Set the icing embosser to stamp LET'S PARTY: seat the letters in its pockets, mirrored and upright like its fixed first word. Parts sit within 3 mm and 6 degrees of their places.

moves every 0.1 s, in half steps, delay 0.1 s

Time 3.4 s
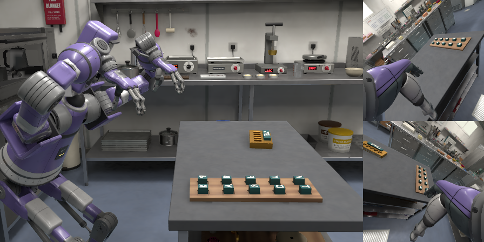C516 R453572541500600500591500458096t515488623i521606624m504606625r487607622e404546484 L484569611500600500409500542096t515512623i521394624m504394625r487393622e462566681

hold
R500496500 L500496500
R499484501e513500501 L499484501e511496491
R499468501e518492504 L497468500e515486487
R499454501e517482505 L497456500e515474484
R497448500499500499500e511474508 L499448501e514468480
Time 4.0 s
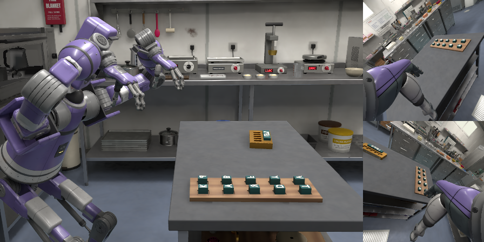C516 R453565541500600500591500458096t515488623i521606624m504606625r487607622e407544485 L483563611500600500409500542096t515512623i521394624m504394625r487393622e464563679

R499448501e509472508 L500446500499500499500e512466481
R500458500e506474506 L500458500e507470487
R501464499e504474504 L500464500e503470491
R500460500e501470504 L500460500e501464493
R500460500e501468504 L501460499e499462496
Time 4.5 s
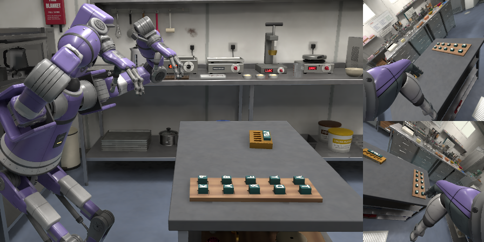C516 R453554541501600500591499458096t515488623i521606624m504606625r487607622e408538486 L483552611501600499409501542096t515512623i521394624m504394625r487393622e466557676

R500460500e499466504 L500458500e497458497
R501458499e497464503 L500458500e497458497
R501456499e496460504 L501456499e497456497
R503456500e496458504 L501456499e496456499
R503466500501500501500e496464501 L503466500501500501500e494460503
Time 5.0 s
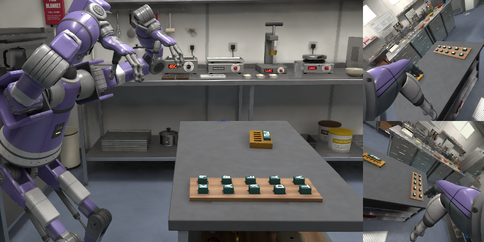C516 R453543541501600499591499458096t515488623i521606624m504606625r487607622e408529487 L483540611501600499409501542096t515512623i521394624m504394625r487393622e466546675

R501476499e496474499 L503478500e494470506
R501492499
hold
hold
hold
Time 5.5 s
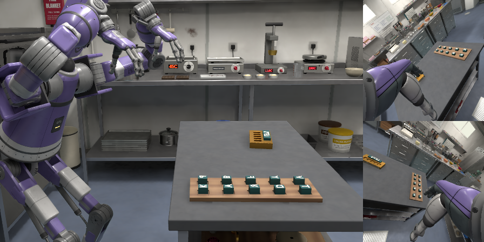C516 R453539541500600500591500458096t515488623i521606624m504606625r487607622e407524487 L484537611500600500409500542096t515512623i521394624m504394625r487393622e465540676

hold
B501500499
B507503491
B517508478
B529512463
B540516450
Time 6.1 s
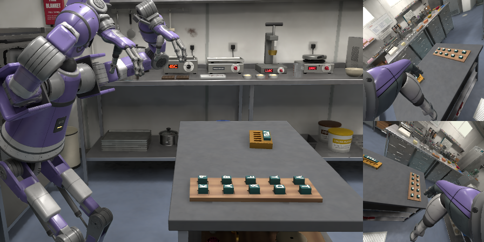C516 R456539536501600500588499453096t515488623i521606624m504606625r487607622e407524485 L490536604501600500412501547096t515512623i521394624m504394625r487393622e476540669

B550519438
B556521430
B559522425
B559522424
B557522427
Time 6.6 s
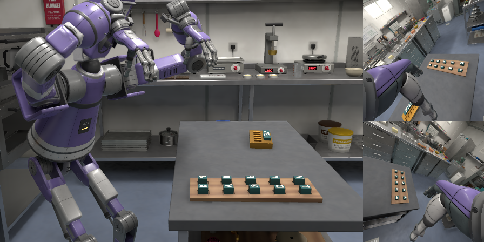C516 R470539510500600500574500432096t515488623i521606624m504606625r487607622e409524473 L520537568500600500427500568096t515512623i521394624m504394625r487393622e521540635

B554521432
B547518441
B539515451
B527511465
B516506479
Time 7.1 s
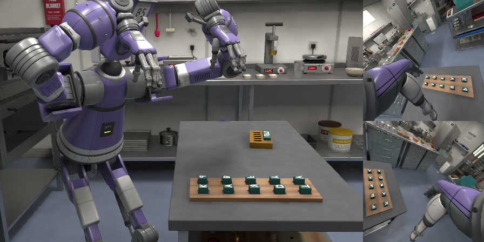C516 R475539488500600500559500420096t515488623i521606624m504606625r487607622e408524465 L535537535500600500441500581096t515512623i521394624m504394625r487393622e547540604

hold
hold
hold
hold
hold
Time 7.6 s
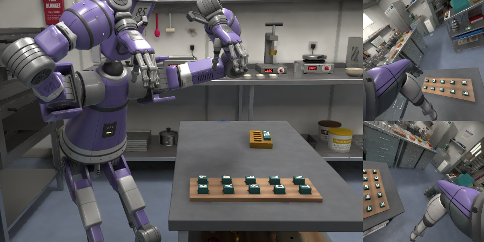C516 R474539486500600500558500418096t515488623i521606624m504606625r487607622e407524463 L536536532500600500443500582096t515512623i521394624m504394625r487393622e552540597

hold
hold
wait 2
Li501500500m501500500r500516501
Li502500500r500544493
Li502500500m502500500r502561465
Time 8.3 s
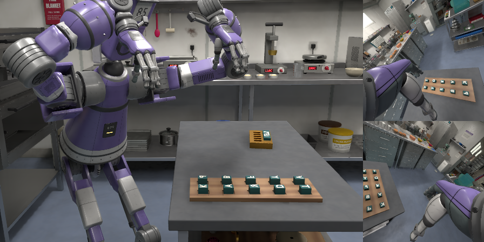C516 R474539486500600500558500418096t515488623i521606624m504606625r487607622e407524463 L536536532500600500443500582096t515512623i522394624m505394625r487404623e552540597

Lr503546448
Lr502518458
Lr501503482
Lr500501493
Lt500499500i500505501m500502500r500500496
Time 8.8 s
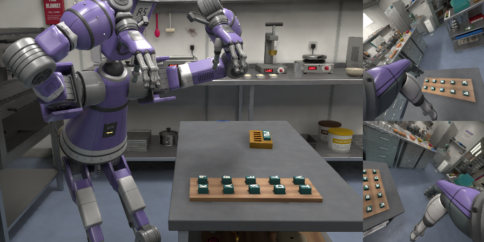C516 R474539486500600500558500418096t515488623i521606624m504606625r487607622e407524463 L536536532500600500443500582096t515512623i523394624m506394625r490460570e552540597

L499504499500506500500t500493501i500510501m500507500
L497508497500512500500t500489501i501514501m500512500e499502516
L496518496500526500500t500485501i501512500m500512500e499510530
L493528493500542500500t500488500i500510500m500512500e499520535
L490540490500560500500t500494500i500504500m500510500e499530533
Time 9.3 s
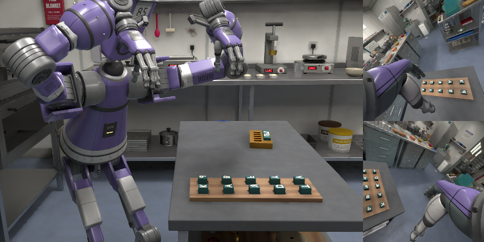C516 R474539486500600500558500418096t515488623i521606624m504606625r487607622e407523463 L535540531500600500459500591071t515496624i524412626m506409625r490459566e552542601

L488548486499570501500t500494500i500503500m500505500e499536530
L487548485499574501500t500496500i500501500m501500500e499532524
L487550485497576500500t500490500i500504500m500502500r500500498e500530517
L486550486497576500500t500499500i500501500m500501500r500501500e500526506
L486552486500576500500m500502500
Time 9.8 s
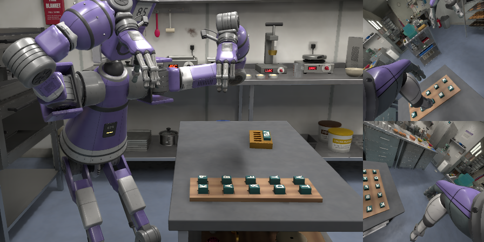C516 R474539486500600500557500418096t515488623i521606624m504606625r487607622e407524463 L532551527500600499517501598057t515488624i524416626m506414625r490459565e552549606

L487552485500578500500r500500501
L487552485499578501500
L487552485499578501500
L487552485500578500500
L486552483500578500500
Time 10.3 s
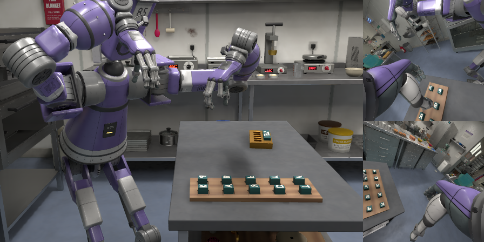C516 R474539486500600500557500418096t515488623i521606624m504606625r487607622e407524463 L528566523498600499581502559060t515491624i524416626m507415625r490460566e553558596

L486552483500578500500e500524434
L487550485500578500500
L487550485500578500500e493518429
L484552485500578500500e493498438
L484552485500576500500e493476444
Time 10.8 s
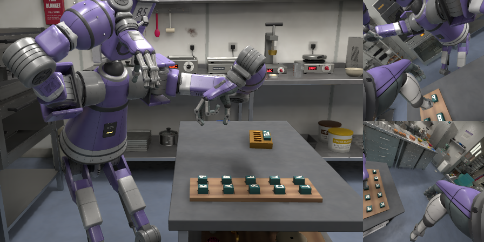C516 R474539486500600500557500418096t515488623i521606624m504606625r487607622e407524463 L524578519497600500600503499060t515491624i524416626m507415625r490460566e553563581

L486550483500576500500e492466448
L487548485500576500500e489464448
L487550485500576500500e485462441
L486550483499576501500e481460440
L484554485499578501500e476458438
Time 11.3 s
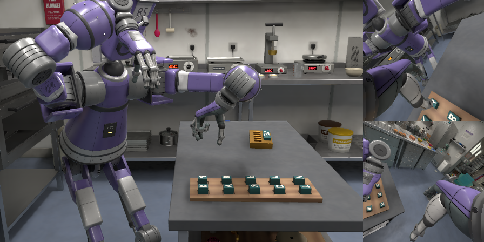C516 R474539486500600500557500418096t515488623i521606624m504606625r487607622e407524463 L521592515498600503576504435060t515491624i524416626m507415625r490460566e550555566

L486554486500578500500e472456440
L486558486500578500500e468460438
L487556485500574500500e466468443
L487556488500566500500e468478450
L488554489500558500500e474494461
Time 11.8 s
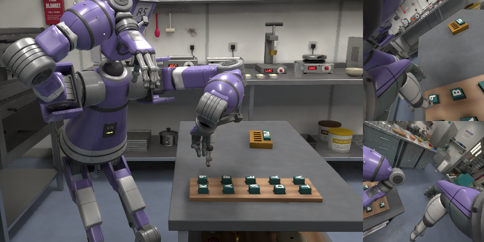C516 R474539486500600500557500418096t515488623i521606624m504606625r487607622e407524463 L517607511499600504516504401060t515491624i524416626m507415625r490460566e543545551

L491542492500540500500
L496530496500524500500
L499516499
hold
L500500500500500500500
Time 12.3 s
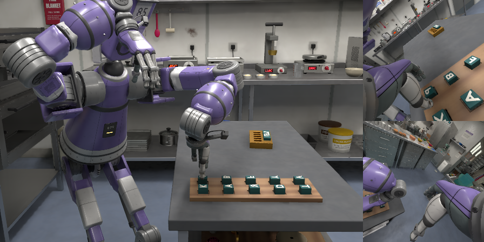C516 R474539486500600500558500418096t515488623i521606624m504606625r487607622e407524463 L516615510501600504490505401060t515491624i524416626m507415625r490460566e539546544

hold
Lt500498500i500501500m500502500
L500508500t500493500i500507500m500507500
L499520499t500488500i500512500m500512500
L499524499t500489500i500512500m500512500
L501522499t500490500i500513500m500512500
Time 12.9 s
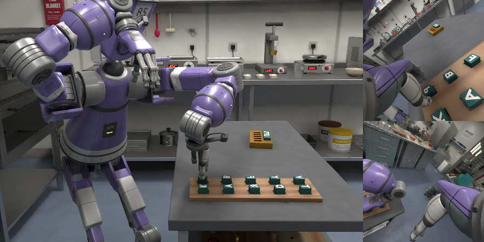C516 R474539486500600500557500418096t515488623i521606624m504606625r487607622e407524463 L515618510501600505490505401042t515482624i524425626m507425625r490460566e539547544

L501514499t500490500i500512500m500512500
L500508500t500490500i500506500m500505500
Lt500496500i500504500m500504500
Lt500500499i499503499m500502499
Lt500495498i499506498m500505498r500500499
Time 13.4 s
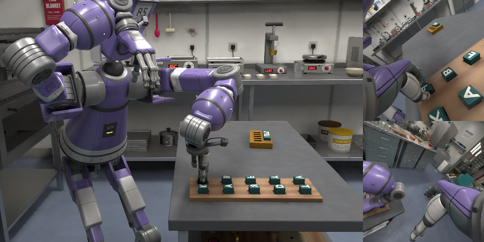C516 R474539486500600500557500418096t515488623i521606624m504606625r487607622e407524463 L516620510501600505490505401021t515472625i524436626m507436626r490460566e538549543

Lt501489497i499508498m499506498r500500497
L500492500t501487497i499507498m499506498
L501482501499498501500t501487497i499507498r500500497
L510462513500488500500r500500497e513474524
L520444528500474500500e523464539
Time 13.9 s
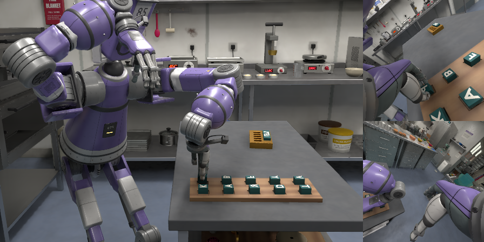C516 R474539486500600500557500418096t515488623i521606624m504606625r487607622e407524463 L516618510500600504491504400019t515472624i524438625m506438625r490460563e539548544

L535450550500454500500r500500497
L546470567500438500500
L555488575501430501500r500499497
L557496580501426501500e540506617
L557502580500426500500e530504621
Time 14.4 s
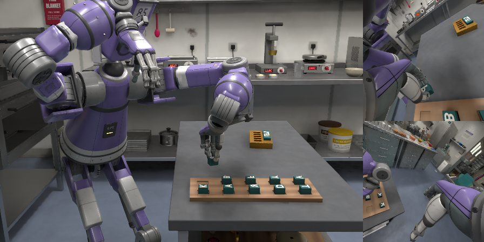C516 R474539486500600500558500418096t515488623i521606624m504606625r487607622e408524463 L527609525498600504540504408019t515472624i524438625m506438625r490459558e548544563

L555500578500426500500r500499498e521508623
L557500580501426501500e511516624
L557500580501428501500e499518624
L555502581501426499500e490522623
L554500580501428499500e480524619
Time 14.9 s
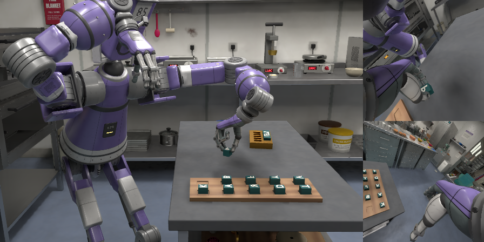C516 R474539486500600500558500418096t515488623i521606624m504606625r487607622e407524463 L541609546496600502588505453019t515472624i524438625m506438625r490458556e553547597

L555500578500426500500
L555500578500428500500
L557500580501426499500
L557500580501426499500
L557500580500426500500
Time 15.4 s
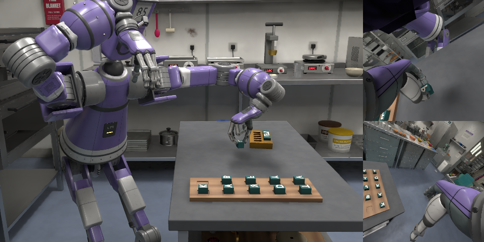C516 R474539486500600500558500418096t515488623i521606624m504606625r487607622e407524463 L557609569496600499597504526019t515472624i524438625m506438625r490458556e542556630

L555500581500426500500e446534573
L555500581500426500500e445540563
L555500578501426499500e449534553
L554502577501426499500
L551502577503430500500
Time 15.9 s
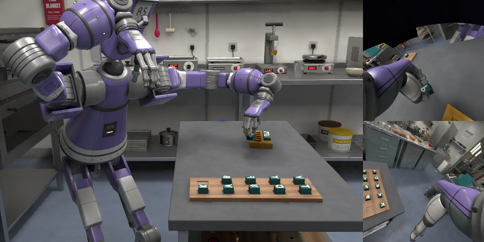C516 R474539486500600500558500418096t515488623i521606624m504606625r487607622e407523463 L570609588497600497564504577019t515472624i524438625m506438625r490458556e531563644

L548502568500438500500
L542508560500444500500
L530512543501460499500
L517512522501478499500
L509508508500490497500
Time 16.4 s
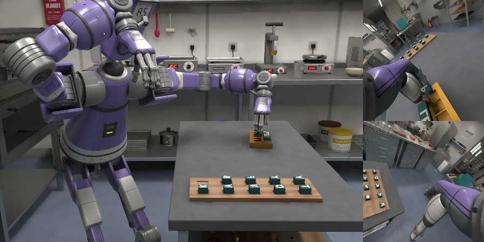C516 R474539486500600500557500418096t515488623i521606624m504606625r487607622e407524463 L581611604499600496519504598019t515472624i524438625m506438625r490458556e521566652

hold
L500500500500500500500
hold
Lt501486496i499507498r500499500
L497500500t501484495i499509497m500507497
Le497510500
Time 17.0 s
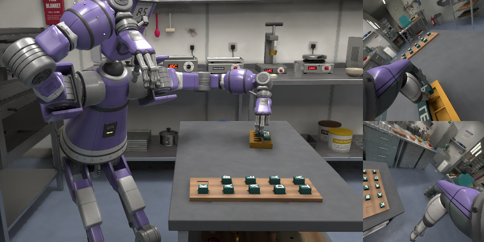C516 R474539486500600500557500418096t515488623i521606624m504606625r487607622e407524463 L581612604499600496518504598019t515472624i524438625m506438625r490458556e521566652

L496502501
L494506500t502483495
L496510501
L497516500
L500520500
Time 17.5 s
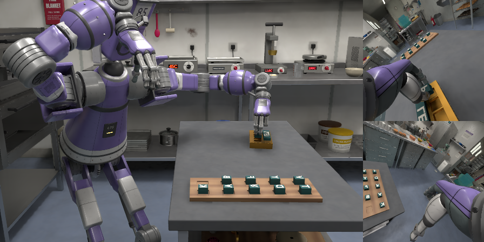C516 R474539486500600500557500418096t515488623i521606624m504606625r487607622e407524463 L580613604499600496518504598018t514472624i524438625m506438625r490457556e520568652

L500520500
L500518500
L499516501
L500516503
L500518503i498509497
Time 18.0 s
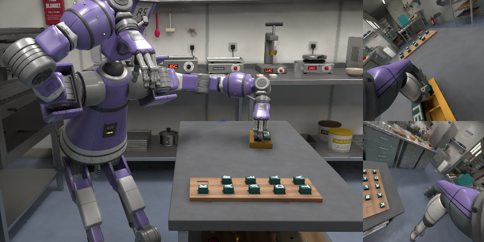C516 R474539486500600500558500418096t515488623i521606624m504606625r487607622e407524463 L580617605499600496518504598018t514472624i524438625m506438625r490457556e520569652

L499518501t503482494
L499518504m500508497
Lt503481494i498510497
L499514504t503479494i498511497m499509497
Lt504478493i498512496m499510496
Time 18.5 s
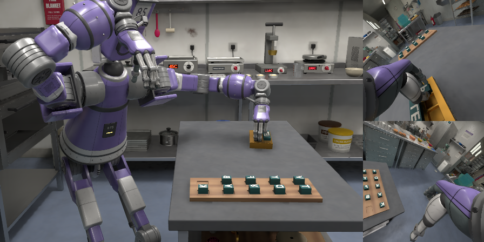C516 R474539486500600500557500418096t515488623i521606624m504606625r487607622e407524463 L580619605500600495518505598018t514471624i523438625m506438625r490457556e520569652

hold
Lt503481495i499510497m500509497
L500510503t501492498i500504499m500504499
L499504501t500501500i500499500m500499500
L499502501t500501500
L500502500t500501500i500498500m500498500
L500500500t500502500i500498500m500498500
L500498500t500504500i500495500m500495500
L499490499t501510500i500489500m500489500r500502504
L499480496500498500500t501515500i500484500m500485500r500503506
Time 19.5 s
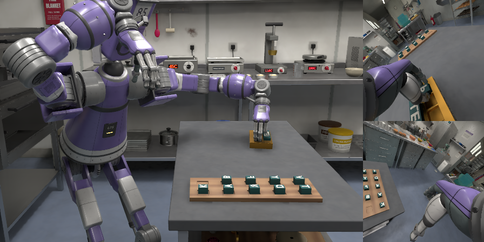C516 R474539486500600500557500418096t515488623i521606624m504606625r487607622e407524463 L580619605499600496518504598028t514476624i523433625m506432625r490457556e519569653

L495468479t501514500i500485500m500486500r500503507
L489456456500498500500t501508501m500491500r500501506
L482464427500498500500
L477482403500496500500e517496488
L474496389500494500500e521500484
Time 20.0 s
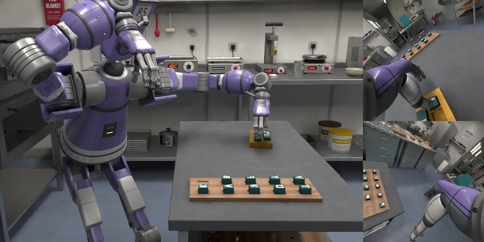C516 R474539486500600500558500418096t515488623i521606624m504606625r487607622e408524463 L578611596499600496516504599060t515491625i524416625m506416625r490460565e520567652

L472498385499494501500r500500501
L472500385499494501500
L471500380
L471500386499496499500
L471500383499494499500
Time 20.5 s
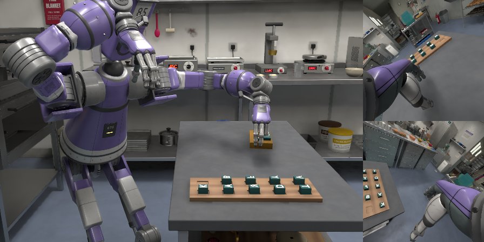C516 R474539486500600500557500418096t515488623i521606624m504606625r487607622e407524463 L570610563499600497512504599060t515491625i524416625m506416625r490460566e532562643

L472500385497494500500
L472500382497494500500
L474500386499494499500
L472500385499494499500
L472500382500494500500e546470406
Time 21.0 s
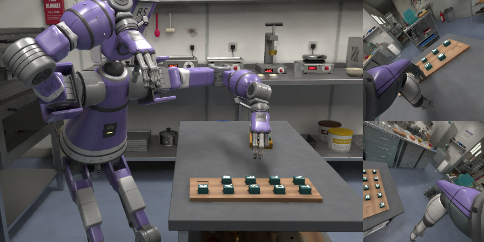C516 R474539486500600500557500418096t515488623i521606624m504606625r487607622e407524463 L564610535499600496507504600060t515491625i524416625m506416625r490460566e542556630

Re497498500 L472500382500494500500e541466397
L474500383499494499500e532468395
L474500389e522474396
L476506399497496500500e515482401
L481518415499496499500e508492414
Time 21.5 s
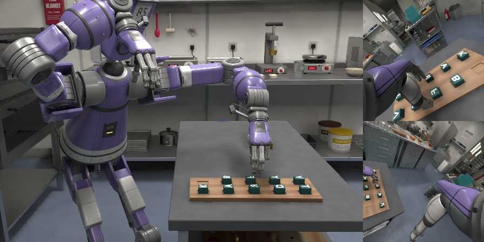C516 R474539486500600500557500418096t515488623i521606624m504606625r487607622e407523463 L556610502499600496502504600060t515491625i524416625m506416625r490460566e553547598

L489524445499496499500e503500442
L494522475e501502470
L500514494
hold
hold
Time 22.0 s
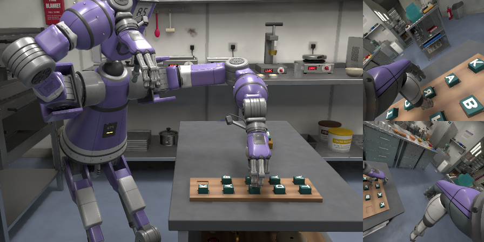C516 R474539486500600500558500418096t515488623i521606624m504606625r487607622e407523463 L553615492500600495500505600060t515491625i524416625m506416625r490460566e553547589

L500510500i500501500m500502500
L501520501t500494500i500507500m500507500
L501524501t500489500i500512500m500512500
L503520500i500512500m500512500
L501514499t500490499i500512500m500512500
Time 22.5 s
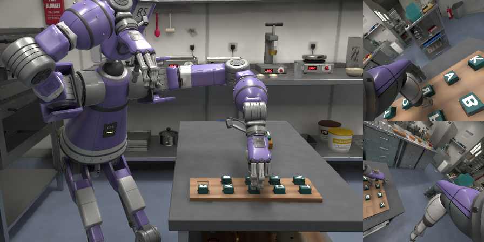C516 R474539486500600500558500418096t515488623i521606624m504606625r487607622e407523463 L554618492500600495500505600048t515485625i524422626m506423625r490460566e553549589

Lt500490500i500512500m500511500
L500502500t500490500i500506500m500505500
Lt500494500
Lt500497499i500504499m500503499r500500499
Lt500494497i499507498m500506498r500500497
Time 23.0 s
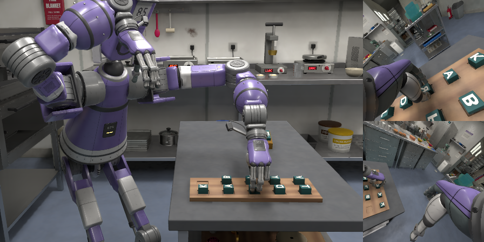C516 R474539486500600500557500418096t515488623i521606624m504606625r487607622e407523463 L554620492500600495500505600022t515472625i524436626m506435625r490460566e553550588

L501490501t501490497i499508498m500508498
L501478504500496500500t501489497m499505498r500500497
L509458517500488500500t501488497m499506498r500500497
L518444534500476500500r500500497
L534452560500456500500i499506498r500500497
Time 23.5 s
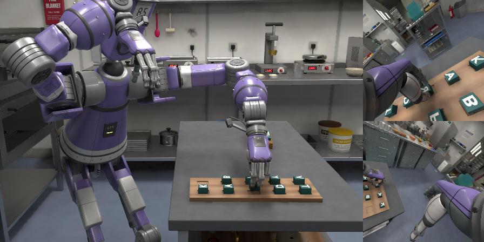C516 R474539486500600500558500418096t515488623i521606624m504606625r487607622e407523463 L555614494500600495494505600019t515473624i524439625m506438625r490460561e553547594

L544472581501438501500r500499497
L548490597501430501500
L547498598500428500500
L544500598501428499500r500499498
L541500601501426499500
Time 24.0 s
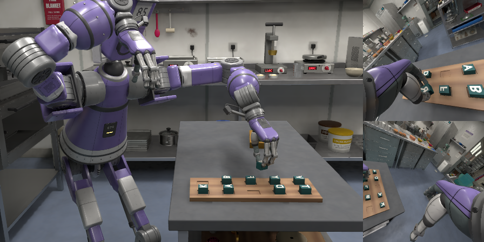C516 R474539486500600500558500418096t515488623i521606624m504606625r487607622e407523463 L565609514502600496446505584019t515473624i523439625m506438625r490459558e550550612

L537500603501426501500
L536502604501426501500r500499499
L533502604503428500500
L532502608503426500500
L526502608503428500500
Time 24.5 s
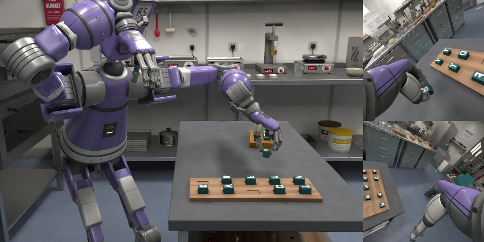C516 R474539486500600500558500418096t515488623i521606624m504606625r487607622e407523463 L576609544504600498404505527019t515473624i523439625m506438625r490457556e543556629

L523502608501428501500
Re500500500 L522502610501426501500e478520532
L519502610503428500500
L515502611503426500500
L512502614503426503500
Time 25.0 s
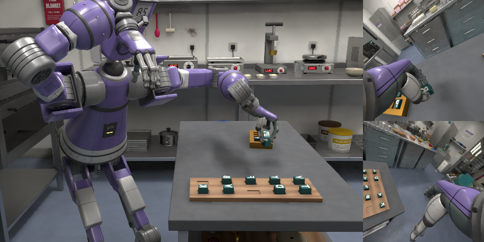C516 R474539486500600500558500418096t515488623i521606624m504606625r487607622e407523463 L581609570505600500405505469019t515473624i523439625m506438625r490457556e538560636

L511502613501428501500
L509502614501428501500e478502526
L505502616501426501500e479492524
L502502613501430501500e479484524
L499506602501438501500e481482523
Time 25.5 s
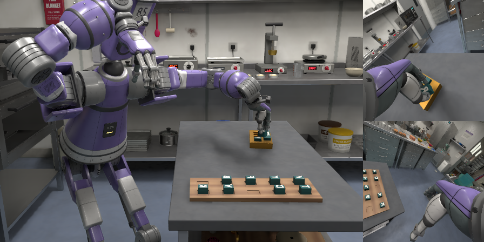C516 R474539486500600500558500418096t515488623i521606624m504606625r487607622e407523463 L583609603503600503450504414019t515473624i523439625m506438625r490457556e530560645

L497508586501448501500e486480517
L498510557501466501500e493486510
L499512530501480501500e499490504
Le501496499
L501504501
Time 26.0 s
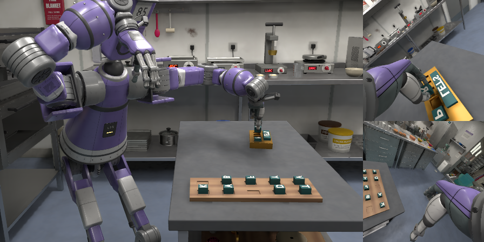C516 R474539486500600500558500418096t515488623i521606624m504606625r487607622e407523463 L583611619500600504481504402019t515473624i523439625m506438625r490457556e528557647

L500500500501500499500
hold
hold
L501506501t502485496i499507498m500507497
Re501500501 L503512503500500503500t502478493i498511497m500510496e503492497
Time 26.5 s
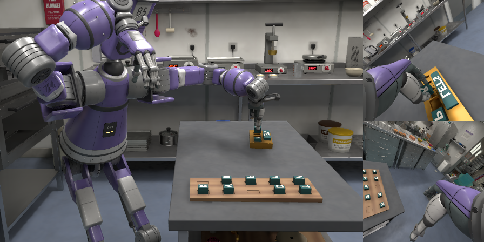C516 R474539486500600500557500418096t515488623i521606624m504606625r487607622e407523463 L583611619501600505483505402019t515473624i523439625m506438625r490457556e528557647

L501514504t502477493e503488497
L501516501i498512496m499511496e503490497
L500518500t502479493
L500518500t502481494i499511496m499509496
L500516500t502483495i499509497m500508497
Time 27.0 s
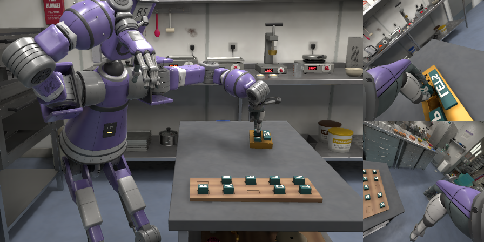C516 R474539486500600500557500418096t515488623i521606624m504606625r487607622e407523463 L583616620500600505482505402018t515472624i523439625m506439625r490457556e529555646

L500514500t502484496m500507497
L499514501t501485496i499508497
L499516501t501486497i499507498
L497518500m500506498
L497518500
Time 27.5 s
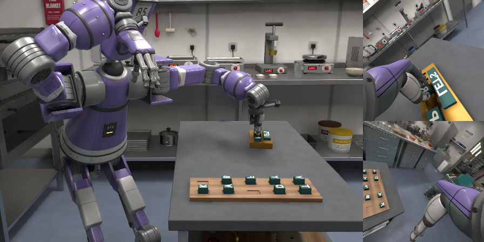C516 R474539486500600500558500418096t515488623i521606624m504606625r487607622e407523463 L583618620500600505483505402018t515473624i523439625m506439625r490457556e529555646

L499514501t501486496
hold
L500512500
Lt501486496
Lt501488497i500506498m500505498
L500506500t500496499i500502499m500502499
L500504500t500501500i500499500m500499500
L500502500t500501500i499499500m500499500
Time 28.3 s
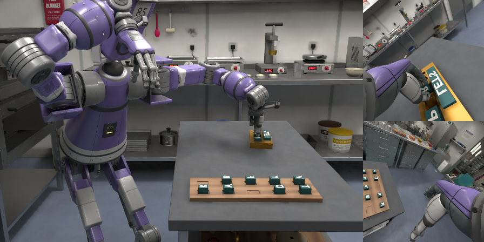C516 R474539486500600500558500418096t515488623i521606624m504606625r487607622e407523463 L583619620500600505483505402019t515473624i524439625m506439625r490457556e529555646

Lt500502500i500498500m500498500
L500498500t500502500i500497500m500498500
L500496500t500505500i500493500m500493500r500501502
L500488497500502500500t500510500i500487500m500487500r500501505
L501478493500506500500t500514500i500484500m500483500r500501505
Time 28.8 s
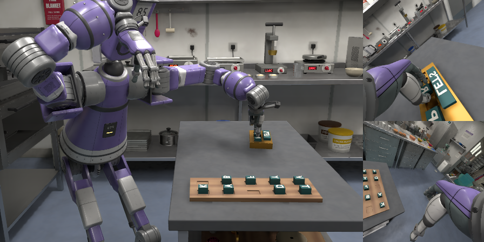C516 R474539486500600500557500418096t515488623i521606624m504606625r487607622e407523463 L583618620500600505482505402035t515480624i523430625m506430625r490458558e529555646

L505466474500518500500t500513500i500486500m500485500r500501506
L509458453500534500500t500506500r500501505
L513468426500552500500r500501504
L517486411500562500500
L515496401500570500500
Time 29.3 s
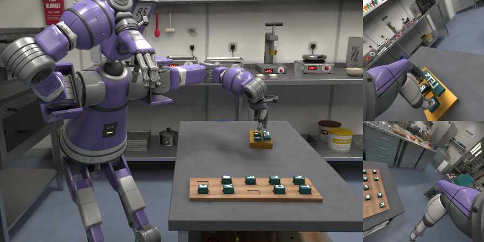C516 R474539486500600500557500418096t515488623i521606624m504606625r487607622e407523463 L585611608501600505454505411060t515491624i523416625m506415625r490460565e530554645

L511500402499572499500
L508500402499574499500e514508488
L507500404499572499500
L504500401499574499500
L501500404499572501500
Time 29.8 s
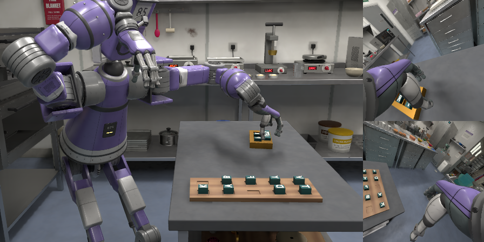C516 R474539486500600500558500418096t515488623i521606624m504606625r487607622e407523463 L588611579505600503407505464060t515491624i523416625m506415625r490460566e536555639

L498500407499572501500
L495500404497574500500
L491500405497574500500
L490500407497572500500
L487500407499572501500
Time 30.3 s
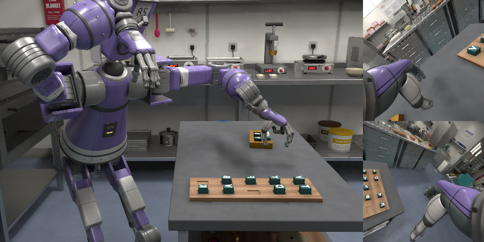C516 R474539486500600500557500418096t515488623i521606624m504606625r487607622e407523463 L587610555505600499404505528060t515491624i523416625m506415625r490460566e539555634

L486500408499572501500
L483500408497572500500
L480500411497572500500
L476500413499572501500
L474500414500572500500
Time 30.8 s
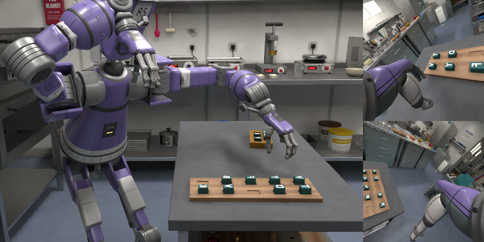C516 R474539486500600500557500418096t515488623i521606624m504606625r487607622e407523463 L583610533503600497437505577060t515491624i523416625m506415625r490460566e544556626

L472500411500572500500e528500433
L469502414500572500500
L472508426499564499500
L473520441499550501500
L482522461499532501500
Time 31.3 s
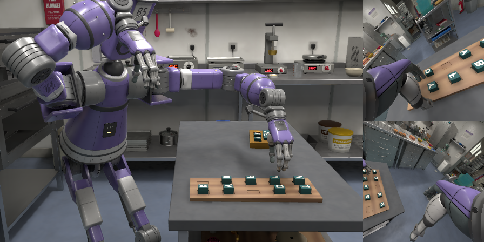C516 R474539486500600500557500418096t515488623i521606624m504606625r487607622e407523463 L575612511500600496493504600060t515491624i523416625m506415625r490460566e551557609

L491522480500518500500
L497514494
hold
hold
hold
L501510501t500493500i501505500m500505500
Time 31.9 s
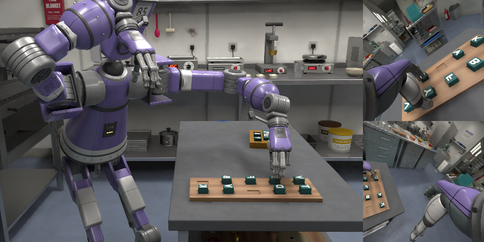C516 R474539486500600500558500418096t515488623i521606624m504606625r487607622e407523463 L573615507499600496504505600060t515491624i523416625m506415625r490460566e552559602

L503520503t500487500i501511500m500511500
L501524501t500488500i500512500m500512500
L500520500t500490500i500512500m500511500
L500514500t500491500i500512500m500511500
Lt500491500i500505500m500510500
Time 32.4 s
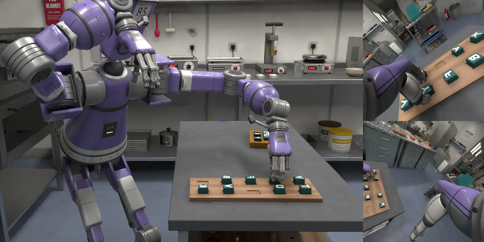C516 R474539486500600500557500418096t515488623i521606624m504606625r487607622e407523463 L574619507499600495504505600034t515478624i524429625m506428625r490460566e552561602

Lt500498500i500506500m500504500
Lt500501500i500501500
Lt500497499i499503499m500501499
Lt501490497i499504498m500504498r500500497
L501492501t501487496i499506498m500505498
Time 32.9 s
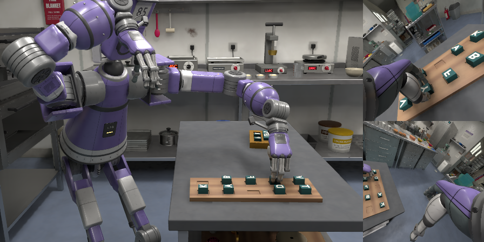C516 R474539486500600500557500418096t515488623i521606624m504606625r487607622e407523463 L574620508499600496504504600021t515472624i524437625m507436625r490460565e552561602

L500478506t501488497r500500497
L502456518m499505499r500500497
L503444537
L507452571500502500500r500500497
L509474597500504500500m500505498r500499497
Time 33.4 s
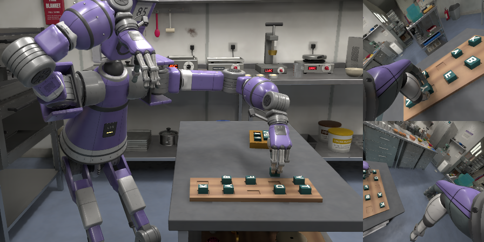C516 R474539486500600500558500418096t515488623i521606624m504606625r487607622e407523463 L574611513500600495504505600019t515471624i524436625m506436625r490460560e551558610

L511490613500504500500
L513496619500504500500
L512500617501504501500r500499498
L512502617501504501500
Re500500500 L512502620501504501500e453494572
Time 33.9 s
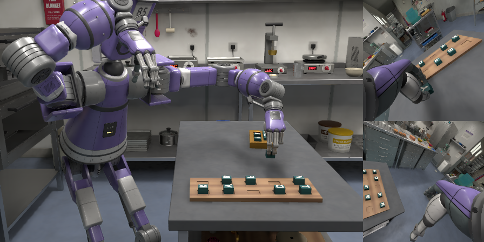C516 R474539486500600500558500418096t515488623i521606624m504606625r487607622e407523463 L577609540500600495507505600019t515471624i524437625m506436625r490459557e543555628

L512500620500504500500
L512500617500504500500
L514502621501504501500
L513500619501504501500
L513500619501504501500
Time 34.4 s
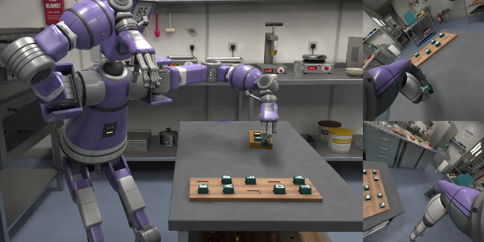C516 R474539486500600500558500418096t515488623i521606624m504606625r487607622e407523463 L580609571500600495511505599019t515471624i524437625m506436625r490458556e531554645

L512500617501504501500e465508530
L511502616500504500500e471508525
L512500617500504500500e476504519
L512500620503504500500
L512500614503504500500
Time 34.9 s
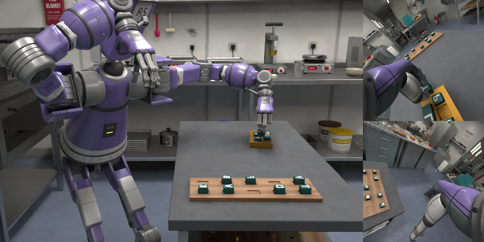C516 R474539486500600500558500418096t515488623i521606624m504606625r487607622e407523463 L582609603500600495514505599019t515471624i524437625m506436625r490458556e522554652

L512502612
L512504597500502500500
L510508582500504500500
L507512556
L505514530
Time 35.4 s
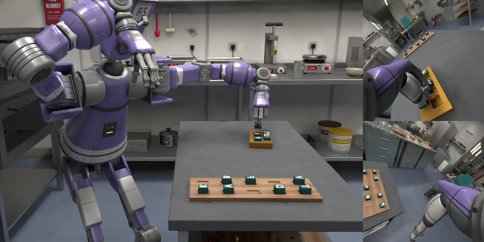C516 R474539486500600500558500418096t515488623i521606624m504606625r487607622e407523463 L585610630500600494517506598019t515471624i524437625m506436625r490458556e522555652

hold
L501502501503500500500
L500500500
hold
hold
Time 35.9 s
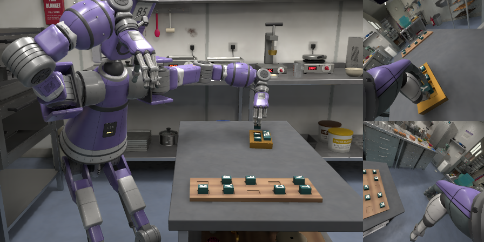C516 R474539486500600500557500418096t515488623i521606624m504606625r487607622e407523463 L585612634500600496518504598019t515471624i524437625m506436625r490458556e523555652

hold
L499504499t501482494i499509497m499509496r500499500
L499510499499498499500t502475491i498513496m499513494
L499516499496498499500t502474490
L500518500t503473490i498514496m500513494
L501518499
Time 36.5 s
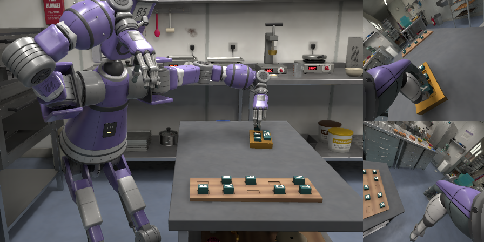C516 R474539486500600500558500418096t515488623i521606624m504606625r487607622e407523463 L585614634500600494517506598018t515470624i523437625m506437624r490457556e522556652

L501518499t502475491i498513496
L500516500t502477492i498512496m499512495
L499514501t502478493i499511497m499511496
L500516503t502480493i499510496m499510496
L501520501t502481494i499510497
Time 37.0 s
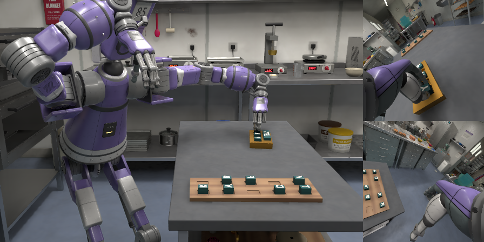C516 R474539486500600500558500418096t515488623i521606624m504606625r487607622e407523463 L585617634500600494517506598018t515470624i524437625m506437624r490457556e523557652

L503524503m499509497
L503524503t502480493i498511496
L503522503t502478493i497513496m499510497
L504520501t502476491i497514495m499511496
Lt502474490i498515495m499513496
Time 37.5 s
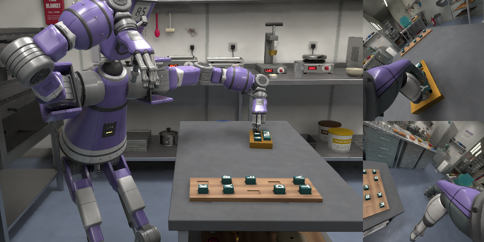C516 R474539486500600500558500418096t515488623i521606624m504606625r487607622e407523463 L584619634501600493517506598018t516469623i524437625m506437624r490457556e523558652

hold
Lt502480493i498512496m500510497
L504510501t500493498i499504499m500504499
L503502500t500501500i499500500m500499500
L503500500t500501500i499499500
L501498499t500502500i499498500m500499500
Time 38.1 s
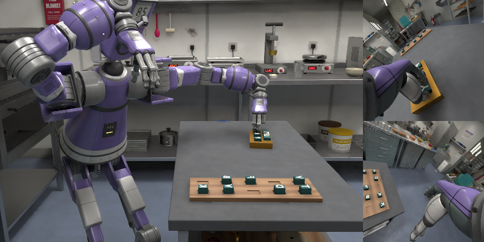C516 R474539486500600500557500418096t515488623i521606624m504606625r487607622e407523463 L584618634500600494517506598021t516471623i524435626m506435624r490457556e522557652

L501488499t500502500i500498500m500498500
L500480500t499503500i500497500m500497500
L503478500501500501500m500498500
L506482500i500496499r500501503
L504490499500500503500t500502501i500497500m500498501r500502506
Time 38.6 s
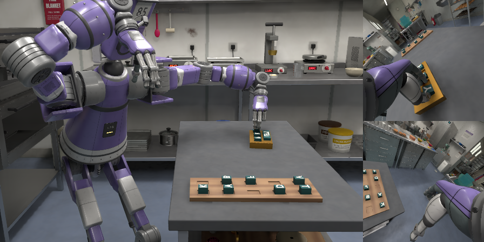C516 R474539486500600500557500418096t515488623i521606624m504606625r487607622e407523463 L585615634500600494517505598027t516474623i523432626m506432624r490457556e522556652

Lt500502501i500498500r500502507
L500500500m500498501r500501505
Lr500501504
Lt500497500i500503500m500502500
Lt500495500i500506500m500505500
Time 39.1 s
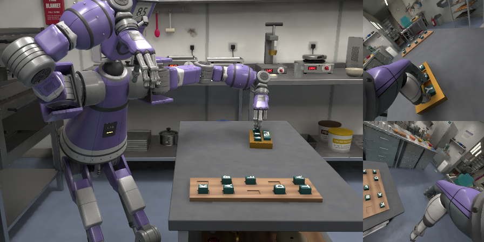C516 R474539486500600500558500418096t515488623i521606624m504606625r487607622e407523463 L585614634499600494517506598031t515476624i523430626m506431625r490460565e523556651

L500502500
Lt500496500i500506500m500505500
Lt499496500i500506500m500505500
Li500506500m500505500
L500502500t500496500i500506500m500505500
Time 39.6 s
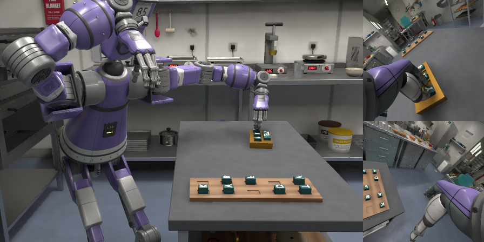C516 R474539486500600500557500418096t515488623i521606624m504606625r487607622e407523463 L585614634499600494517506598016t515470624i524439626m506438625r490460566e523556651

Lt500496500m500505500
L500504500t500496500
L500506503t500496500
L500508503t500496499i500503499m500502499
L500512503t501491497i499507498m500504498r500500497
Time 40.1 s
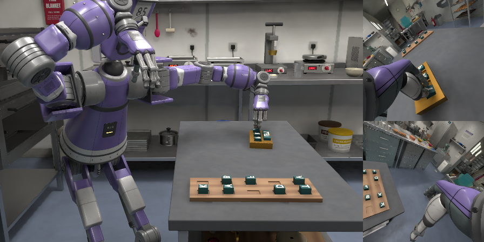C516 R474539486500600500557500418096t515488623i521606624m504606625r487607622e407523463 L585614633499600494517506598005t515464624i524444625m506444624r490460566e523556651

L500514503t501490496m500505498
L500514503m500503500r500500497
L500516500r500500497
L500516500t501493498
L500518500r500500497
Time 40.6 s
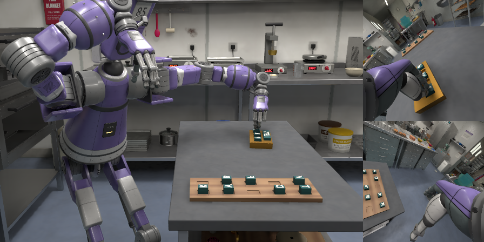C516 R474539486500600500558500418096t515488623i521606624m504606625r487607622e407523463 L585615634500600494517506598000t515462623i523450624m506449622r490460561e523557651

hold
Lr500499497
L500518500m500498502
Lt501494498r500499498
Lr500499499
L500510497t501499500i501495501m500494503r500500502
L500500497t501509501i501485502m501485504r500501505
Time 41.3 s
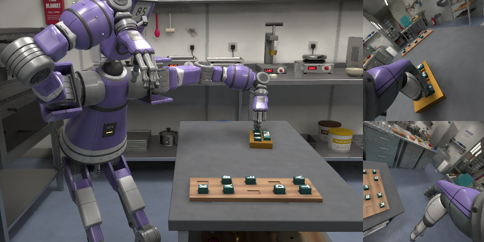C516 R474539486500600500557500418096t515488623i521606624m504606625r487607622e407523463 L585615634500600494517506598000t514462623i523450624m506449621r490459557e523557651

L500492497t501516501i500484501m500484503r500502507
L500482497t500515501i500484500m501482503r500501506
L500474500i500490500m500487501r500500505
L500470500m500494500
L500472500m500499500
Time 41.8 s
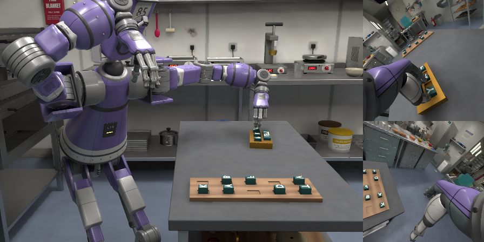C516 R474539486500600500557500418096t515488623i521606624m504606625r487607622e407523463 L585610634499600494517506598035t515478624i523428625m506427625r490460566e523555652

L500478500
L500488500
hold
hold
hold
L501496499501500499500
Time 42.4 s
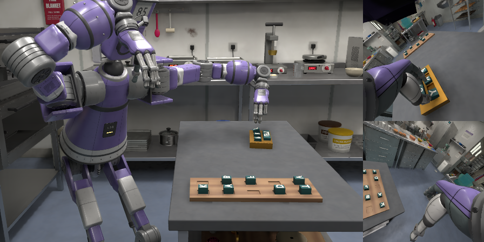C516 R474539486500600500558500418096t515488623i521606624m504606625r487607622e407523463 L585607634499600494517506598036t515479624i523428625m506428625r490460566e523554652

L503494497504500499500
L504502496506502500500
L506514494507502498500
L504526496
L501530499504500499500
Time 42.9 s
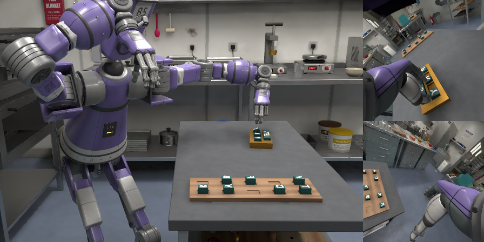C516 R474539486500600500557500418096t515488623i521606624m504606625r487607622e407523463 L586609633500600499518501598036t515479624i523428625m506428625r490460566e523554651

L501522499
L501514499
hold
L500502500
hold
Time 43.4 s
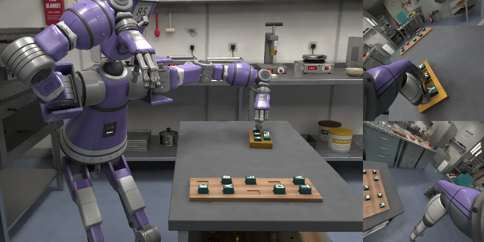C516 R474539486500600500557500418096t515488623i521606624m504606625r487607622e407523463 L587613633500600500518500598036t515479624i523428625m506428625r490460566e523555651

hold
Lt500501501i500498501m500501500
Lt500508502i499490502m499509496
Lt500520501i496478501m499521480
Lt500527499i493475499m500526461
Lt500525497i494478496m500517457
Lm501506473
Li498496498m501502492
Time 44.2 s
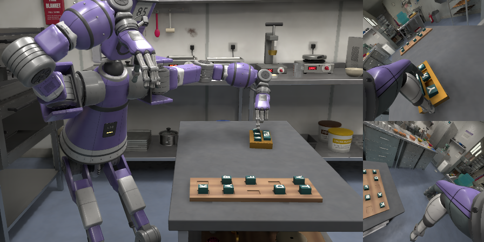C516 R474539486500600500557500418096t515488623i521606624m504606625r487607622e407523463 L587613633500600500518500598064t515506625i517399625m505456586r490460566e523555651

Lm500500497
Lm500500498
Lt500495501i499505500
L500502500t500489501i500510500
Lt500487501i500509500
Lt500489499i500505498
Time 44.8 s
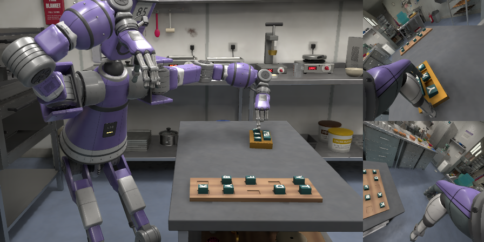C516 R474539486500600500558500418096t515488623i521606624m504606625r487607622e407523463 L587613633500600500518500598057t515504624i515408627m506457575r490460566e524555651

Lt500489493i500507490
Lt501487485i501511483
Lt501490484i501510484
Lt501492489i501509491
Li500503497
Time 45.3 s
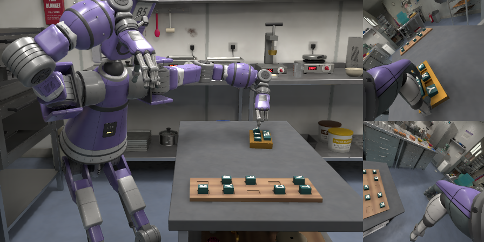C516 R474539486500600500558500418096t515488623i521606624m504606625r487607622e407523463 L587613633500600500518500598030t516485609i516423609m506457575r490460566e524555651

Lt500497499i501504500
Li500501500
Lt500495499i501505499m500500498r500500498
Lt500499500i500502500m500500499r500500499
Lt500498499i500502499
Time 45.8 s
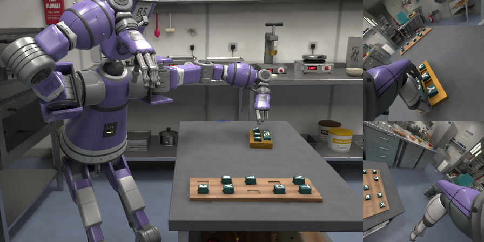C516 R474539486500600500557500418096t515488623i521606624m504606625r487607622e407523463 L587613633500600500518500598021t516479606i517429607m506457574r490460565e524555651

Lt501493498i501507498m500500498r500499498
Lt500499500i500500501m500500501r500500501
L500502500i499497502
L500504500
L500508500i500498500
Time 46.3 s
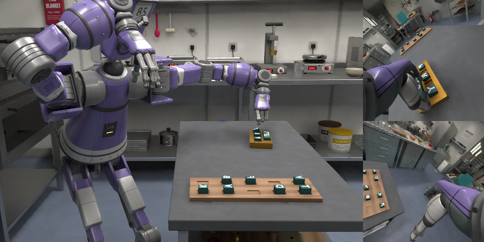C516 R474539486500600500558500418096t515488623i521606624m504606625r487607622e407523463 L587614633500600500518500598019t516477606i517429608m506457574r490460566e524555651

L500510500
L500510500
L500510500
L500512500
L500512500
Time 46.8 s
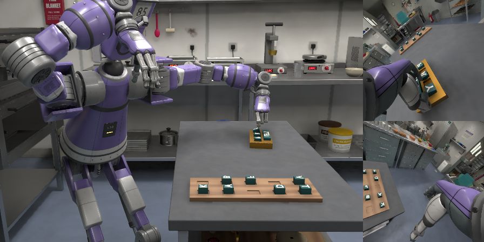C516 R474539486500600500558500418096t515488623i521606624m504606625r487607622e407523463 L587616633500600500518500598020t516478606i517429608m506457574r490460566e524555651

L500510500
L500508500
L500506500
L500504500
L500506500
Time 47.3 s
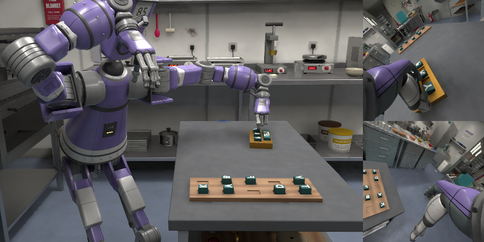C516 R474539486500600500557500418096t515488623i521606624m504606625r487607622e407523463 L587618633500600500518500598020t516478606i517429608m506457574r490460566e524556651

L500512500
L500516500
L500514500
L500508500
hold
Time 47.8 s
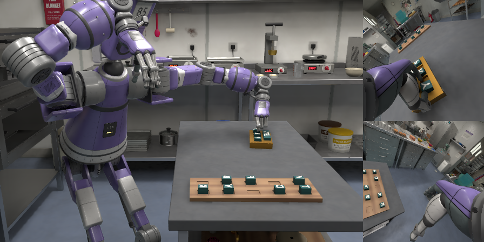C516 R474539486500600500558500418096t515488623i521606624m504606625r487607622e407523463 L587621633500600500518500598020t516478606i517429608m506457574r490460566e525557650

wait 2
Lt501495500i500505500
hold
Li501505500
Li500505500
Lt500503500i501505500
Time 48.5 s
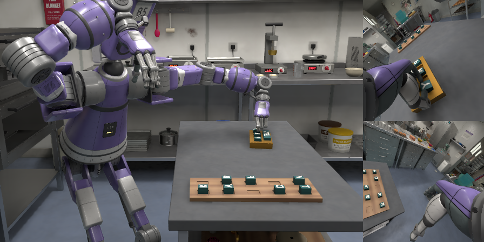C516 R474539486500600500558500418096t515488623i521606624m504606625r487607622e407523463 L587621633500600500518500598013t517474606i517434608m506457574r490460566e525557650

Li501505500
Li501505500
Lt500496499i500503498
Lt501488496i502510494m500500497r500500497
Lt502481493i503515490
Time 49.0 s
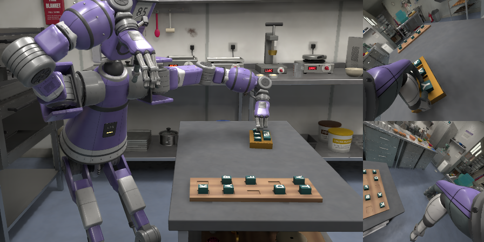C516 R474539486500600500557500418096t515488623i521606624m504606625r487607622e407523463 L587621633500600500518500598012t517476606i518439608m506457574r490460566e525557650

Lt502481492i504518489m500500497r500500497
Lt502480490i504521487m500500497r500500497
Lm500500497r500500497
Lm500500497r500500497
Lm500500497r500499497
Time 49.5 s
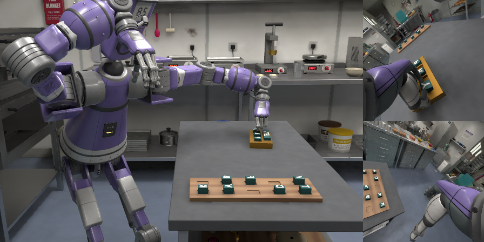C516 R474539486500600500558500418096t515488623i521606624m504606625r487607622e407523463 L587621633500600500518500598009t517472607i518438609m506457569r490460561e525557650

hold
Lm500500497r500499498
L501500499
L501498499m500499497r500499498
L501492499
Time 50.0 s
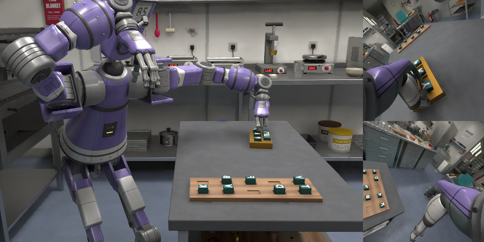C516 R474539486500600500558500418096t515488623i521606624m504606625r487607622e407523463 L587621633500600500518500598009t517471607i518438609m506457565r490459557e525557650

L500486497
L500484497
L500482497
L499482499
L499482499
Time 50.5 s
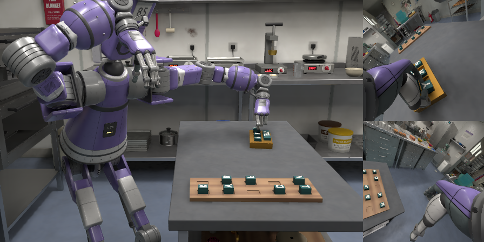C516 R474539486500600500557500418096t515488623i521606624m504606625r487607622e407523463 L587618633500600500518500598010t518472608i518438609m506456563r490458556e524556651

L494482500
L487480507
L475478515
L461478521
L450486524
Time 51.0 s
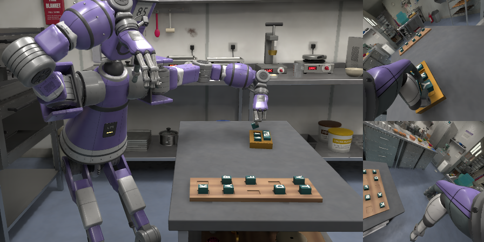C516 R474539486500600500557500418096t515488623i521606624m504606625r487607622e407523463 L584613634500600500518500598010t519471608i518438609m506456563r490458556e521554653

L443494528
L443510528499500501500
L447526526
L459542519t499481489i505522485m500499500r500499499
L469550515
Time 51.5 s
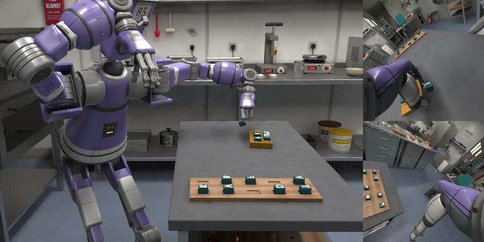C516 R474539486500600500557500418096t515488623i521606624m504606625r487607622e407523463 L570614641500600500518500598010t519471608i518438609m506456563r490458556e507553661

L482548507
L490542504
L494534503
L499522501
hold
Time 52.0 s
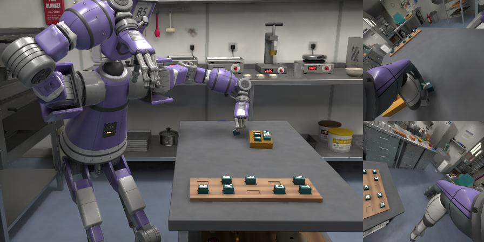C516 R474539486500600500558500418096t515488623i521606624m504606625r487607622e407523463 L565625643500600499518501598010t517471608i518438609m506455563r490457555e504557662

L500508503
hold
hold
hold
L500500500t500490496i502512494
Lt500500499i500501500
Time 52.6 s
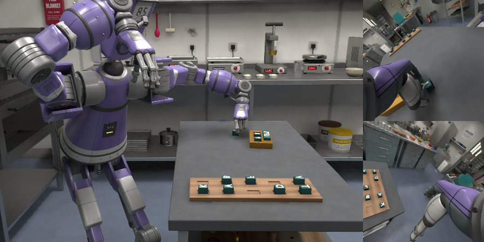C516 R474539486500600500557500418096t515488623i521606624m504606625r487607622e407523463 L565627643500600499518501598010t517471608i518438609m506455563r490457555e504558662

L500500500t500501500i500499500
Lt500502500i500498500
L500498500t500503500i500498500
L500496500t500503500i500497500
L500490500t499508499i499491499m500501504r500502504
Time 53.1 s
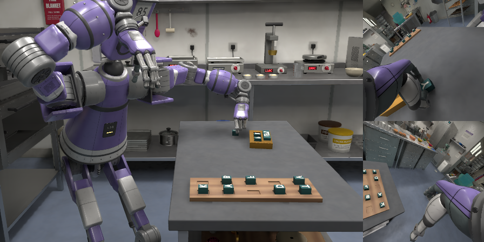C516 R474539486500600500557500418096t515488623i521606624m504606625r487607622e407523463 L565626643500600500518500598015t517475608i517435609m506455563r490457555e504558662

L500484500t498509501i499489499m500502507r500503506
L500478500t499505499i499492498m500502508r500503507
L500474500m500500506r500501506
L500474500m500500504r500500504
L501476499r500499503
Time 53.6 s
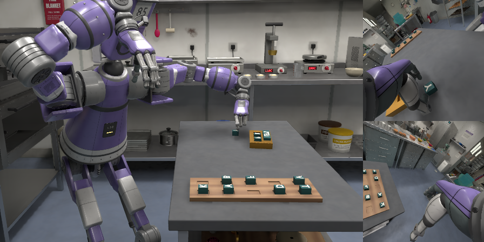C516 R474539486500600500557500418096t515488623i521606624m504606625r487607622e407523463 L565621643500600500518500598027t516482607i516424607m506457572r490460564e503556663

L501478499
L500482500m500500501r500500501
hold
L500496500
hold
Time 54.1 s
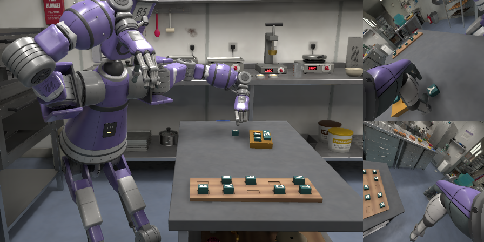C516 R474539486500600500558500418096t515488623i521606624m504606625r487607622e407523463 L565617643500600500518500598026t516482606i516424607m506457574r490460566e503554663

hold
Li500500501
Lt501501504i500497506m500500504
Lt502509513i501488515m499495522
Lt501519517i502477516m499473543
Lt497525511i504476508m500448543
Lt499519504i506488502m501445526
Lt499511499i506495499m501467506
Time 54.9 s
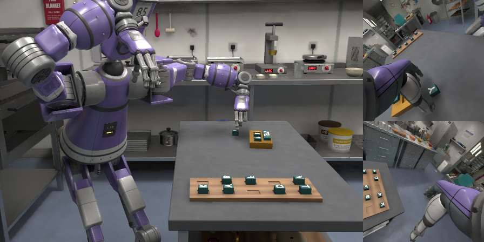C516 R474539486500600500557500418096t515488623i521606624m504606625r487607622e407523463 L565617643500600500518500598070t517501624i518400625m505431619r490460566e503554663

Lt500505499m501484500
hold
hold
L500494500t499490502i500503500m500508500
L499484501t500488502i500508500m500512500
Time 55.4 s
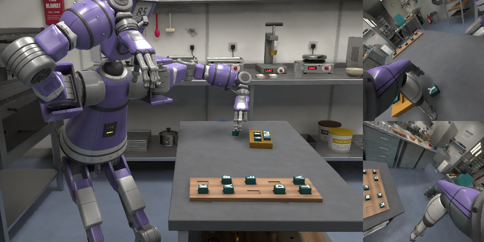C516 R474539486500600500557500418096t515488623i521606624m504606625r487607622e407523463 L565617643500600500518500598096t515512623i524399626m506394626r490460566e503554663

L492472503497500500500t500489501i500507499m500511500
L487470504496500501500t500490499i500505498m500511499
L487498504494500503500t500491500i500506499m500511500
L492528503496500501500t500498500i500501500m500502500
L496534501497500500500t500485499i500510500m500508499r500500498
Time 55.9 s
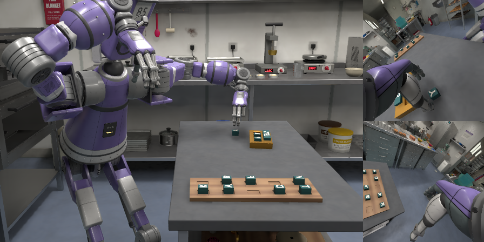C516 R474539486500600500557500418096t515488623i521606624m504606625r487607622e407523463 L563612644499600497518503598069t515495624i524410625m506412625r490460566e501553663

L497524500t500497500i500504500m500502500r499500500
L497512500t500490499i500506500m500507499r500500499
Lt500504500i500499500m500499501r500500501
Lt500504500
hold
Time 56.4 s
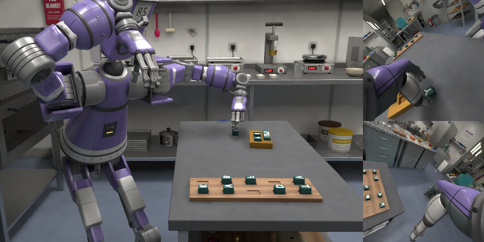C516 R474539486500600500558500418096t515488623i521606624m504606625r487607622e407523463 L562618644499600496518504598053t515485624i523417626m506418625r490460565e500555664

L501502501t500497500i500503500m500503500
L501510501500498500500t500490500i500509500m500510500
L501518499500494500500t500488500i500512500m500512500
L501522499t500489500i500512500m500513500
L500520500500496500500t500490500i500513500m500513500
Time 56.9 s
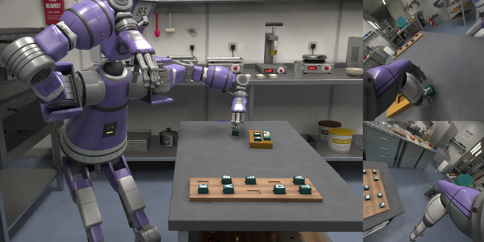C516 R474539486500600500558500418096t515488623i521606624m504606625r487607622e407523463 L562620644499600496516504599042t515482625i524424626m506425626r490460566e501556663

L500514500t500490500i500508500m500506500
L500506500t500497500i500506500m500505500
L500502500i500501500
Lt500496498i500503499m500504498r500500499
Lt501490497i499505498m500505497r500500497
L500500500t501487496i499506498m500506497
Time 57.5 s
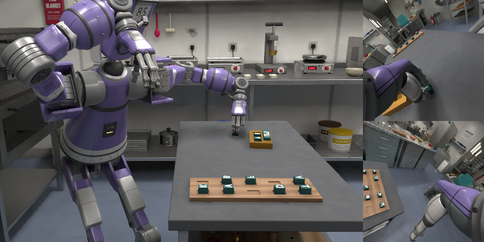C516 R474539486500600500557500418096t515488623i521606624m504606625r487607622e407523463 L562623644499600496514504599021t515473624i524436626m506437626r490460566e501557663

L500492500r500500497
L501482499r500500497
L507466496
L515452493r500500497
L534444485500502500500
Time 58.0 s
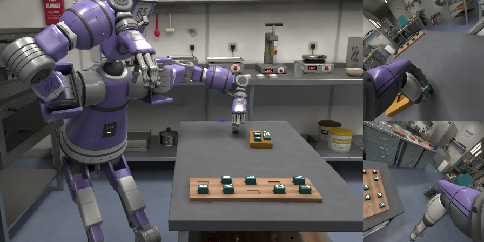C516 R474539486500600500557500418096t515488623i521606624m504606625r487607622e407523463 L563618643499600496514504599019t515471624i523437625m507437625r490460561e501555663

L551448479r500499497
L566468469500504500500
L572490466
L569502469500502500500r500499499
L558508475500502500500
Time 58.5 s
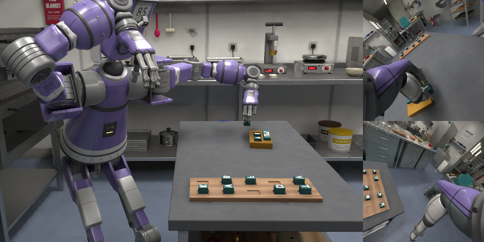C516 R474539486500600500558500418096t515488623i521606624m504606625r487607622e407523463 L576609637499600496517504599019t515471624i523437625m507437625r490459557e513554658

L536512482
L520512491r500499499
hold
hold
hold
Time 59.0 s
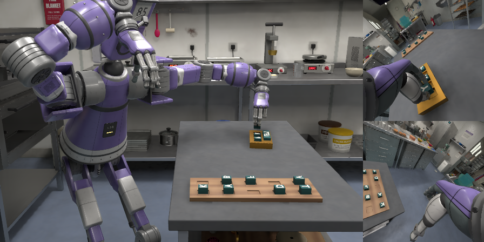C516 R474539486500600500558500418096t515488623i521606624m504606625r487607622e407523463 L585611634499600495517505598019t515471624i523437625m507437625r490457556e523555651

L500500500
L500502500t501485496i499507498m499507498
L500506500500502500500t502477492i499512496m499511495
L500510500497504500500t502474491i498513496m499513495
L500514500
L501518499t503475491
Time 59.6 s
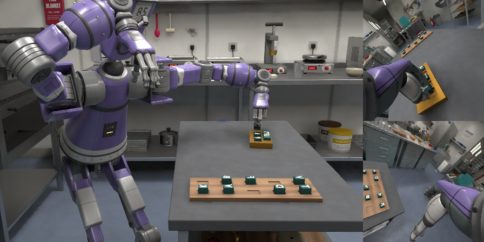C516 R474539486500600500557500418096t515488623i521606624m504606625r487607622e407523463 L585613634499600495519506598018t515471624i523438625m506438625r490457556e524556651

L501520499t502477492i499512496m499511495
L500518500t502479493i499511497m500510496
L499516501t502481494i499510497m500509496
L500514500t502482494i499509497
L500514500t501483495i499508497m499508497
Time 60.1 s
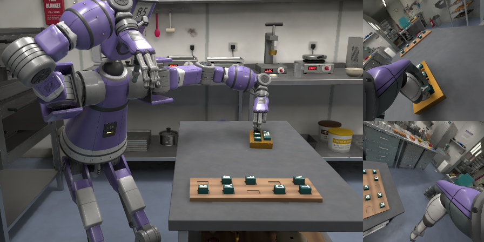C516 R474539486500600500558500418096t515488623i521606624m504606625r487607622e407523463 L585617634499600494519506598018t515471624i524438625m507438625r490457556e524557650

L500516503t501484495
L500518503
L500518503
Lt502482494i498509497m500509496
Lt502479494i498511497m500511496
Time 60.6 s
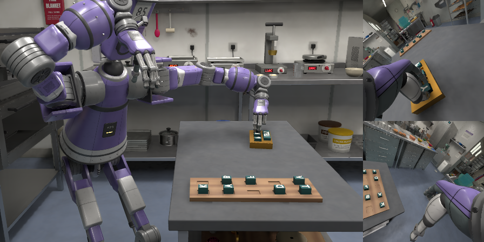C516 R474539486500600500558500418096t515488623i521606624m504606625r487607622e407523463 L585619633499600494519506598018t515471624i524437625m506438625r490457556e525557650

Lt503478493i498512496m499512495
Lt503477492
Lt503478493m499512495
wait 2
L500508503t501489497i499506498m500506498
L500504503t500500499i500501500m500501500
L499502501t500501500i500499500m500499500
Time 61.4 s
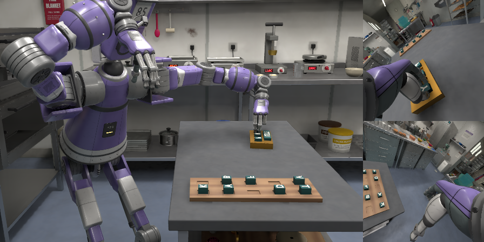C516 R474539486500600500557500418096t515488623i521606624m504606625r487607622e407523463 L586619633499600494519506598018t515470624i523437625m506437625r490457556e525557650

L499500501t500501500i500499500m500499500
Lt500502500i500498500m500498500
L499496501t500502500i500497500m500497500
L500488500t500509501i500491500m500490500r500501504
L497478494500502500500t500514501i500486500m500486500r500502506
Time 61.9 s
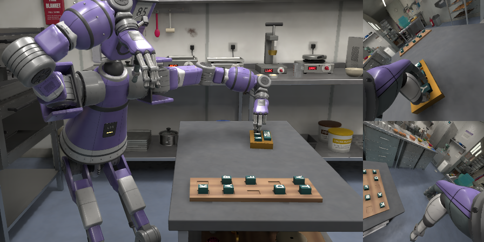C516 R474539486500600500558500418096t515488623i521606624m504606625r487607622e407523463 L585618633499600494519506598029t515475624i524431625m506431626r490457557e525557650

L488464472500508500500t500516501i500485500m500484500r500503507
L479458447500516500500i500490500r500501505
L469468417500524500500r500500504
L463486395500530500500
L458498385503534500500
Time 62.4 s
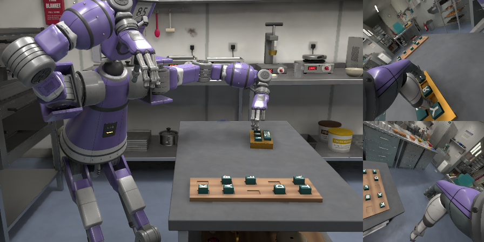C516 R474539486500600500557500418096t515488623i521606624m504606625r487607622e407523463 L580611620499600495532505595060t514491625i524416625m506416626r490460565e522554652

L457500381500536500500
L455500382500534500500
L455500379500534500500
L455500382500534500500
L455500382500536500500
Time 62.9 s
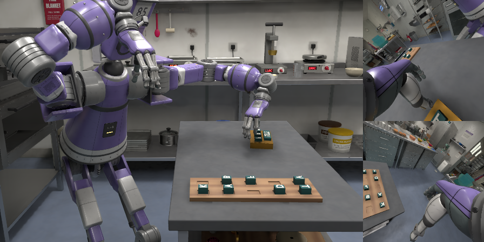C516 R474539486500600500557500418096t515488623i521606624m504606625r487607622e407523463 L569611589498600498560503580061t514491625i524416625m506415626r490459566e527553648

L455500379500536500500
L455500382500534500500
L455500379499534499500
L457500381499534499500
L455500379500534500500
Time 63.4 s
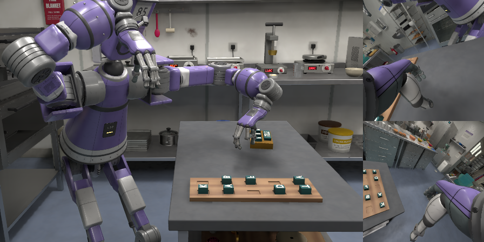C516 R474539486500600500557500418096t515488623i521606624m504606625r487607622e407523463 L558611558498600499582502557061t514491625i524416625m506415626r490459566e541555632

L455500382500534500500e546506394
L455500382500534497500e539500385
L455498382500534497500
L455500382499534499500
L457500383499534499500
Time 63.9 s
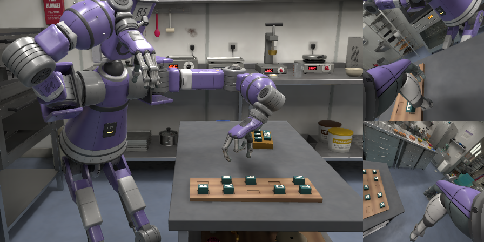C516 R474539486500600500557500418096t515488623i521606624m504606625r487607622e407523463 L546611526499600500596501529061t514491625i524416625m506415626r490459566e552556603

L455500382499536499500e496502357
L457502386501534499500e482498360
L463510400500528497500e474504375
L469520420499522499500e469510406
L479524452499514499500
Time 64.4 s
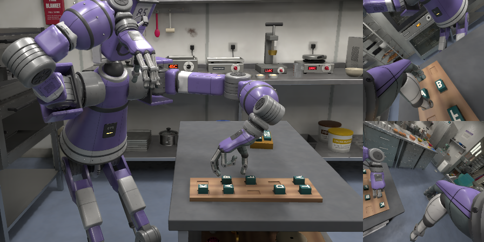C516 R474539486500600500557500418096t515488623i521606624m504606625r487607622e407523463 L536612498500600501600500500061t514491625i524416625m506415626r490459566e550558567

L490522476
L498514493499502499500
hold
L501500501
hold
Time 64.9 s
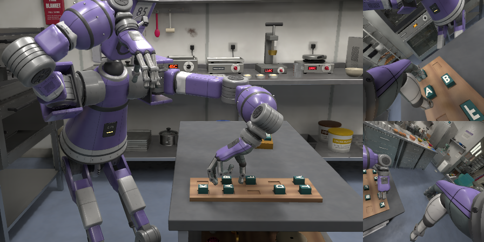C516 R474539486500600500558500418096t515488623i521606624m504606625r487607622e407523463 L534616493500600500600500495061t514491625i524416625m506415626r490459566e547560558

hold
hold
L500510500t501495500i500505500m500506500
L500518500501500501500t501490500i500511500m500511500
L503522500t500489500i500512500m500512500
L503520500t500489500i500512500m500513500
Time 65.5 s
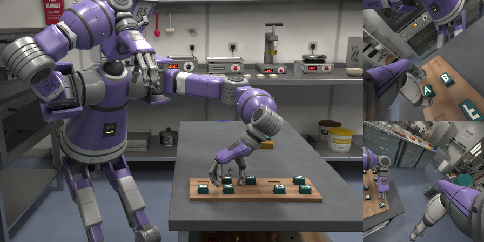C516 R474539486500600500557500418096t515488623i521606624m504606625r487607622e407523463 L534619493500600500600500495042t515483625i524426626m506425626r490459566e547561558

L500514500t500490500i500506500m500506500
Lt500491500i500506500m500506500
Lt500495500
Lt500497499i500502499m500503499
L500502500t501492498i499504499m500504498r500500498
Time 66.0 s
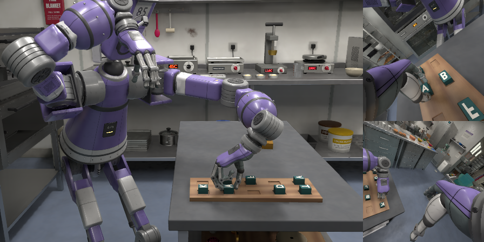C516 R474539486500600500557500418096t515488623i521606624m504606625r487607622e407523463 L534620493500600500600500495027t515475625i524433626m506433626r490459566e547562558

L500500500t501489497i499505499m500505498r500500497
L501490501t501488497i499505499m500505498
L501478504500496500500t501488497i500506498r500500497
L507458518499486501500m500506498r500500497
L515444537500474500500e527470562
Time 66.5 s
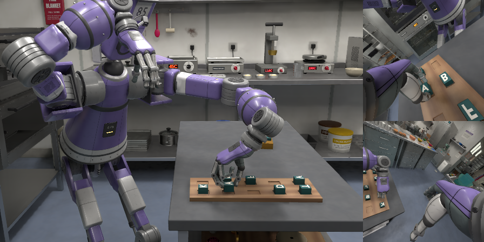C516 R474539486500600500558500418096t515488623i521606624m504606625r487607622e407523463 L534617493500600500600500497026t515474624i524433625m506433625r490459562e547561559

L528452563500456500500r500499497e533472604
L534472586500438500500e531482638
L540488600499428501500e519490662
L540498600500428503500i499506499r500499498
L541500601501426501500
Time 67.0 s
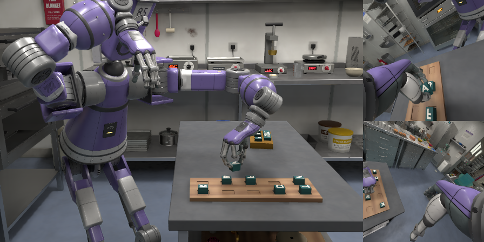C516 R474539486500600500558500418096t515488623i521606624m504606625r487607622e407523463 L543609516500600500586500551026t515474624i524433625m506433625r490458558e553556596

L541502601501426501500
L541500601500426500500
L541500601500426500500
L541500601501428501500
L543500602501426501500
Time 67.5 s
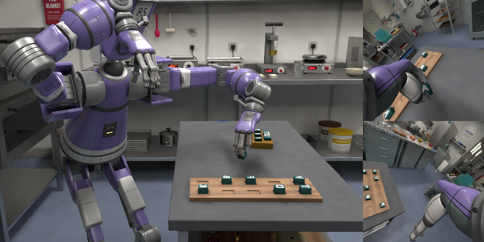C516 R474539486500600500558500418096t515488623i521606624m504606625r487607622e407523463 L553609540500600500542500591026t515474624i524433625m506433625r490458557e544555626

L541500601500426500500e423500598
L540500603501426499500e415500591
L539500598500428500500e421498571
L541500601501426501500e422490561
L543500602501426501500e423488554
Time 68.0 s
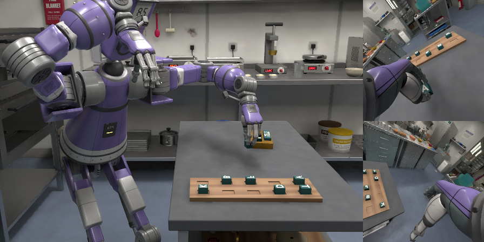C516 R474539486500600500558500418096t515488623i521606624m504606625r487607622e407523463 L565609569499600500470500595026t515474624i524433625m506433625r490458557e519554654

L541500598501428499500e433486541
L541500601501426499500e438486532
L539502598500428500500e445488525
L541500598500426500500e454492519
L541500595501428499500e463496515
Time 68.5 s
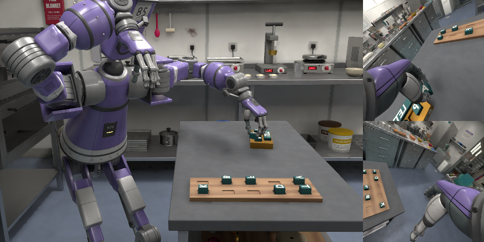C516 R474539486500600500557500418096t515488623i521606624m504606625r487607622e407523463 L575609595499600500418500557026t515474624i524433625m506433625r490458557e504551662

L536504587503436500500e478500509
L530508573501446501500
L519512546500466500500
L510514527501480499500
L504510510
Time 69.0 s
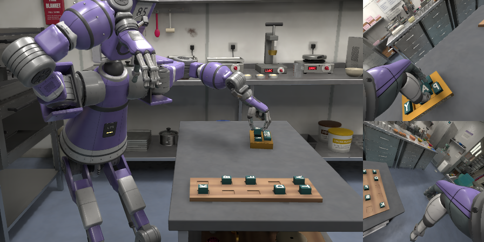C516 R474539486500600500558500418096t515488623i521606624m504606625r487607622e407523463 L581611611500600500402500520026t515474624i524433625m506433625r490458557e500551664

hold
L500500500500500500500
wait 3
L501506499499500499500t501487497i499507498r500499499
L501510499
L501514499499498499500
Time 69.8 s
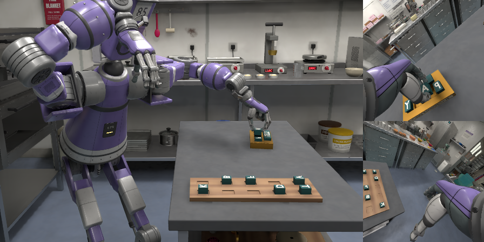C516 R474539486500600500557500418096t515488623i521606624m504606625r487607622e407523463 L582612612500600500402500518026t515474624i524433625m506433625r490457556e500552664

L501516499t501487496
L501518499499500499500
L500518500
L500516500t502485496i499508498m499508497
L497516500t502482495i499509497m499509496
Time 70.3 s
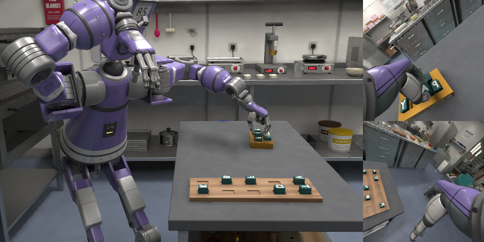C516 R474539486500600500558500418096t515488623i521606624m504606625r487607622e407523463 L582616611501600499402501517025t515474624i524434625m506433625r490457556e501553663

Lt502481494
Lt502479494i499510497
Lt502477493i498511497m500510497
Lt502476492
Lt502481495i499509498m500508498
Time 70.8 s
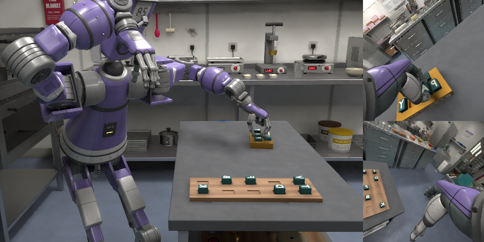C516 R474539486500600500558500418096t515488623i521606624m504606625r487607622e407523463 L582618611502600499402502517025t515474624i523434625m506434624r490457556e501553663

L500504500t501494499i500503499m500503499
L500500500t500501500i501500500m500499500
Lt500501500i500499500
L500496500t500501500i500498500m500497500
L500488500t500502500i500497500e496506501
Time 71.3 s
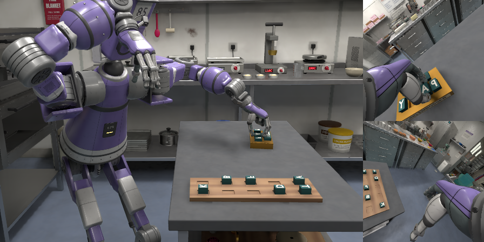C516 R474539486500600500557500418096t515488623i521606624m504606625r487607622e407523463 L582617611501600499402502517028t515476624i524433625m506434624r490457556e501553663

L500482500t500504500i500495500m500495500e496502501
L497480500500500497500m500497500
L496484501501500496500t500502500i500497500m500497500r500502504
Li500498500m500498500r500501505
L499496501m500498501r500501505
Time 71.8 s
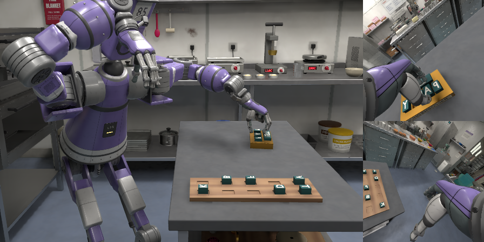C516 R474539486500600500558500418096t515488623i521606624m504606625r487607622e407523463 L581613611503600499402503518037t515480624i524428625m506428624r490458558e499553664

Lr500501505
Lr500501505
Lt500497500i500502500m500503500r500501504
L500502500t500491500i500507500m500508500
Lt500488500i500511500m500512500
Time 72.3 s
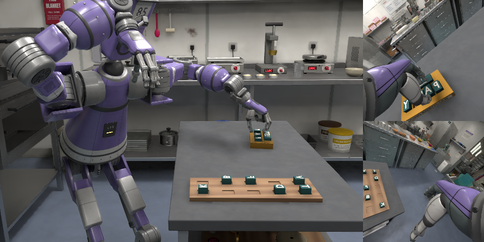C516 R474539486500600500557500418096t515488623i521606624m504606625r487607622e407523463 L581613612503600499402503517032t515477624i524429625m506430625r490459566e499553664

L500502500t500489500i500511500m500512500
Lt500496500m500506500
L500502500t500497500i500504500m500504500
Lt500500499i500499500m500501499
L501502499t500493498i499502499m500504498r500500499
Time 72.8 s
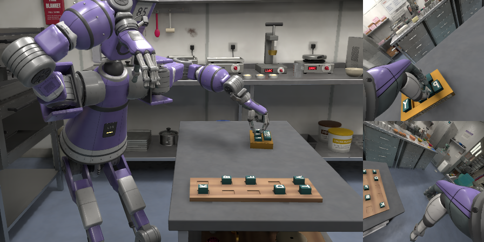C516 R474539486500600500557500418096t515488623i521606624m504606625r487607622e407523463 L581614612503600499402503517011t515467624i524440625m506441626r490460566e499553664

L500504500t500499500i500502500m500501500r500500501
L500506500t500498500i500501500m500501500r500501500
L499506501t501490497i499505499m500505498r500500498
L500510500t502480492i498510496m500510495r500500497
L499512501t502483493i498508497m500508496r500500497
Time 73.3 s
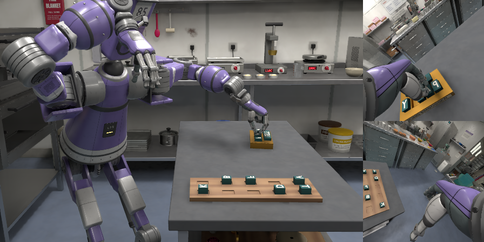C516 R474539486500600500557500418096t515488623i521606624m504606625r487607622e407523463 L581615612503600499402504517000t516459622i523444624m506446623r490460565e499553664

L499514501t501492497i499504499m500503499r500500497
L497516503t500500501i500500501m500499501r500500497
L496518501t499507503i501498502m500496503r500500497
L496518501t499509504i502496502m500494503r500500505
Lt499510503i502495502m500494502
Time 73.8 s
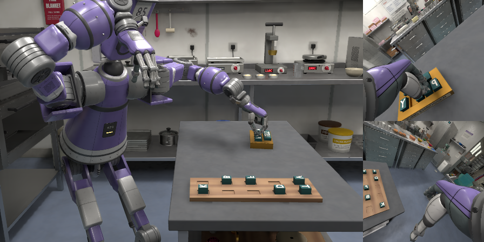C516 R474539486500600500558500418096t515488623i521606624m504606625r487607622e407523463 L581617612504600499402504517000t516457622i523446624m506447624r490460560e499553664

L499514501t499510503i502494502m500494502
Lt499511503i501494502m500495502
Lt499512503i501493502
L499512501t499515503i501491501m500494501
L500502500t499523502i501484501m500488501
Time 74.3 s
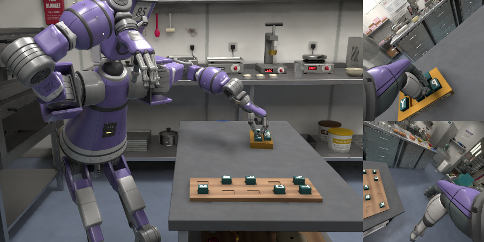C516 R474539486500600500557500418096t515488623i521606624m504606625r487607622e407523463 L581616612504600499402504517004t515460623i524442625m506441625r490460566e499553664

L501492499t499530501i502479500m500481500
L503482494t500525500i501478499m500479500e500500500
L501476484t501513499i499486499m500484499
L503476459500498500500t501505500m500492500
L507480432t500501500m500498500
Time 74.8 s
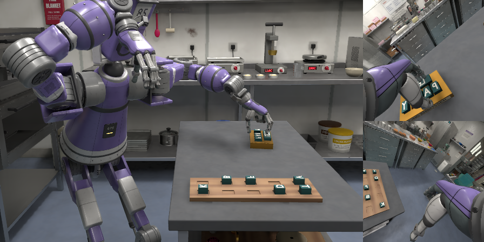C516 R474539486500600500557500418096t515488623i521606624m504606625r487607622e407523463 L582612608503600499401503517061t515492624i524416625m506415625r490460566e501553663

L510488406501498501500t500499500
L511496388501496501500e593514453
L510498377500496500500
L510500374500496500500
L510500377499496501500
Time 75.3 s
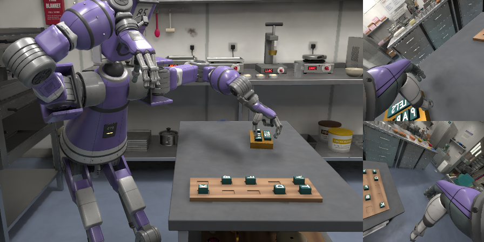C516 R474539486500600500557500418096t515488623i521606624m504606625r487607622e407523463 L584611579502600500401502514061t515491624i524415625m506415625r490460566e524555650

L510500377499496501500
L510500377500496500500
L510500377500496500500
L510500377500496500500e566502388
L509500378500496500500e554498383
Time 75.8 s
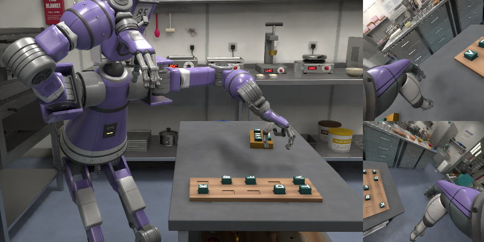C516 R474539486500600500557500418096t515488623i521606624m504606625r487607622e407523463 L587611550501600500401501510061t515491624i524415625m506415625r490460566e542556630

L510500377500496500500e543498380
L510500374e533502376
L509500378500498500500e522500377
L509500378500496500500
L509498381
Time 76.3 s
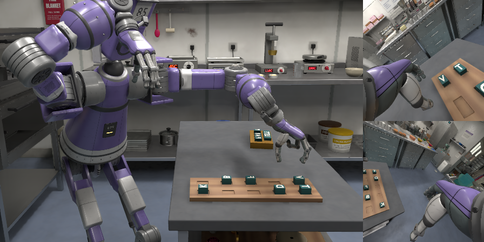C516 R474539486500600500557500418096t515488623i521606624m504606625r487607622e407523463 L590611518500600501400500507061t515491624i524415625m506415625r490460566e553556598

L509500381499496501500
L509510398
L507520418499498499500
L505524452
L504522476e491504472
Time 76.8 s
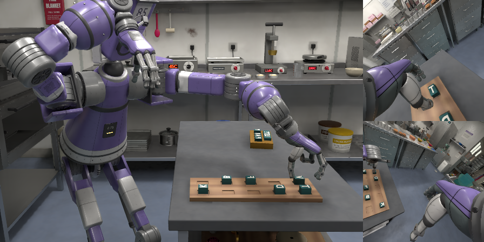C516 R474539486500600500557500418096t515488623i521606624m504606625r487607622e407523463 L592613492499600500400499504061t515491624i524415625m506415625r490460566e551558568

L503514494
hold
hold
L500500500
L500502500t500497500i500504500m500503500
L499510501t500491500i500509500m500508500
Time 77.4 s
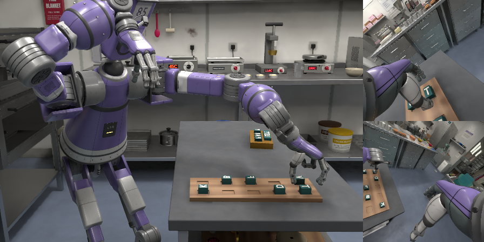C516 R474539486500600500558500418096t515488623i521606624m504606625r487607622e407523463 L593616490500600500400500504060t515491624i524415625m506415625r490460566e550559565

L500520503t500488500i500513500m500512500
L500522503t500489500i500512500m500512500
L500520503t500490500i500511500m500512500
L499512501t500492500i500504500m500505500
L500506500t500497500i500504500m500504500
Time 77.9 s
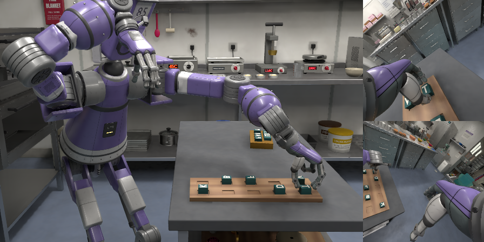C516 R474539486500600500557500418096t515488623i521606624m504606625r487607622e407523463 L593620491500600500400500504031t515477624i524431625m506431626r490460566e549561565

L500504500t500500499i500501500m500502499
Lt500495498i499503499m500504498r500500498
Lt501489497i499504499m500506498r500500497
L500500500t501488498i499505499r500500497
L499490501r500500497
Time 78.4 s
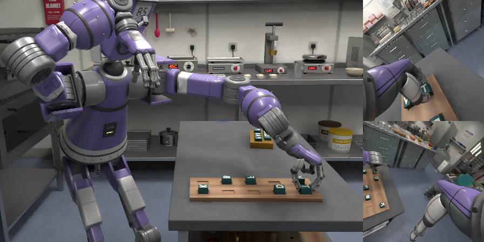C516 R474539486500600500557500418096t515488623i521606624m504606625r487607622e407523463 L593620491500600500400500504026t515475624i523433625m506434625r490460564e549561565

L500478506m500506498r500500497
L500456520i500506499r500500497
L499442541r500499497
L496452576500502500500
L493476605501504501500r500499497e519482610
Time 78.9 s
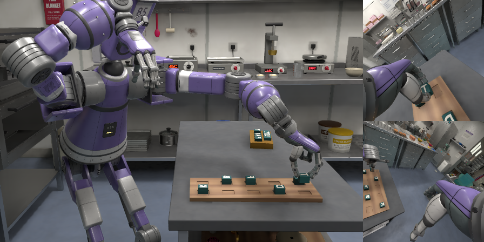C516 R474539486500600500558500418096t515488623i521606624m504606625r487607622e407523463 L592611497500600500400500504026t515474624i524434625m507434625r490459559e551558570

L495490623501504501500e511488627
L492498629501504501500e500494633
L494500627r500499499
L494502630501504501500
L494500627
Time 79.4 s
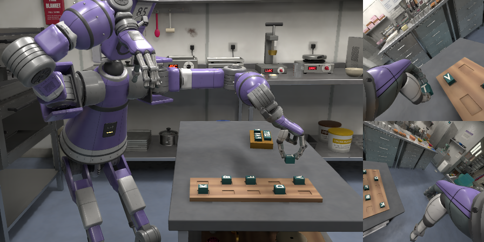C516 R474539486500600500558500418096t515488623i521606624m504606625r487607622e407523463 L590609532501600500400501508026t515474624i524434625m507434625r490458556e551555609

L492500629501504501500
L492500626
L495502629499504501500
L495500626499504501500e427502607
L492500626501504501500e420502595
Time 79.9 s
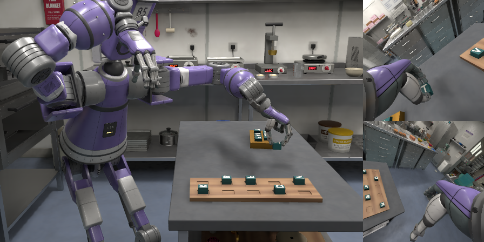C516 R474539486500600500557500418096t515488623i521606624m504606625r487607622e407523463 L588609566500600500401500512026t515474624i524434625m507434625r490457556e535555639

L492502626e414504586
L494500630500502500500e405498581
L494500625500504500500e406498568
Re503502500 L494500625501504501500e408498555
L494502625e410496547
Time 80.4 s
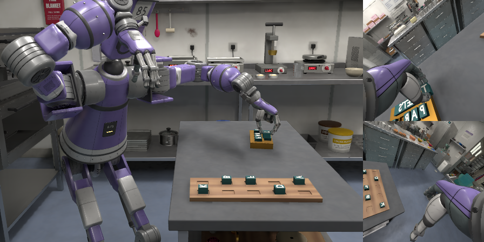C516 R474539486500600500558500418096t515488623i521606624m504606625r487607622e407523463 L586609599500600500401500515026t515474624i524434625m507434625r490457556e511555659

L495500620500502500500e419496535
L495502609500504500500e428496528
L495510589
L497512561
L499512533
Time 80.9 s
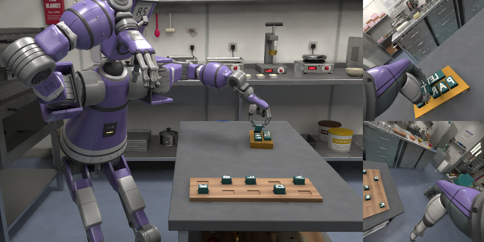C516 R474539486500600500558500418096t515488623i521606624m504606625r487607622e407523463 L584610625500600500401500517026t515474624i524434625m507434625r490457556e495554665

L500510511
hold
hold
hold
L500504500499500499500t502483495i498508497m499509497
L501508499496500499500t502482495i498509497
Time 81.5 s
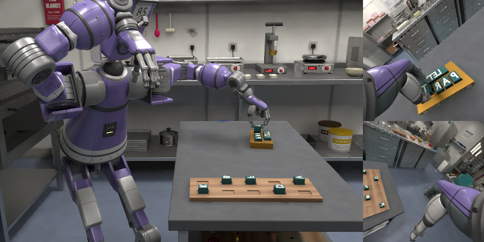C516 R474539486500600500557500418096t515488623i521606624m504606625r487607622e407523463 L584612626500600500401500517025t515474624i524434625m507434625r490457556e495554665

L501512499t503480494i499511497m499511497r500499500
L501516499t502478494i499512497
L500518500499500499500t502478493m500511496
L500516500t502479494
L499516501t501480494i499510497m500510496
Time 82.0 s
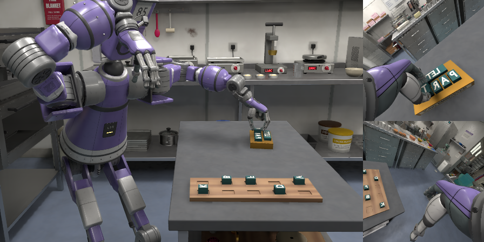C516 R474539486500600500558500418096t515488623i521606624m504606625r487607622e407523463 L585616626501600498401501517025t516474624i524434625m506435626r490457556e495556665

L499516501t501482495i499509497m499509497
Lt501483496i499508498m499508497
Lt502484496
L499508501m500507498
Li499507498
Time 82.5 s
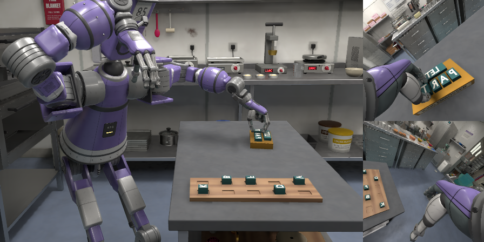C516 R474539486500600500558500418096t515488623i521606624m504606625r487607622e407523463 L585617626502600498401502517025t515475624i524435625m506435625r490456556e495556665

Lt501488498i499505499m500505499
L500504500t500496499i500502499m500502499
L499500499t500501500i500499500m500499500
L499498499t500501500i500499500m500498500
L500496500t500501500i500498500m500498500e500504500
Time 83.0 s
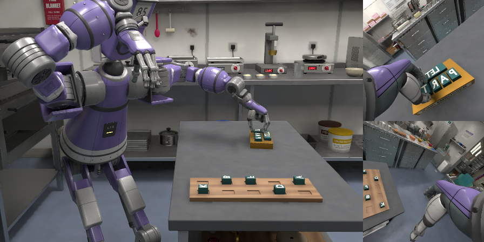C516 R474539486500600500557500418096t515488623i521606624m504606625r487607622e407523463 L585617626501600498401501517028t516477625i524434625m507434625r490456556e495556665

L500490500t500502500i500497500m500497500e501506499
L500484500t500505500i500494500m500493500r500501501
L497482500503500497500t500504499i500494500r500502505
L494484500503500494500t500501500r500501505
L494490500r500501505
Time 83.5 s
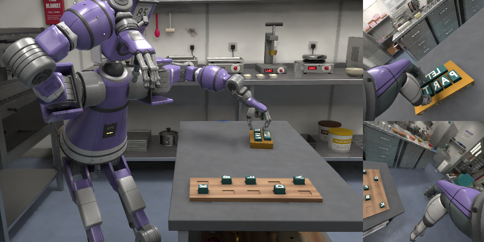C516 R474539486500600500557500418096t515488623i521606624m504606625r487607622e407524463 L584614626502600499401502517039t515481624i524427625m507427625r490458559e494556665

Lr500501505
hold
Lr500501503
Lt500496500i500502500m500502500
L500502500t500491500i500508500m500508500
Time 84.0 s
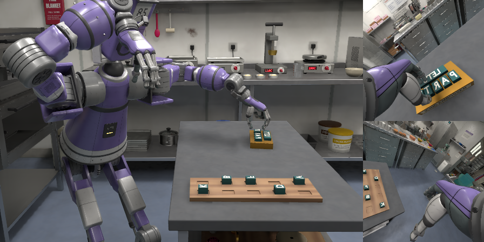C516 R474539486500600500558500418096t515488623i521606624m504606625r487607622e407524463 L584613626503600499401503517039t515480625i524426625m507426625r490460565e493556666

Lt499488500i500511500m500512500
L500502500t499488500i500511500m500512500
Lt500497499i499501500m500501500
Lt501489497i499505499m499504498r500500498
L500502500t500497500i500504500m500504500r500500501
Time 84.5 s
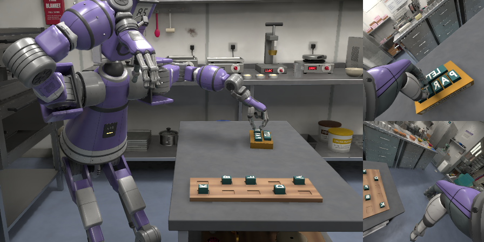C516 R474539486500600500557500418096t515488623i521606624m504606625r487607622e407524463 L584614626503600499401503517015t515467624i524437625m507438625r490460566e493556666

Lt501494498i500504499m500504499r500500499
L500504500t501488496i499507498m500507498r500499498
L500506500t500502500i500499500m500499500r500500501
L500508500t500497500i500502500m500502500r501500500
L499508501t499508503i501498502m500498502r500500502
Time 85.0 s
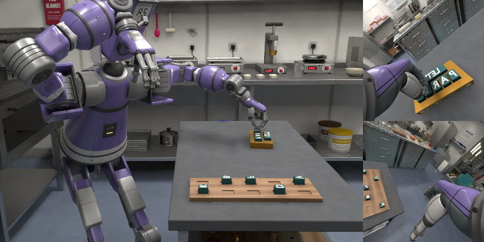C516 R474539486500600500557500418096t515488623i521606624m504606625r487607622e407524463 L584615626503600499401503517001t516459622i523443624m506443624r490460565e493556666

L499510501t500500501i500501500m500501500r499500500
L499512501t499505502i500499501m500498501r500500501
L499516501t500504501
L497516503t499505502
L497514503t500505501m500498501
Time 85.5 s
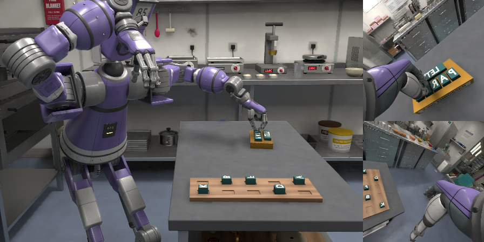C516 R474539486500600500557500418096t515488623i521606624m504606625r487607622e407524463 L584616626504600499401504517003t515461624i523443625m506443625r490460566e493557666

Lt500506501i501498500
Lt500507501
L497514500t500508502
Lt500508503m500500501
L497512500t500509502m500499500
L500502500t500518504i501488503m501488503
L501490499t500537503i502471503m501470503
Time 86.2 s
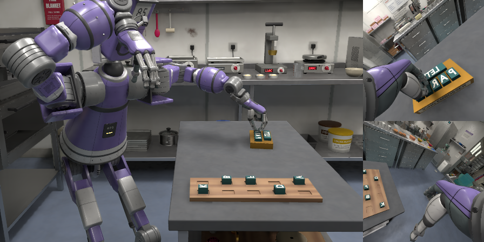C516 R474539486500600500557500418096t515488623i521606624m504606625r487607622e407524463 L584616626504600499401504517004t515461623i524441625m506442625r490460566e493557666

L501482499t500544499i500458499m500458500
L499480499t500533496i498469497m499468499
L493470499i498481496m499480497e493496502
L487458496i499493498e486494503
L476446493e480484503
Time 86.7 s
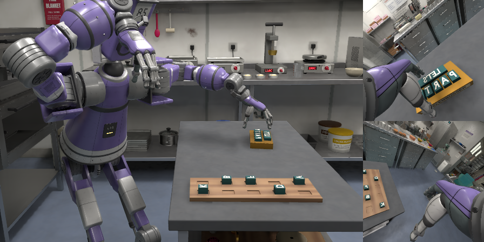C516 R474539486500600500558500418096t515488623i521606624m504606625r487607622e407523463 L583610626503600499401503517096t515511623i524396625m506396626r490460566e491555666

L467440491500500503500t500501500e476478505
L462438488501500504500e477478503
L460442487
L463450487500500503500
L469458489500500503500
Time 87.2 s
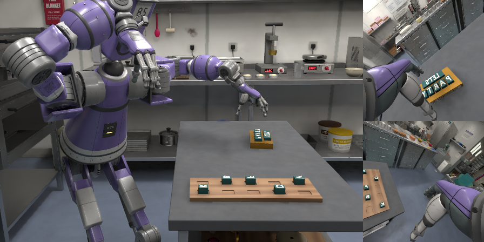C516 R474539486500600500557500418096t515488623i521606624m504606625r487607622e407524463 L575597623502600500401502517096t515512623i524394624m506393625r490460566e486550667

L479472493
L487484496
L494494497
hold
hold
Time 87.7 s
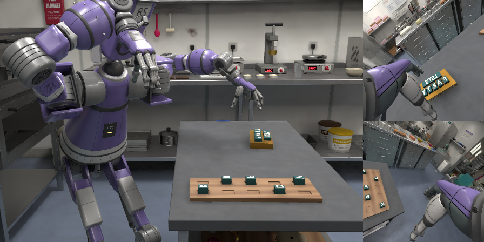C516 R474539486500600500557500418096t515488623i521606624m504606625r487607622e407523463 L569590621501600500401501517096t515512623i524394624m506393625r490460566e483547667

hold
hold
hold
hold
hold
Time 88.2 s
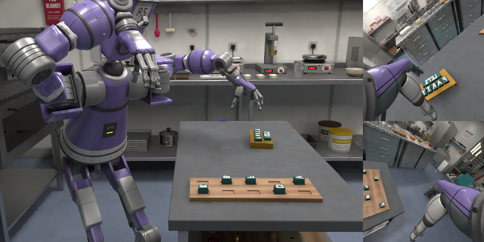C516 R474539486500600500558500418096t515488623i521606624m504606625r487607622e407523463 L569590621501600500401501517096t515512623i524394624m506393625r490460566e483547667

hold
hold
hold
hold
hold
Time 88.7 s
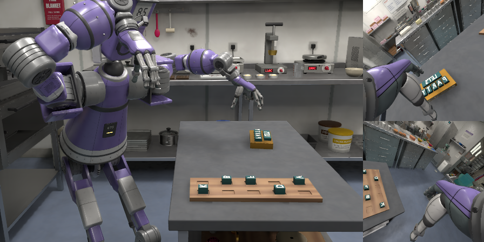C516 R474539486500600500557500418096t515488623i521606624m504606625r487607622e407523463 L570590621501600500401501517096t515512623i524394624m506393625r490460566e483547667

done
